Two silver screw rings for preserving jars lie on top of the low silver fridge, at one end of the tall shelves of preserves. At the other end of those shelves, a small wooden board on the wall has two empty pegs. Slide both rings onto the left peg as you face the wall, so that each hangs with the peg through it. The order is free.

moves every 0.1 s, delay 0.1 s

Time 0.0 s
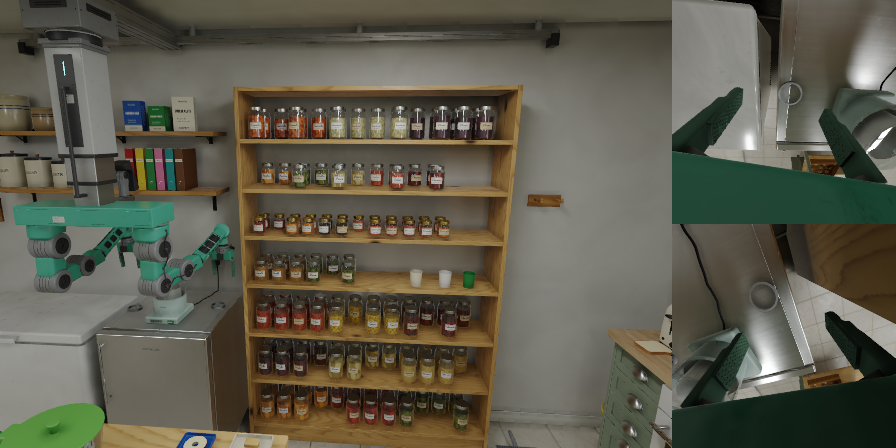C512 R343693781499600501598501483104e318654692 L206686793505600502597496474104e194653702

hold
R499502500501500500500 L501502499501500500500
R498504501503501499500 L502505497503499500500
R496510501506502498500 L503512494506498500500
R493516501509503497500 L505518491509496499500
R491521501512504496500 L507524488511495499500
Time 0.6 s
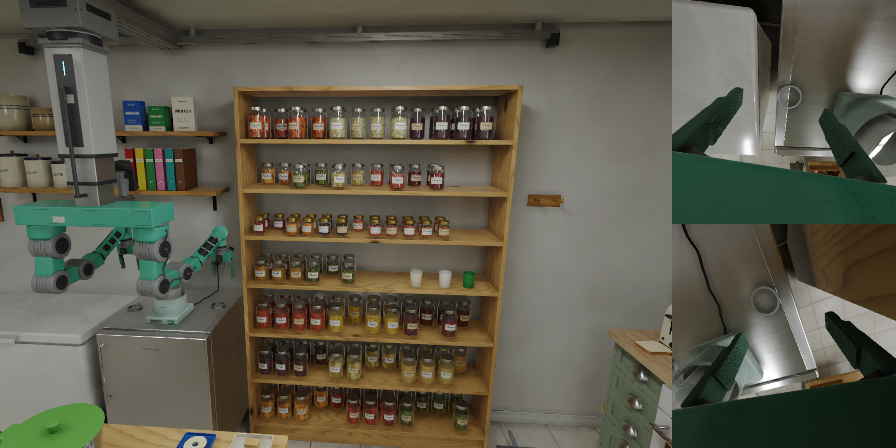C512 R342696781501600507598500481104e317657690 L207689791505600509597498476104e194657699

R490523502514504495500 L508527486514495499500
R489524502516504495500 L508529486515495499500
R488525502517505495500 L509530485516494498500
R489525502517505495500 L508529485516494498500
R489524503516504495500 L507529485516494499500
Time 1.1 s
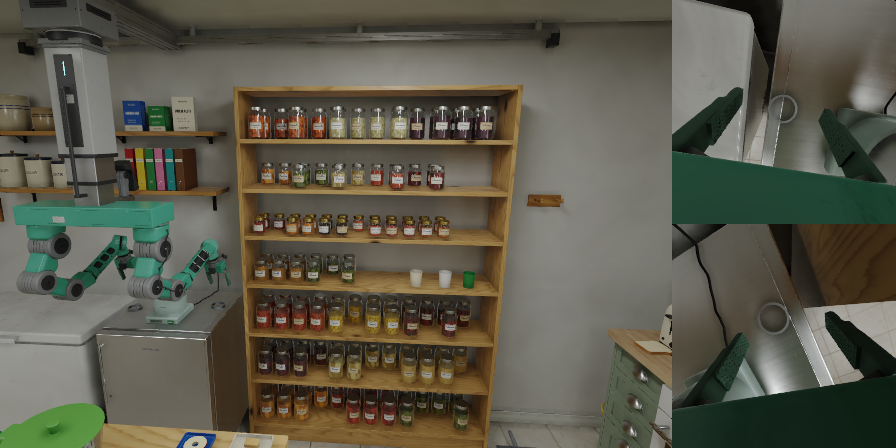C512 R336708782511594532596498472104e312673674 L211704784505594534599500486104e192674678

R490525503517504495500 L505530486516495499500
R491525502517504495500 L504530486517495498500
R492525501517503495500 L503530487517496498500
R493525502517503494500 L502530487517496499500
R494524502516502495500 L501528488516497499500
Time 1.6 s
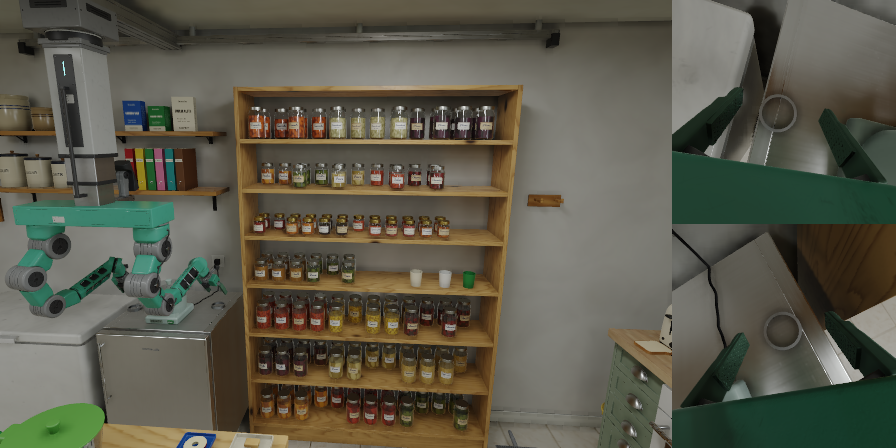C512 R332721783522580556594499465104e308682656 L213719777502581559600501495104e187682652

R494521501514502495500 L501525489514497499500
R495515500511502496500 L501519492511498499500
R497510501508501497500 L501513495508499499500
R499506501505500499500e500501495 L501507497e495504493
hold
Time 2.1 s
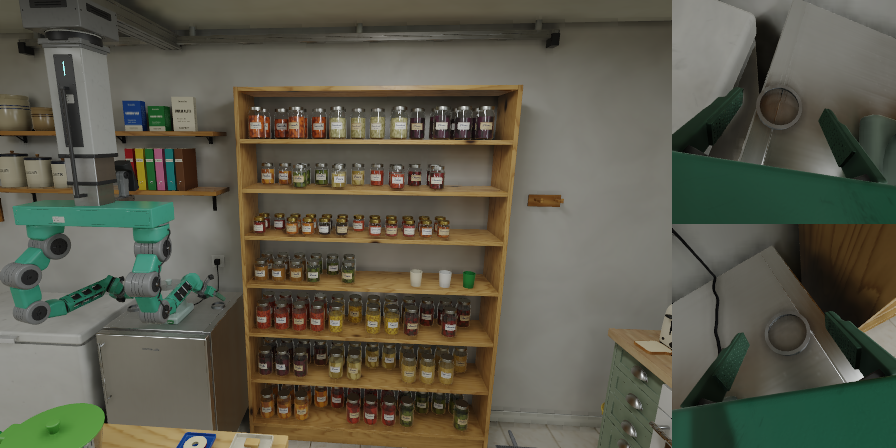C512 R329729783529565570593500462104e307686645 L213730772500567574600500499104e180683637

L500500501
hold
hold
R501505503 L500504503501499500500
R502510506 L500509508
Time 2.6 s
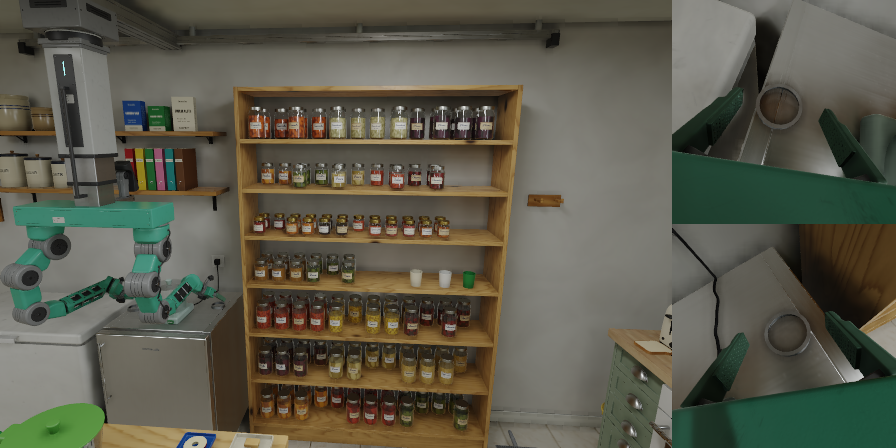C512 R329729784529564571593500462104e307686644 L213730772500567574600500499104e180684637

R504516509 L499515512
R504519510 L499517513
R503519508 L499517510
R502516505 L500515506
R501511503 L500512503
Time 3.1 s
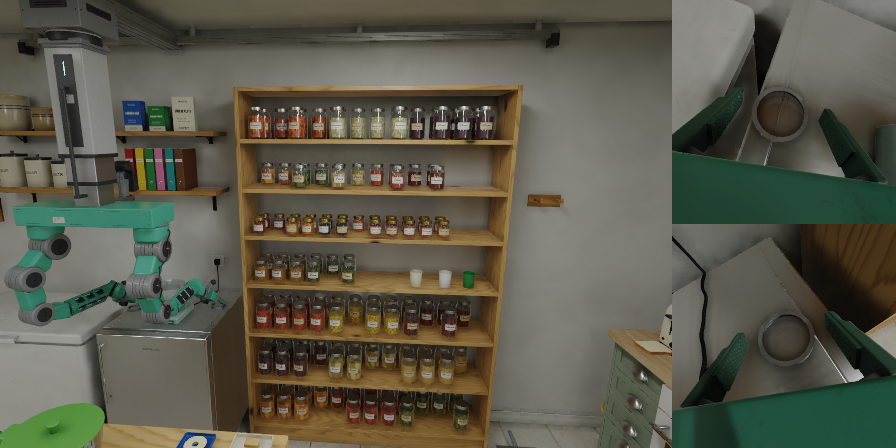C512 R331738788529564571593500462104e307687649 L213738778500566575600500500104e182687641

R501508501 L500509501
R500504501
hold
hold
R500500500500500500462 L500500501500500500462
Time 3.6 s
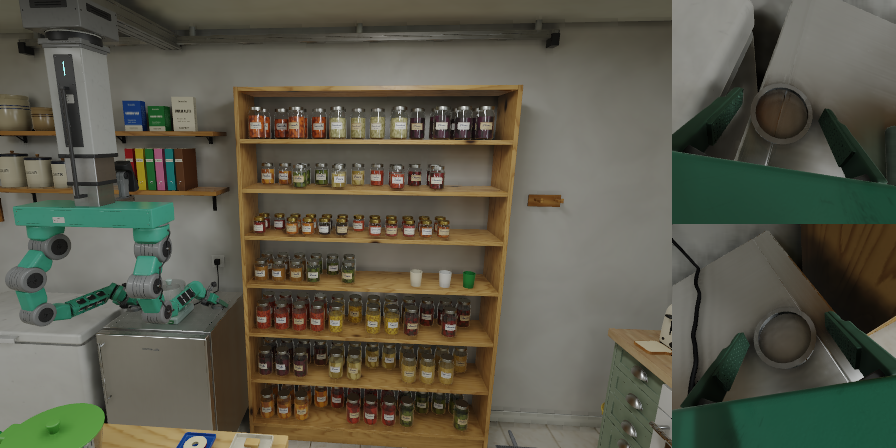C512 R331741788529564571593500462104e307688650 L213741778500566575600500500104e182687642

hold
hold
hold
hold
hold
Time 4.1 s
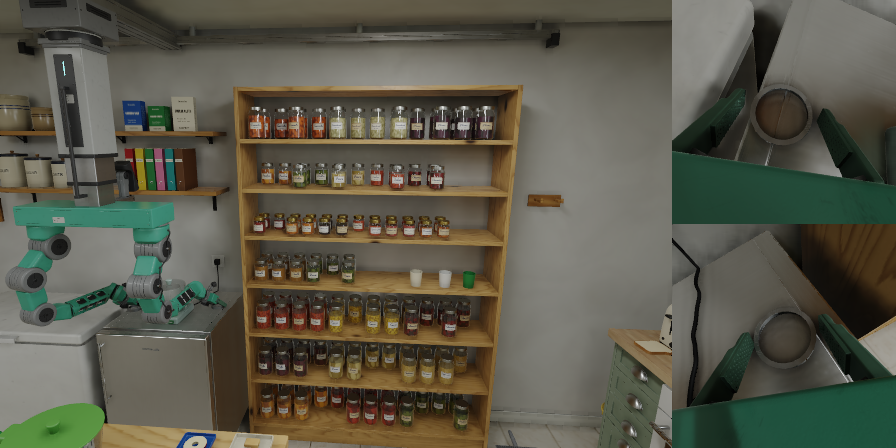C512 R331741788529564571593500462082e307688650 L213741778500566575600500500094e183687642

hold
hold
hold
hold
R500499500 L500499500
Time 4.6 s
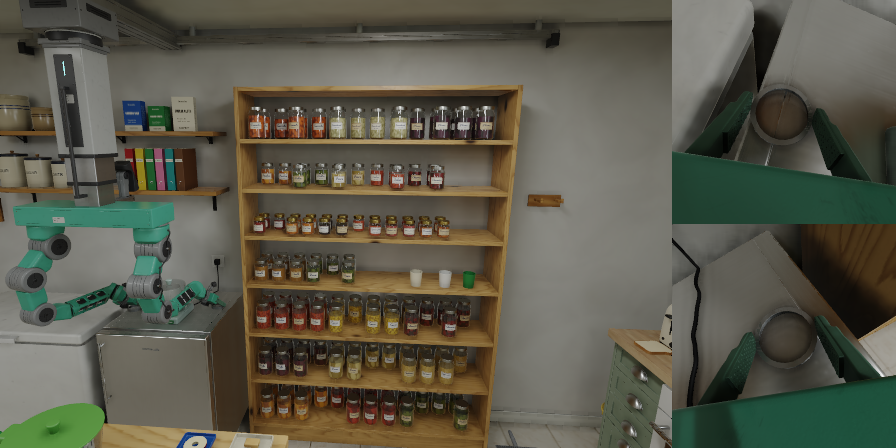C512 R331741788529564571593500462077e307688650 L213741778500566575600500500079e183687642

R500496500 L500495500
R500491500 L500489499
R500484500 L501480498
R500478499 L503473497
R498473496 L506466492500499500500
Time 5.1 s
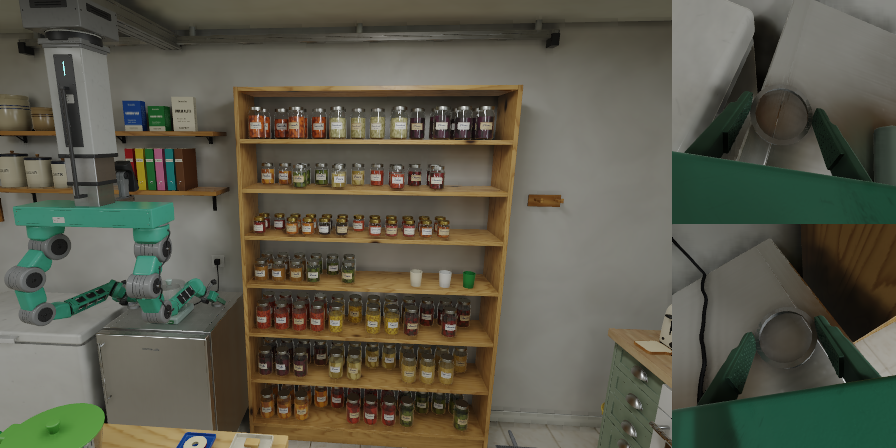C512 R331736788529564571593500463077e307688649 L213735778500566575600500500079e182687641

R497469493499501499500 L510460487500497500500
R494466488499502500500 L515459480499496500500
R493464484500502500500 L519457477500496500500
R492464481500502500500 L520458475500496500500e486497504
R491464480 L520458474500496500500e488498508
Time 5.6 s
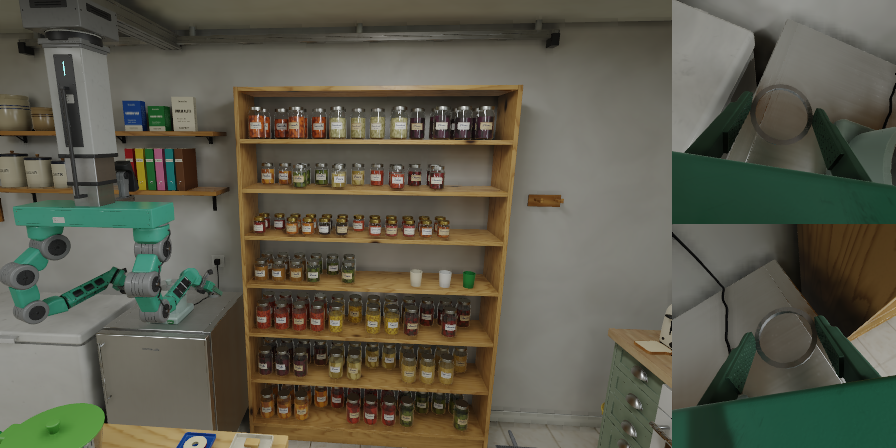C512 R328719783530564570592500460077e307685645 L220714769496566575600500506079e177683640

R491463481500502500500 L520458475500496500500e491501513
R491463481500502500500 L520457475500496500500e495502517
R491464480500502500500e503496489 L520458475499496500500e499501521
R491464481500502500500e503501492 L520457475499496500500e504498522
R492466482e504504495 L519460476499496500500
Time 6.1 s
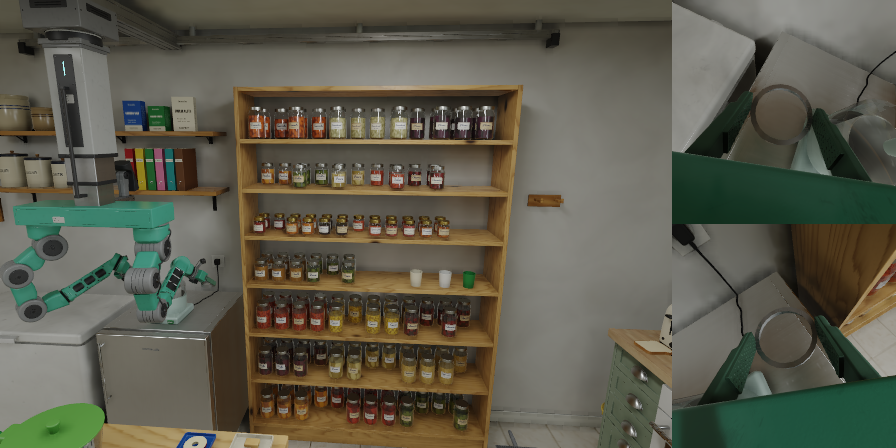C512 R324700772533564569591500458077e309681637 L231692756491566574599500512079e173683646

R493470484499502500500e503504498 L517466479500497501500
R495477488e503504500 L513474484500497501500
R496486492e502503501 L509483490
R498494496 L504492495
hold
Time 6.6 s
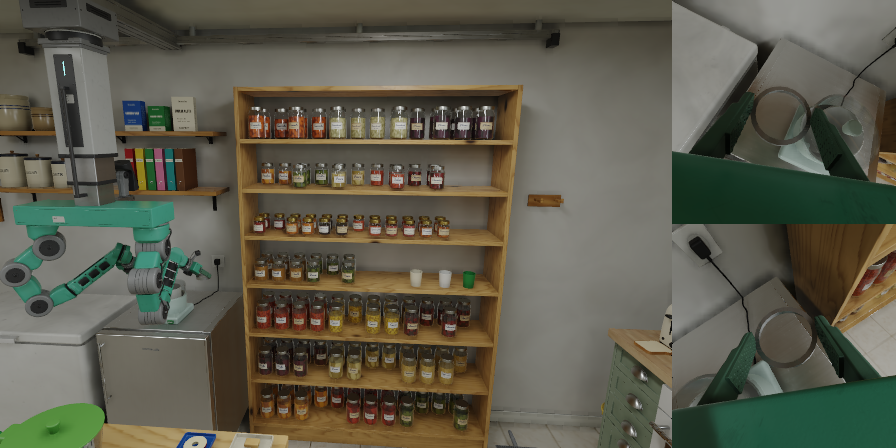C512 R321688765534565568590500456077e310682635 L237678747487566574599501517075e176681654

hold
hold
hold
B500498499
B498490495
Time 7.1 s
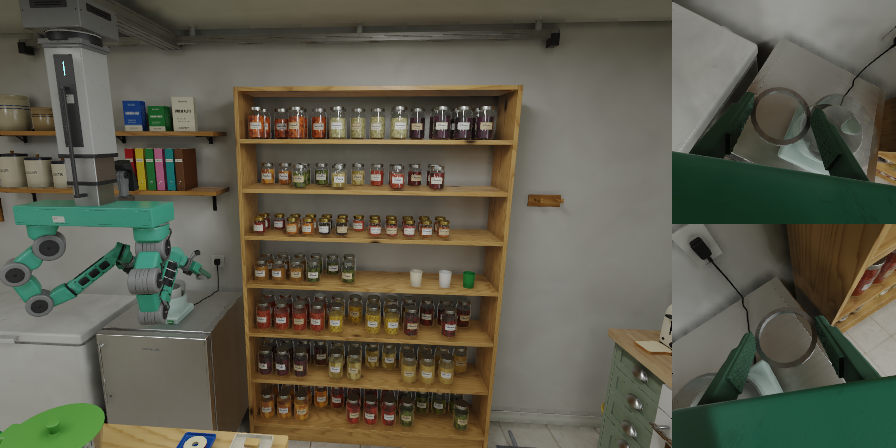C512 R321688765534565568590500456077e310683635 L237678747487566574599501517075e176681655

B496480490
B494469485
B492459481
B490450477
B489444473
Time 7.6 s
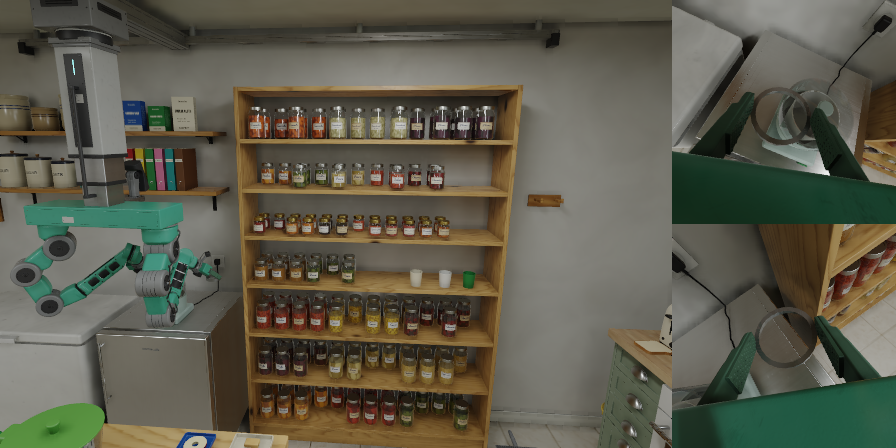C512 R340688757537565566587500451077e321683629 L256678743491566574599501512075e188681654

B488439471
B487435469
B486434469
L500500500 B486434468
B487437469
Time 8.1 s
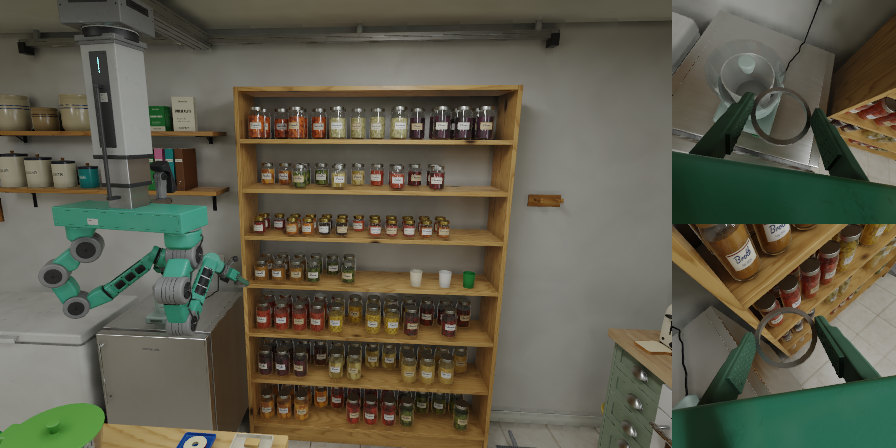C512 R384688736545565562581500442077e350683611 L299678731499566575600500501075e220681651

B488440471
B489445474
B490452477
B492460481
B494470486
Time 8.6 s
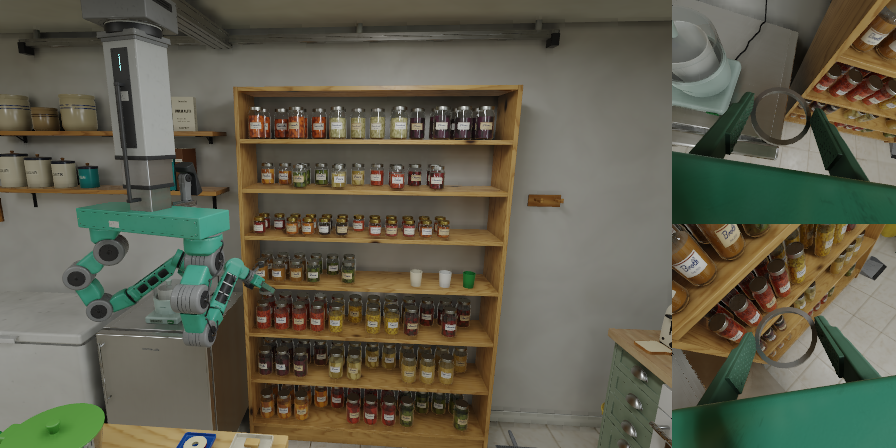C512 R420688713551565557575500434077e374683591 L335678717507566574600500491075e250681644

B496481490
B498491495
B500497499
B502497501
B503493500
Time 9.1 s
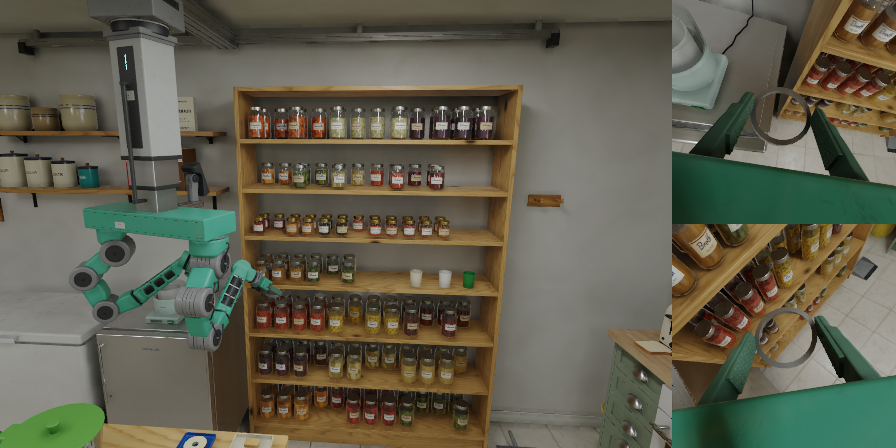C512 R428688707552565556573500432077e381683585 L344678713508566574599501488075e259681641

B504489500
B506485500
B507482500
B508480500
B509477500
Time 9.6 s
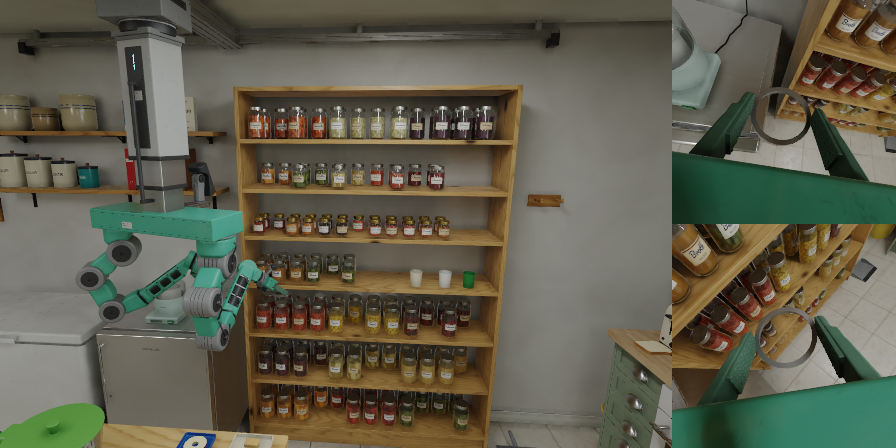C512 R436688707552565556573500432077e388683585 L351678713508566574599500488075e265681642

B511474500
B512470500
B513467500
B514465500
B515462500
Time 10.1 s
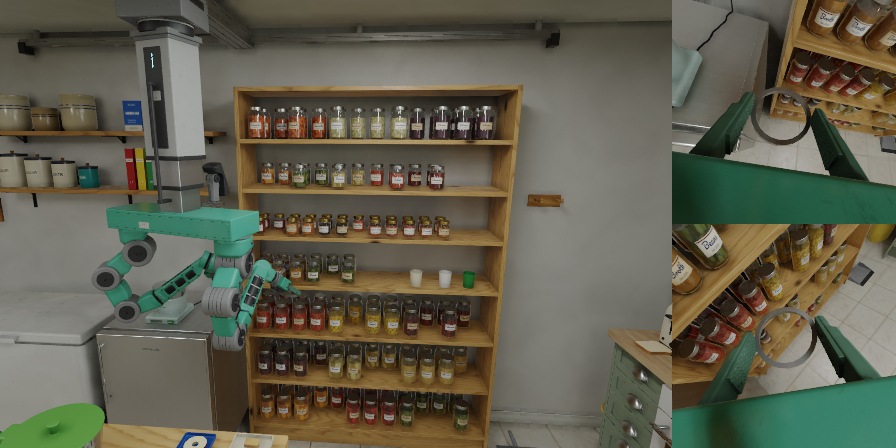C512 R453688707552565556573500432077e404683585 L368678713508566574599500488075e281681642

B516459500
B518456500
B519454500
B519452500
B520449500
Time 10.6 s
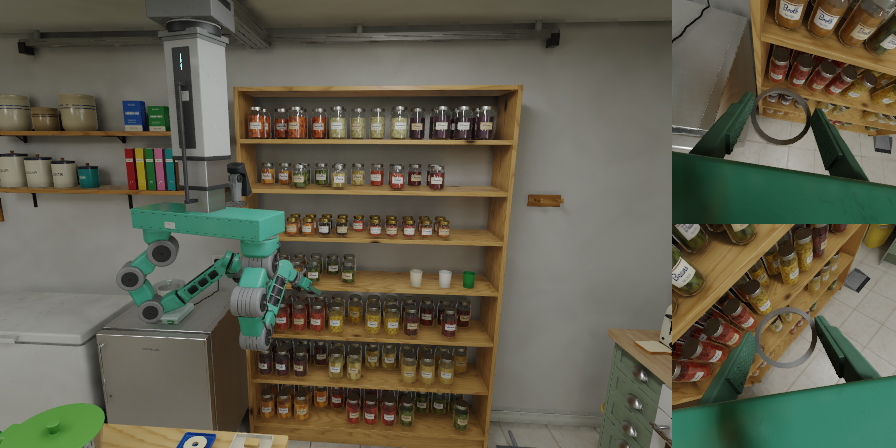C512 R478688708552565556573500432077e428683586 L393678714508566574599501488075e306681642

B521447500
B523445500
B523443500
B524440500
B525438500
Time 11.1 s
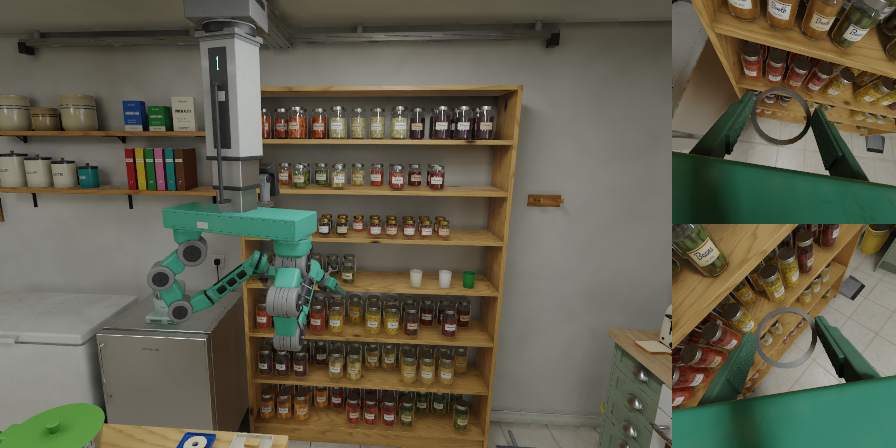C512 R510688708552565556573500432077e459683586 L425678714508566574599501488075e337681643

B525437500
B526436500
B526435500
B527434500
B528431500
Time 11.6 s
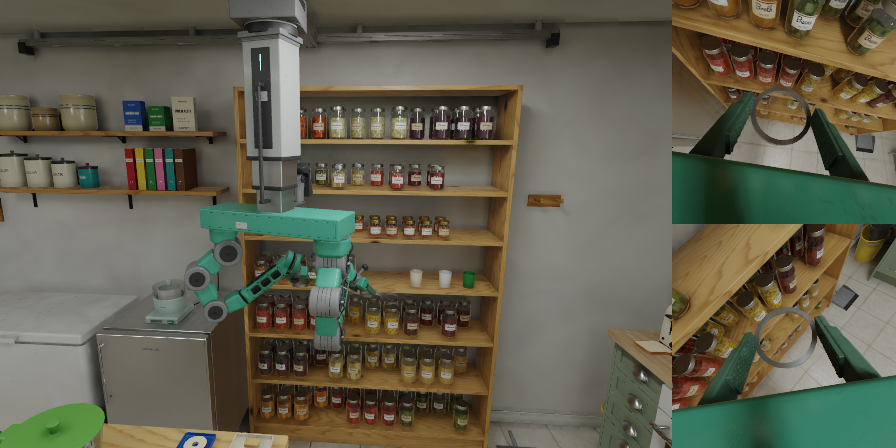C512 R543688709552565556573500432077e496683587 L458678715508566574599501488075e373681643

B528431500
B528429500
B528430500
B528430500
B529428500
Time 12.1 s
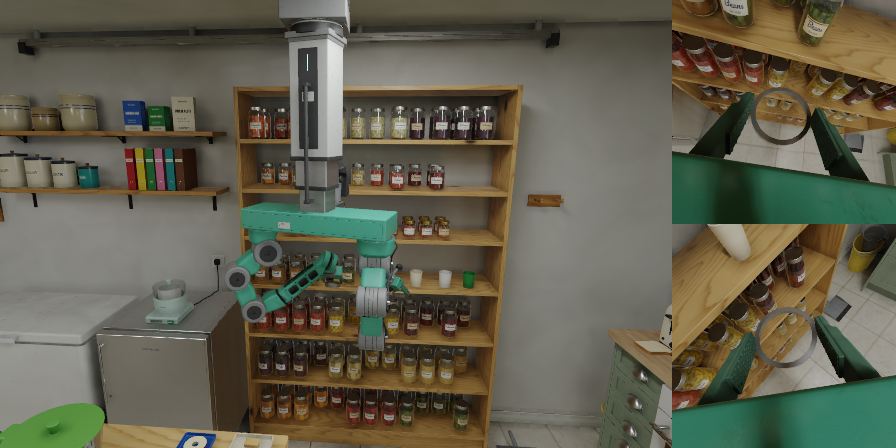C512 R587688709552565556573500432077e537683588 L502678716508566574599501488075e414681644

B528429500
B529428500
B529429500
B529428500
B528429500
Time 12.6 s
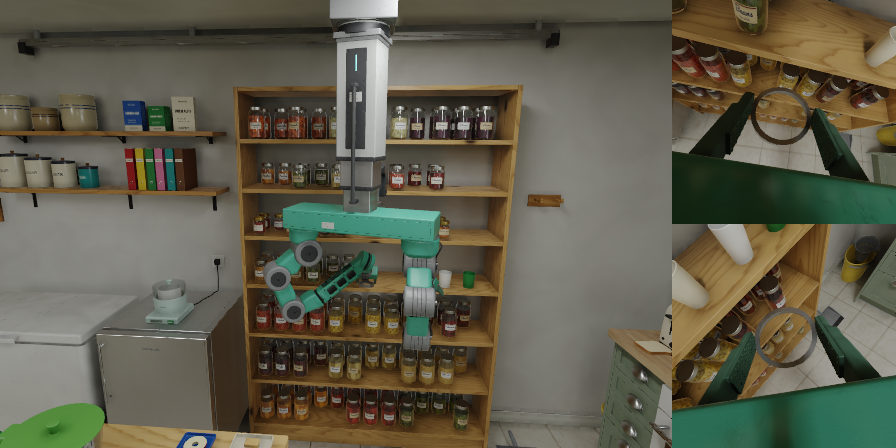C512 R629688710552565556573500432077e578683588 L544678716508566574599501488075e456681645

B528430500
B529429500
B528430500
B527431500
B527434500
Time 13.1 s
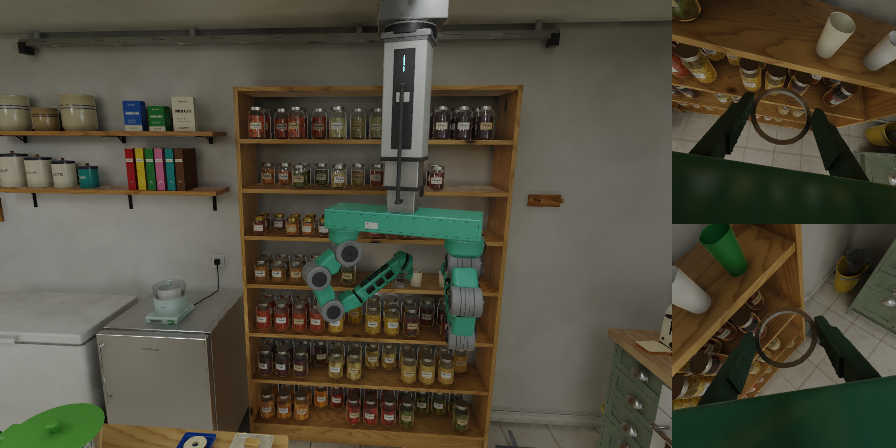C512 R667688711552565556573500432077e620683589 L582678717508566574599500488075e497681645

B527434500
R501499501 B526435500
B525438500
B525438500
B524441500
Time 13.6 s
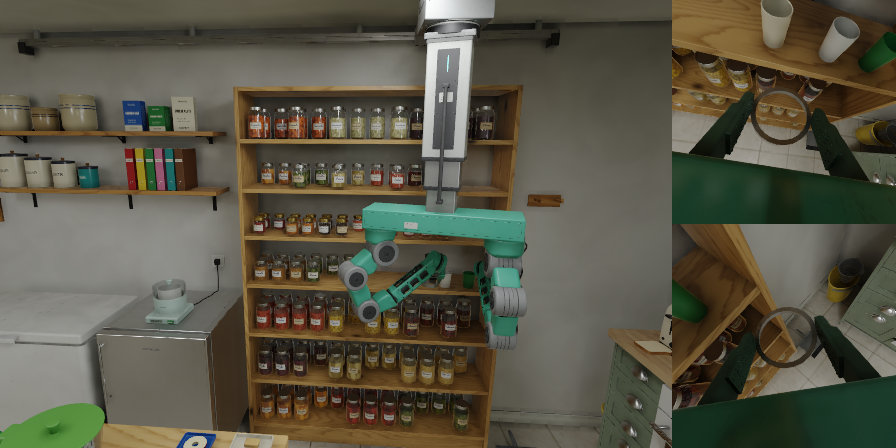C512 R704688711552565556573500432077e657683590 L619678717508566574599501488075e535681646

B523442500
B522444500
B522446500
B521449500
B520451500
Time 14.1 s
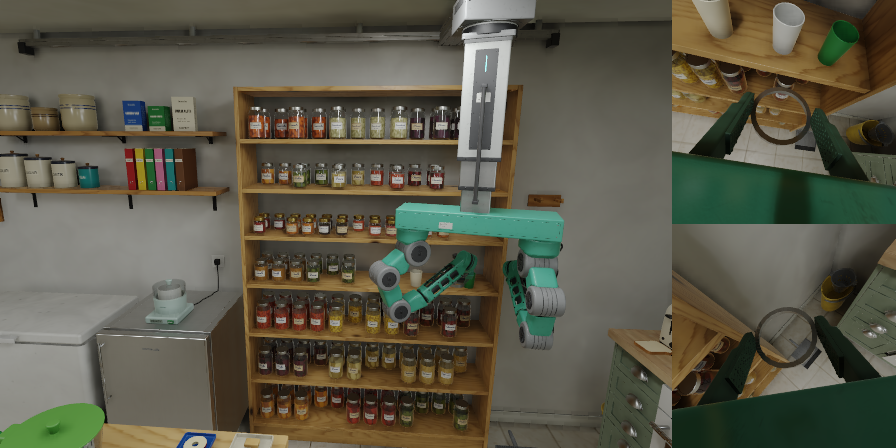C512 R741688712552565556573500432077e691683590 L656678718508566574599500488075e568681647

B519453500
B517456500
B516459500
B515461500
B514464500
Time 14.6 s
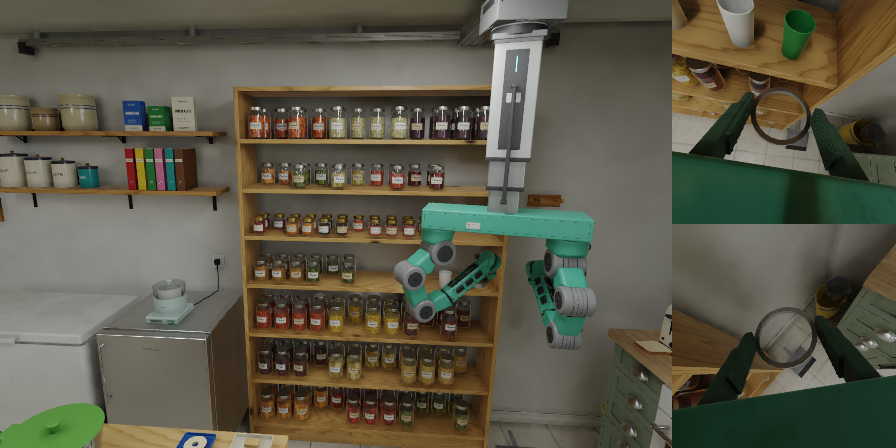C512 R764688712552565556573500432077e717683591 L679678718508566574599501488075e594681647

B513468500
B512471500
B511473500
B510476500
B509479500
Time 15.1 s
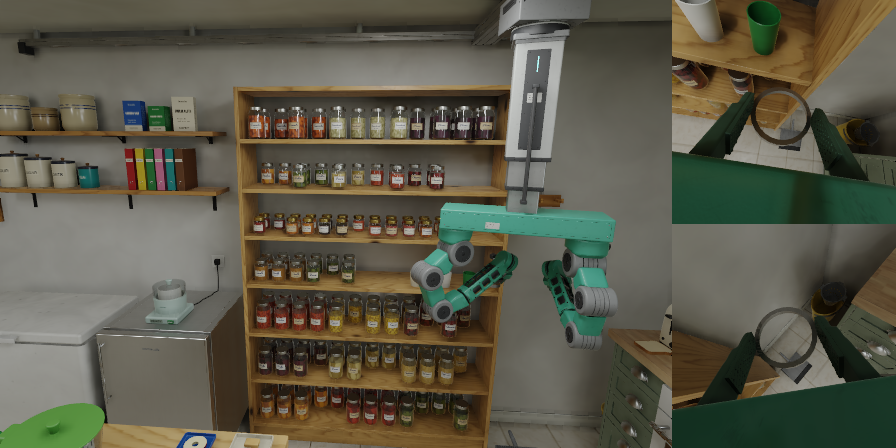C512 R784688713552565556573500432077e736683591 L699678719508566574599500488075e613681647

B507483500
B505486500
B504489500
B503492500
B502496500
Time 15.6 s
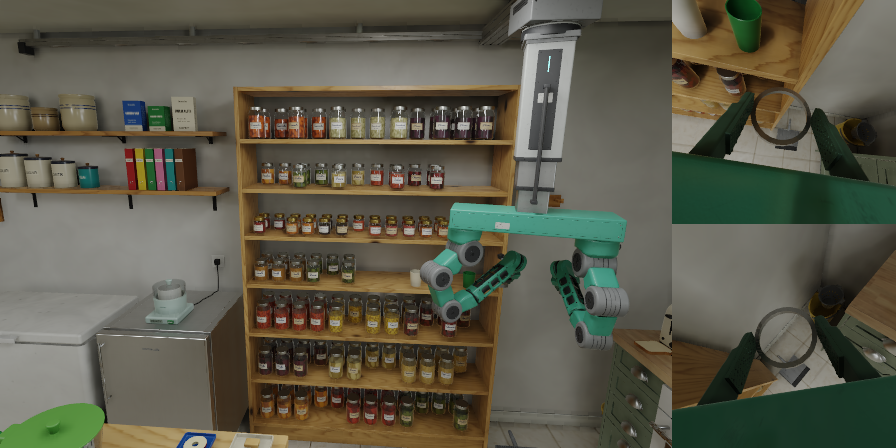C512 R793688713552565556573500432077e745683591 L708678719508566574599500488075e622681648

hold
hold
hold
hold
R501495504502500499500
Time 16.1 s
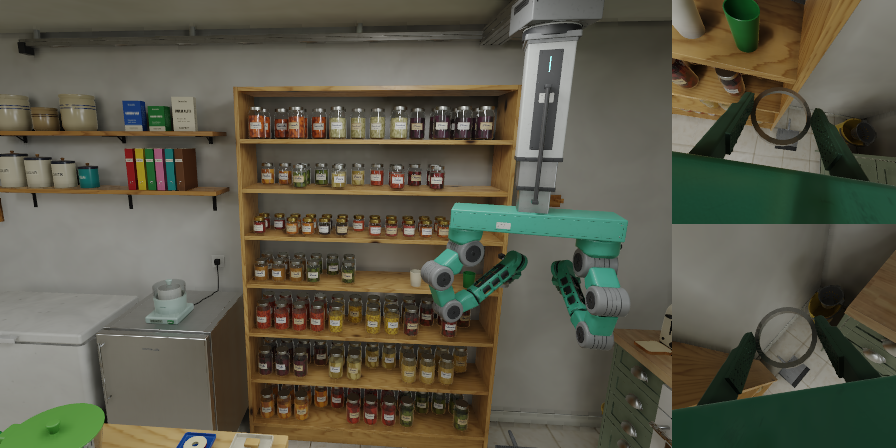C512 R793688713552565556573500432077e746683591 L708678719508566574599500488075e623681648

R501489510505499499500
R502480518509498498500
R503472525512498497500
R504464531515498496500
R504458535518497495500
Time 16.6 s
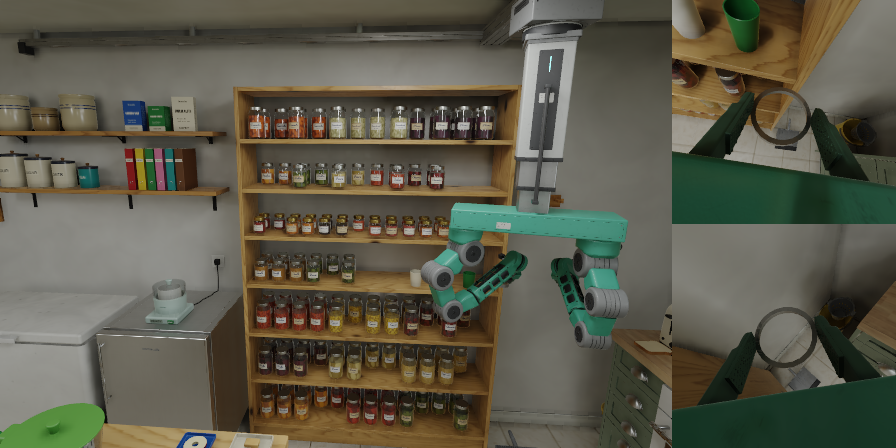C512 R794678721553555565575506434077e747684595 L708678719508566574599501488075e623681648

R504456537519497494500
R504456536520497495500
R503455537520496495500
R503455535519496495500
R502454534519497495500
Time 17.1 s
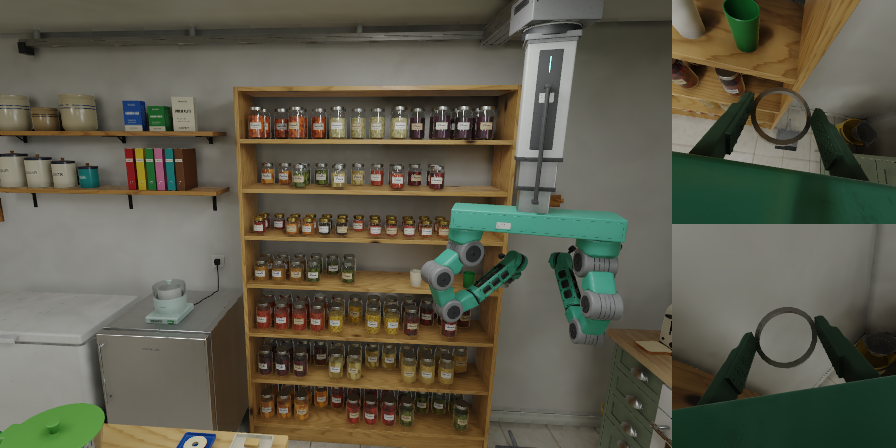C512 R796656740552525582580520443077e749687606 L708678719508566574599501488075e623681648

R500453533520497495500
R497450532520496494500
R494448530519496494500
R492446529519497495500
R490445527520497495500
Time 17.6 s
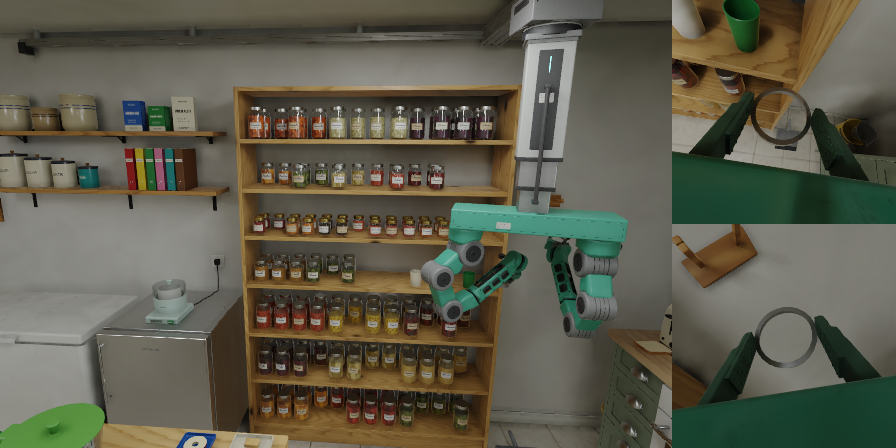C512 R795630757548492587585530456077e751687621 L708678719508566574599501488075e623681648

R489445526520497495500
R489446525519497495500
R489446525518496495500
R490447524518496494500
R490452521517497495500
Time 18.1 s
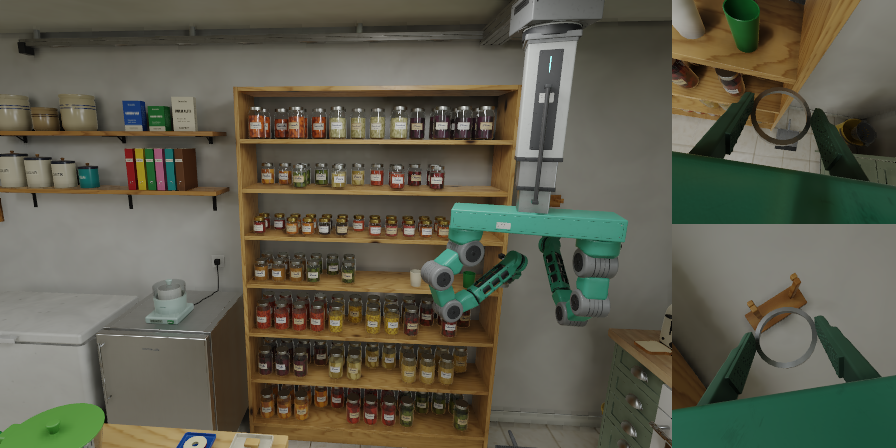C512 R790602770541459581590535473077e753684641 L708678719508566574599501488075e623681648

R491459518515498496500
R494471513510498498500
R496481508507498498500
R498491503
hold
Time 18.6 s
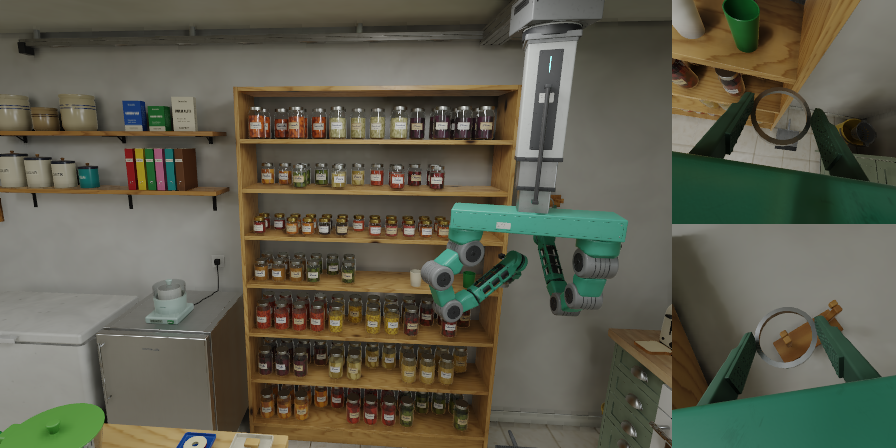C512 R786585778535441572592534483077e755680656 L708678719508566574599501488075e623681648

hold
hold
hold
R501500506
R503499513
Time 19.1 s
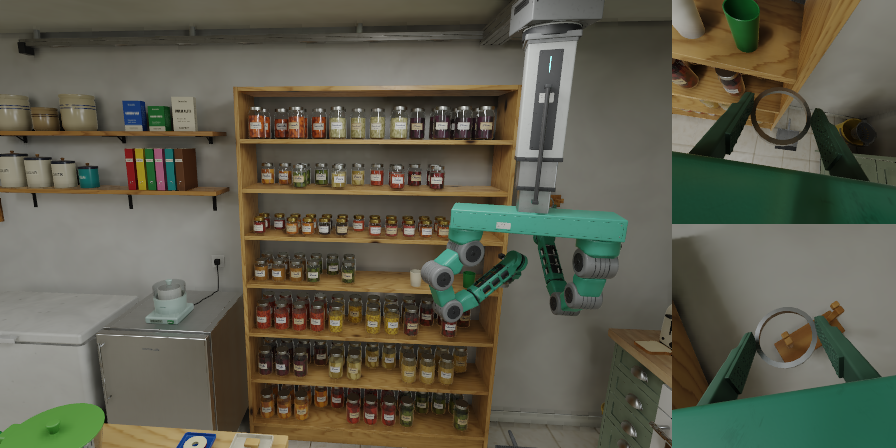C512 R786585778535441572592534483077e755679656 L708678719508566574599500488075e624681648

R504498522500501501500
R505498528
R503499530
R503502530
R502506526
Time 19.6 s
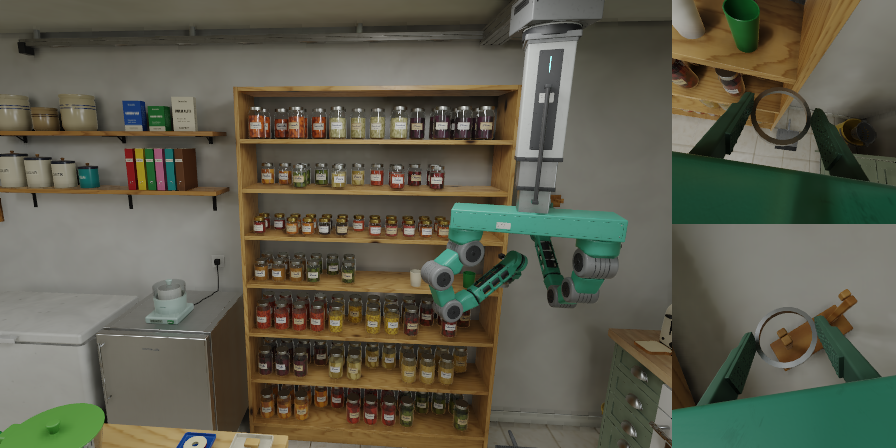C512 R788584790536441572592535482077e756674665 L708678719508566574599501488075e623681648

R502509521
R501512516
R501513512
R500512508
R500508505500500500517
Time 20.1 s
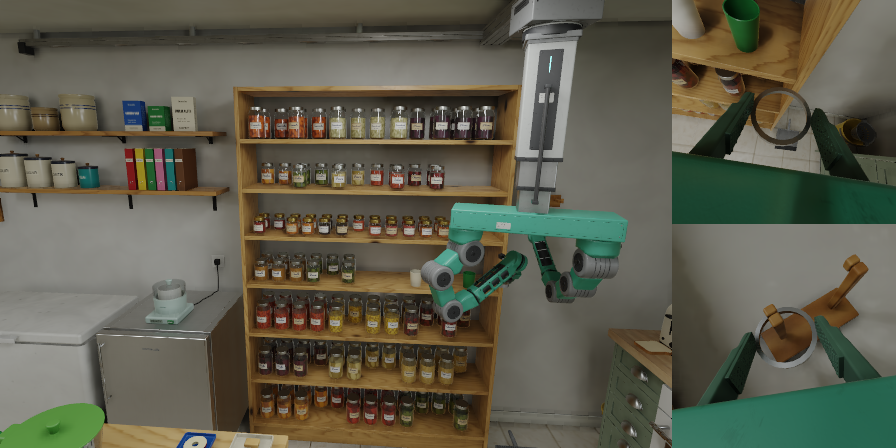C512 R789590800536441572592535482077e756671670 L708678719508566574599501488075e623681648

R500505503
hold
hold
hold
hold
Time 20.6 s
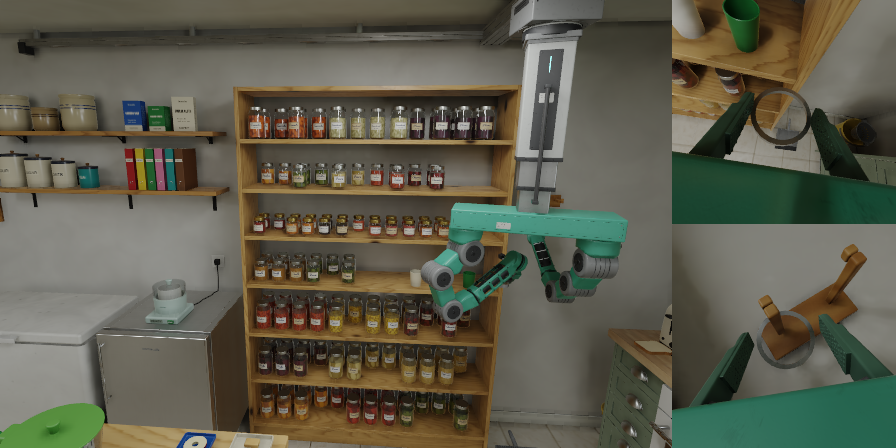C512 R789591800536441572592535482092e756671671 L708678719508566574599500488075e624681648

R500500499500500500510
R500501495
R499502489
R499505479
R498506470
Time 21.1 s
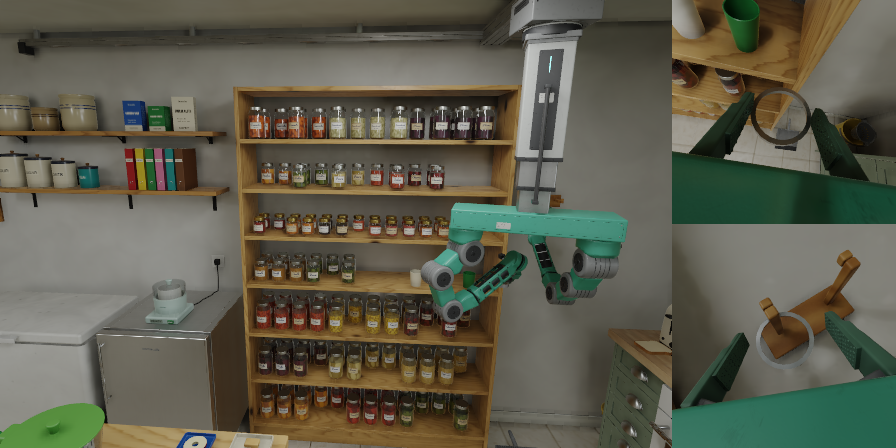C512 R789592797536441572592535482104e756672669 L708678719508566574599500488075e624681648

R499512466499500500500
R500517465497501500500 L501499500
R505526468494501501500 L505495501502500500500
R509535472492501502500 L510489503505501500500
R513543477490502503500 L518480506509501500500
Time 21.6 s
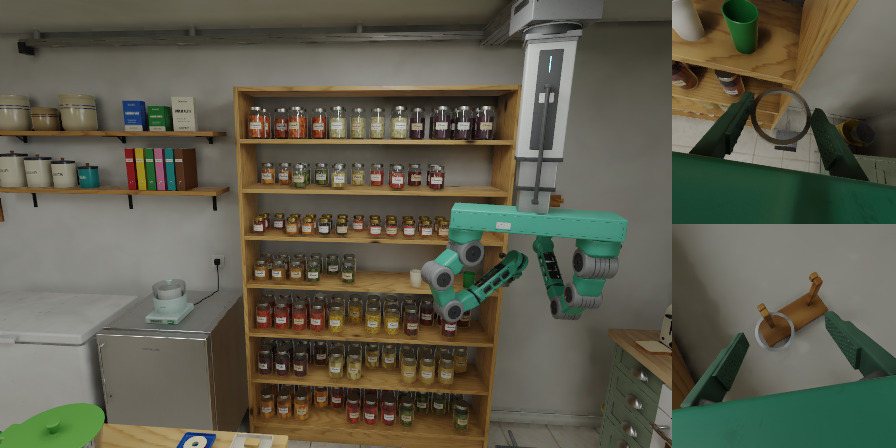C512 R789602780538446575591535479104e755683654 L710676719508565575599501488075e624681648

R514548479488503503500 L526471509513501500500
R515551479487503504500 L534462511517502499500
R516551479487502504500 L538458512519503499500
R516550479487502504500 L540455513520503499500
R516551479487502503500 L542453513520503499500
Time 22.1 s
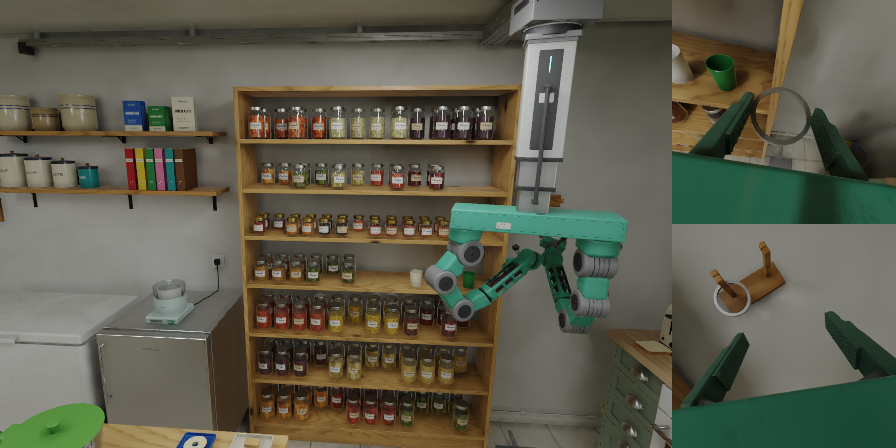C512 R797627769543466584588535468104e754689635 L725659725511543590599504486075e637682652

R515551479487502503500 L541454512520503499500
R515551479487502504500 L540454511520503499500
R514551478487502504500 L540455512520503500500
R515551478487503503500 L539455515520503500500
R514547480488502503500 L537457521520503499500
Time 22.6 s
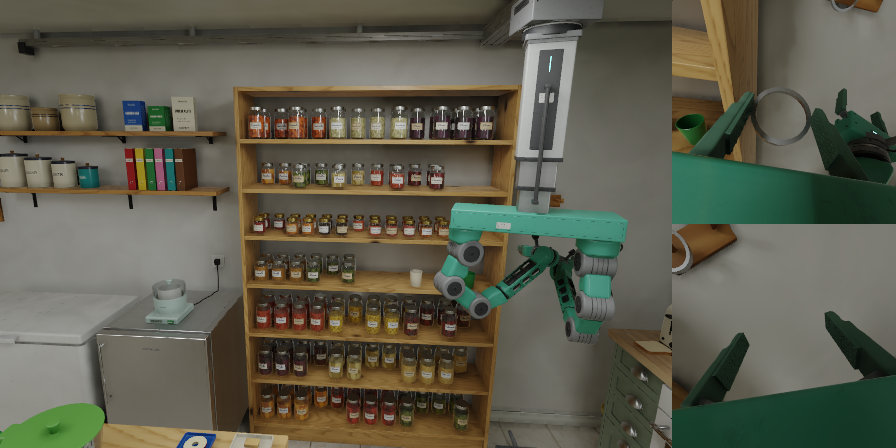C512 R805654758548489587585531457104e751691618 L746635732515510598598509484075e656680655

R512542482489502503500 L534459526519503499500
R509531486491502502500 L532460531519503500500
R506521491494501502500 L530462534519503500500
R503510497 L529463537518503500500
L529463537518503499500
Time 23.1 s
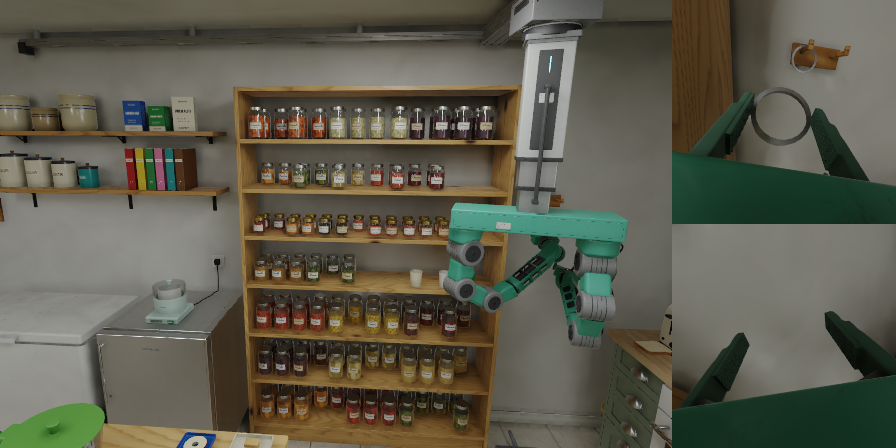C512 R810671750550505586582527450104e749691609 L763614747518477596598514485075e671676661

L529463537518503500500
R500500500 L529464536518503500500
L529464536518503500500
L529465536518503500500
L526469532516503500500
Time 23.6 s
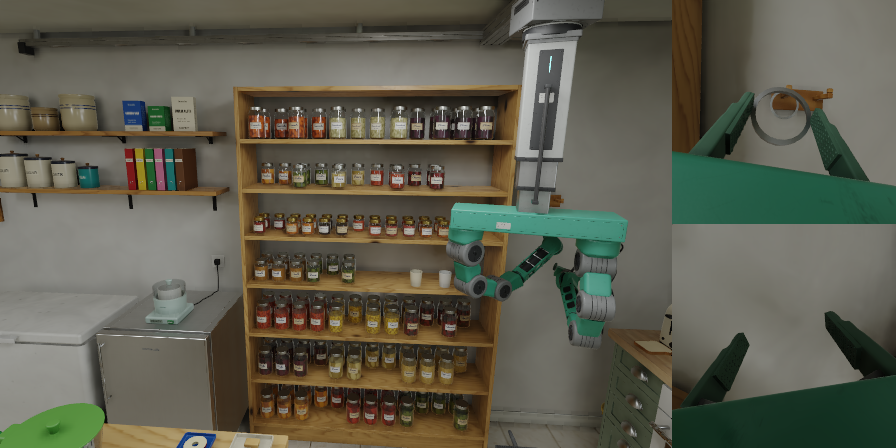C512 R810671750550505586582527450104e749691609 L778594765521448583597518486075e686668674

L521474527513503500500
L515481520509502501500
L509488514506501501500
L505496507
hold
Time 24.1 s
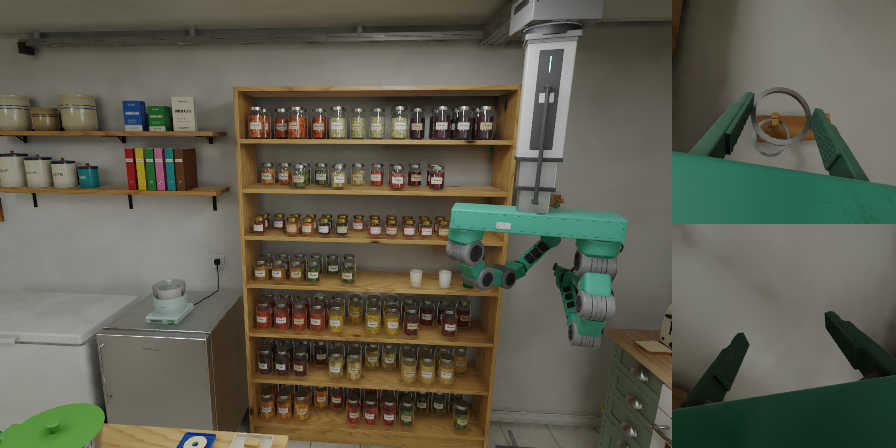C512 R810671750550505586582527450104e749691609 L787583776524434571597521487075e695658685

hold
hold
hold
L500500506
L501500513
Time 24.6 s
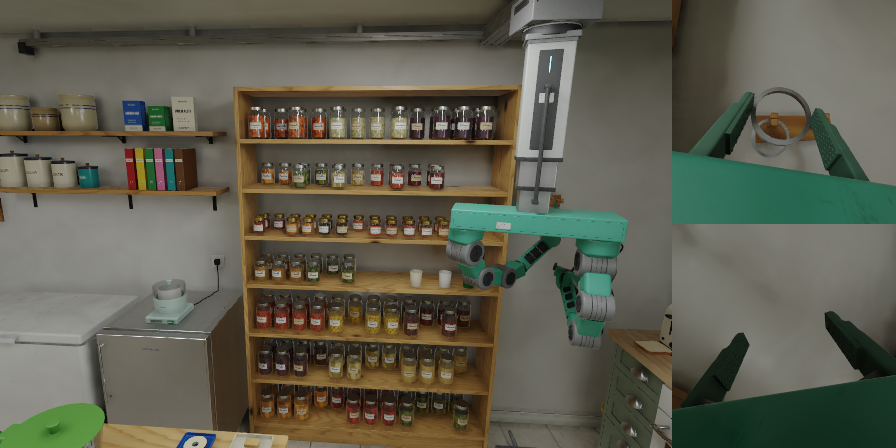C512 R810671750550505586582527450104e749691609 L787583776524434571597521487075e695657686

L501500522501500499500
L502500527
L502501529
L502501528
L502504524
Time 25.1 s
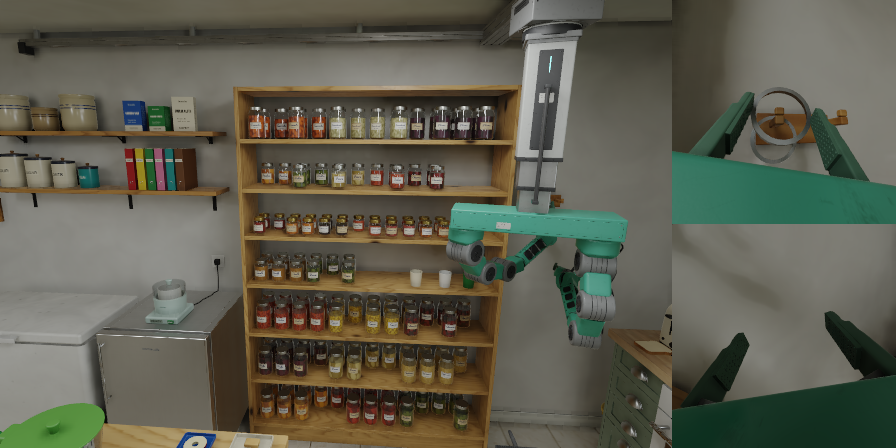C512 R810671750550505586582527450104e749691609 L787583787523433570597520487075e697651692

L502507519
L502511511
L501514505
L500513501
L500510500500500500519
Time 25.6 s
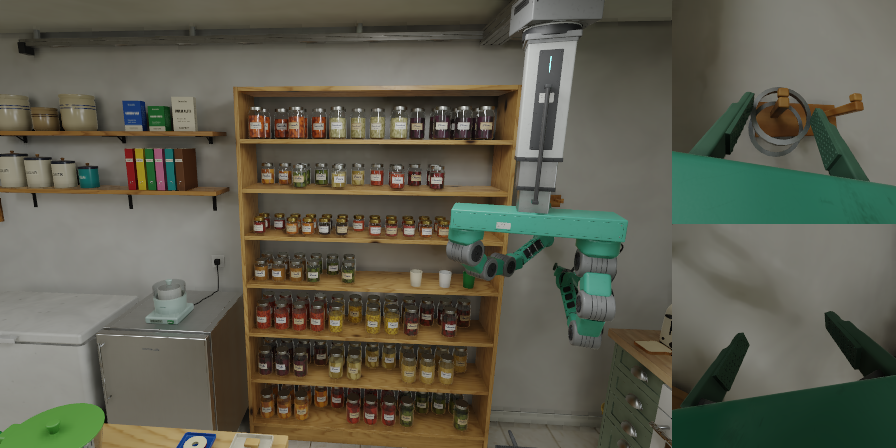C512 R810671750550505586582527450104e749691609 L788588795523433571597520487075e698647696

L500504500
hold
hold
hold
hold
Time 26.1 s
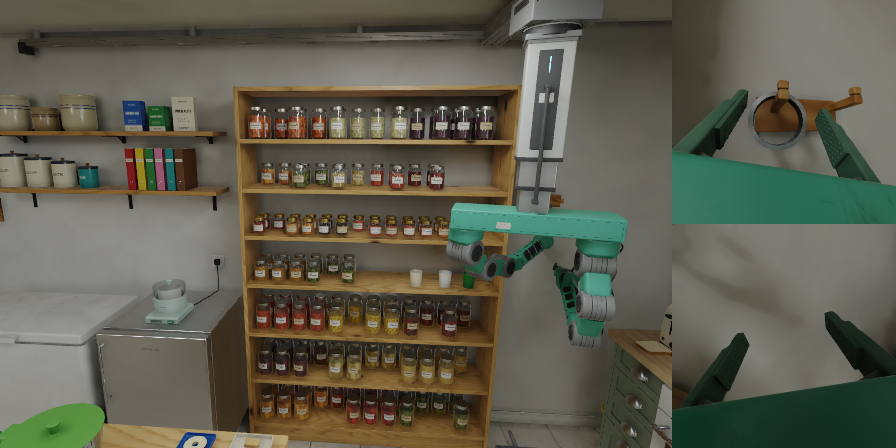C512 R810671750550505586582527450104e749691609 L788590795523433571597520487094e698648696

L499501499500500500510
L499502494
L499504488
L499506477
L498508468
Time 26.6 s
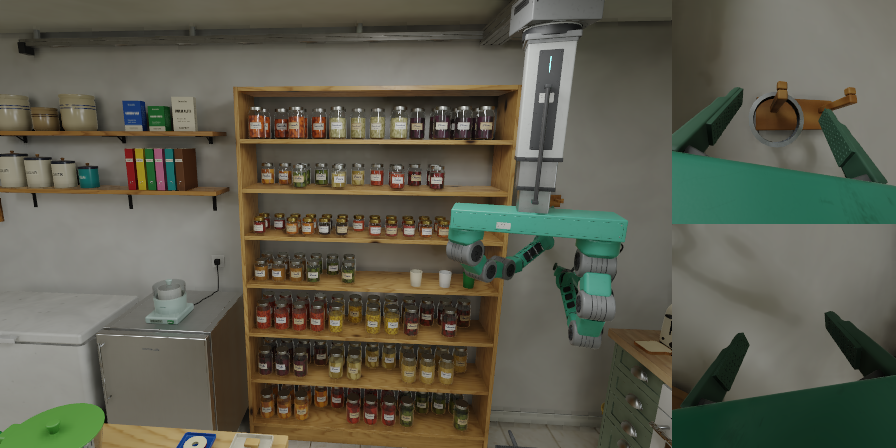C512 R810671750550505586582527450104e749691609 L788591792523433571597520487104e697650694

L497507460
L496505456
L496503454
L496501456
L496500465
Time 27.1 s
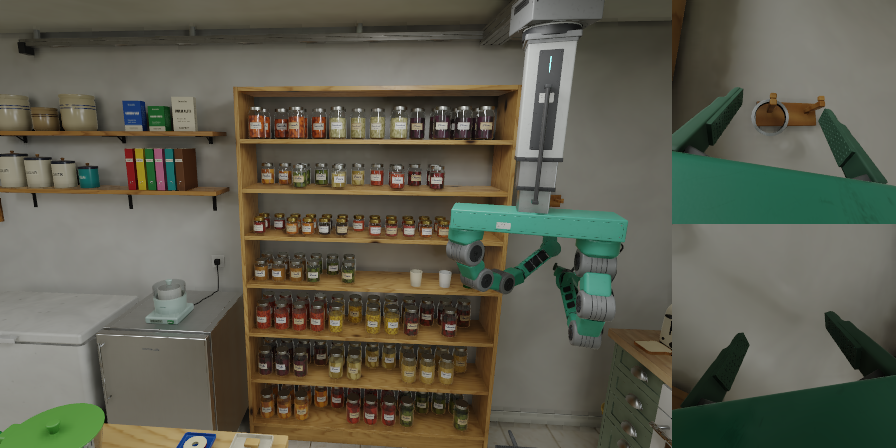C512 R810671750550505586582527450104e749691609 L786594771524433571597521487104e693663683

L498500477
L499499489
L500499496
hold
hold
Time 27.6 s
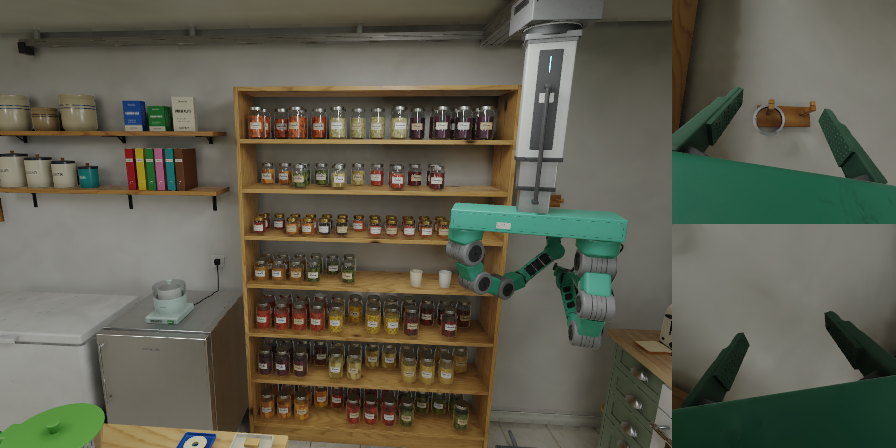C512 R810671750550505586582527450104e749691609 L785594762523433571597520487104e690667678

hold
hold
hold
hold
hold
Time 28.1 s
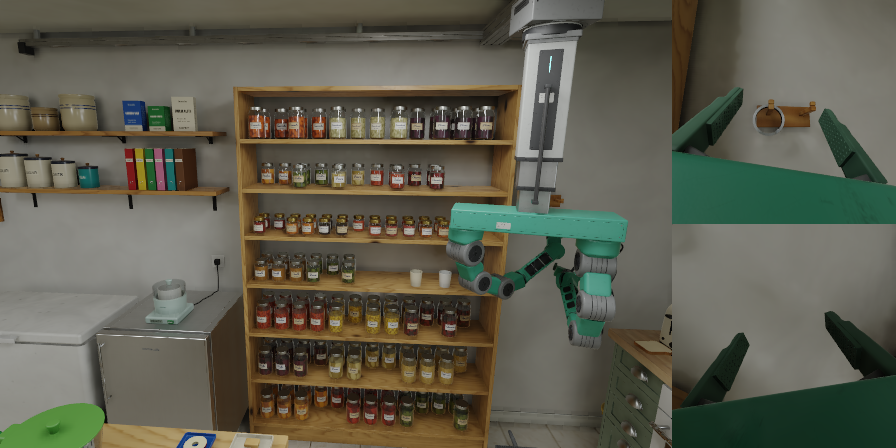C512 R810671750550505586582527450104e749691609 L785594762523433571597520487104e690667678

hold
hold
hold
hold
hold
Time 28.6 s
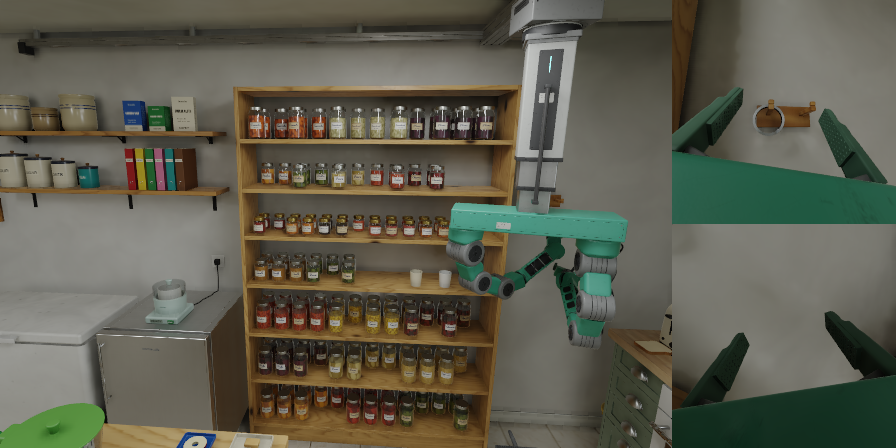C512 R810671750550505586582527450104e749691609 L785594762523433571597520487104e690667678

hold
hold
hold
hold
hold
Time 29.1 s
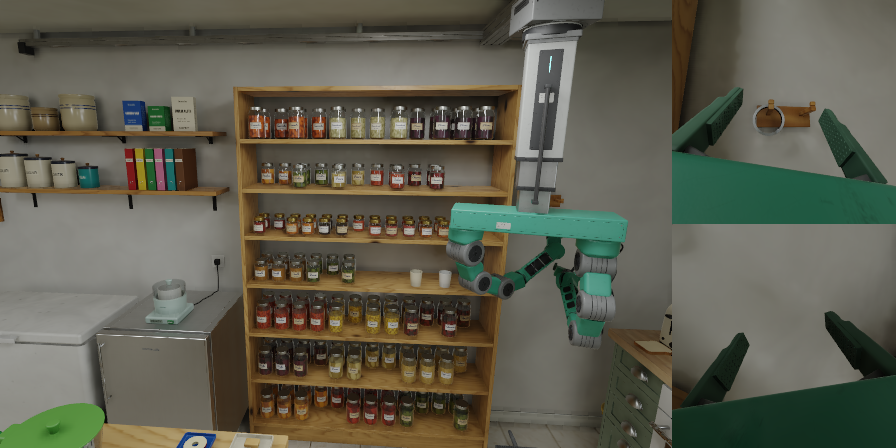C512 R810671750550505586582527450104e749691609 L785594762523433571597520487104e690667678

done
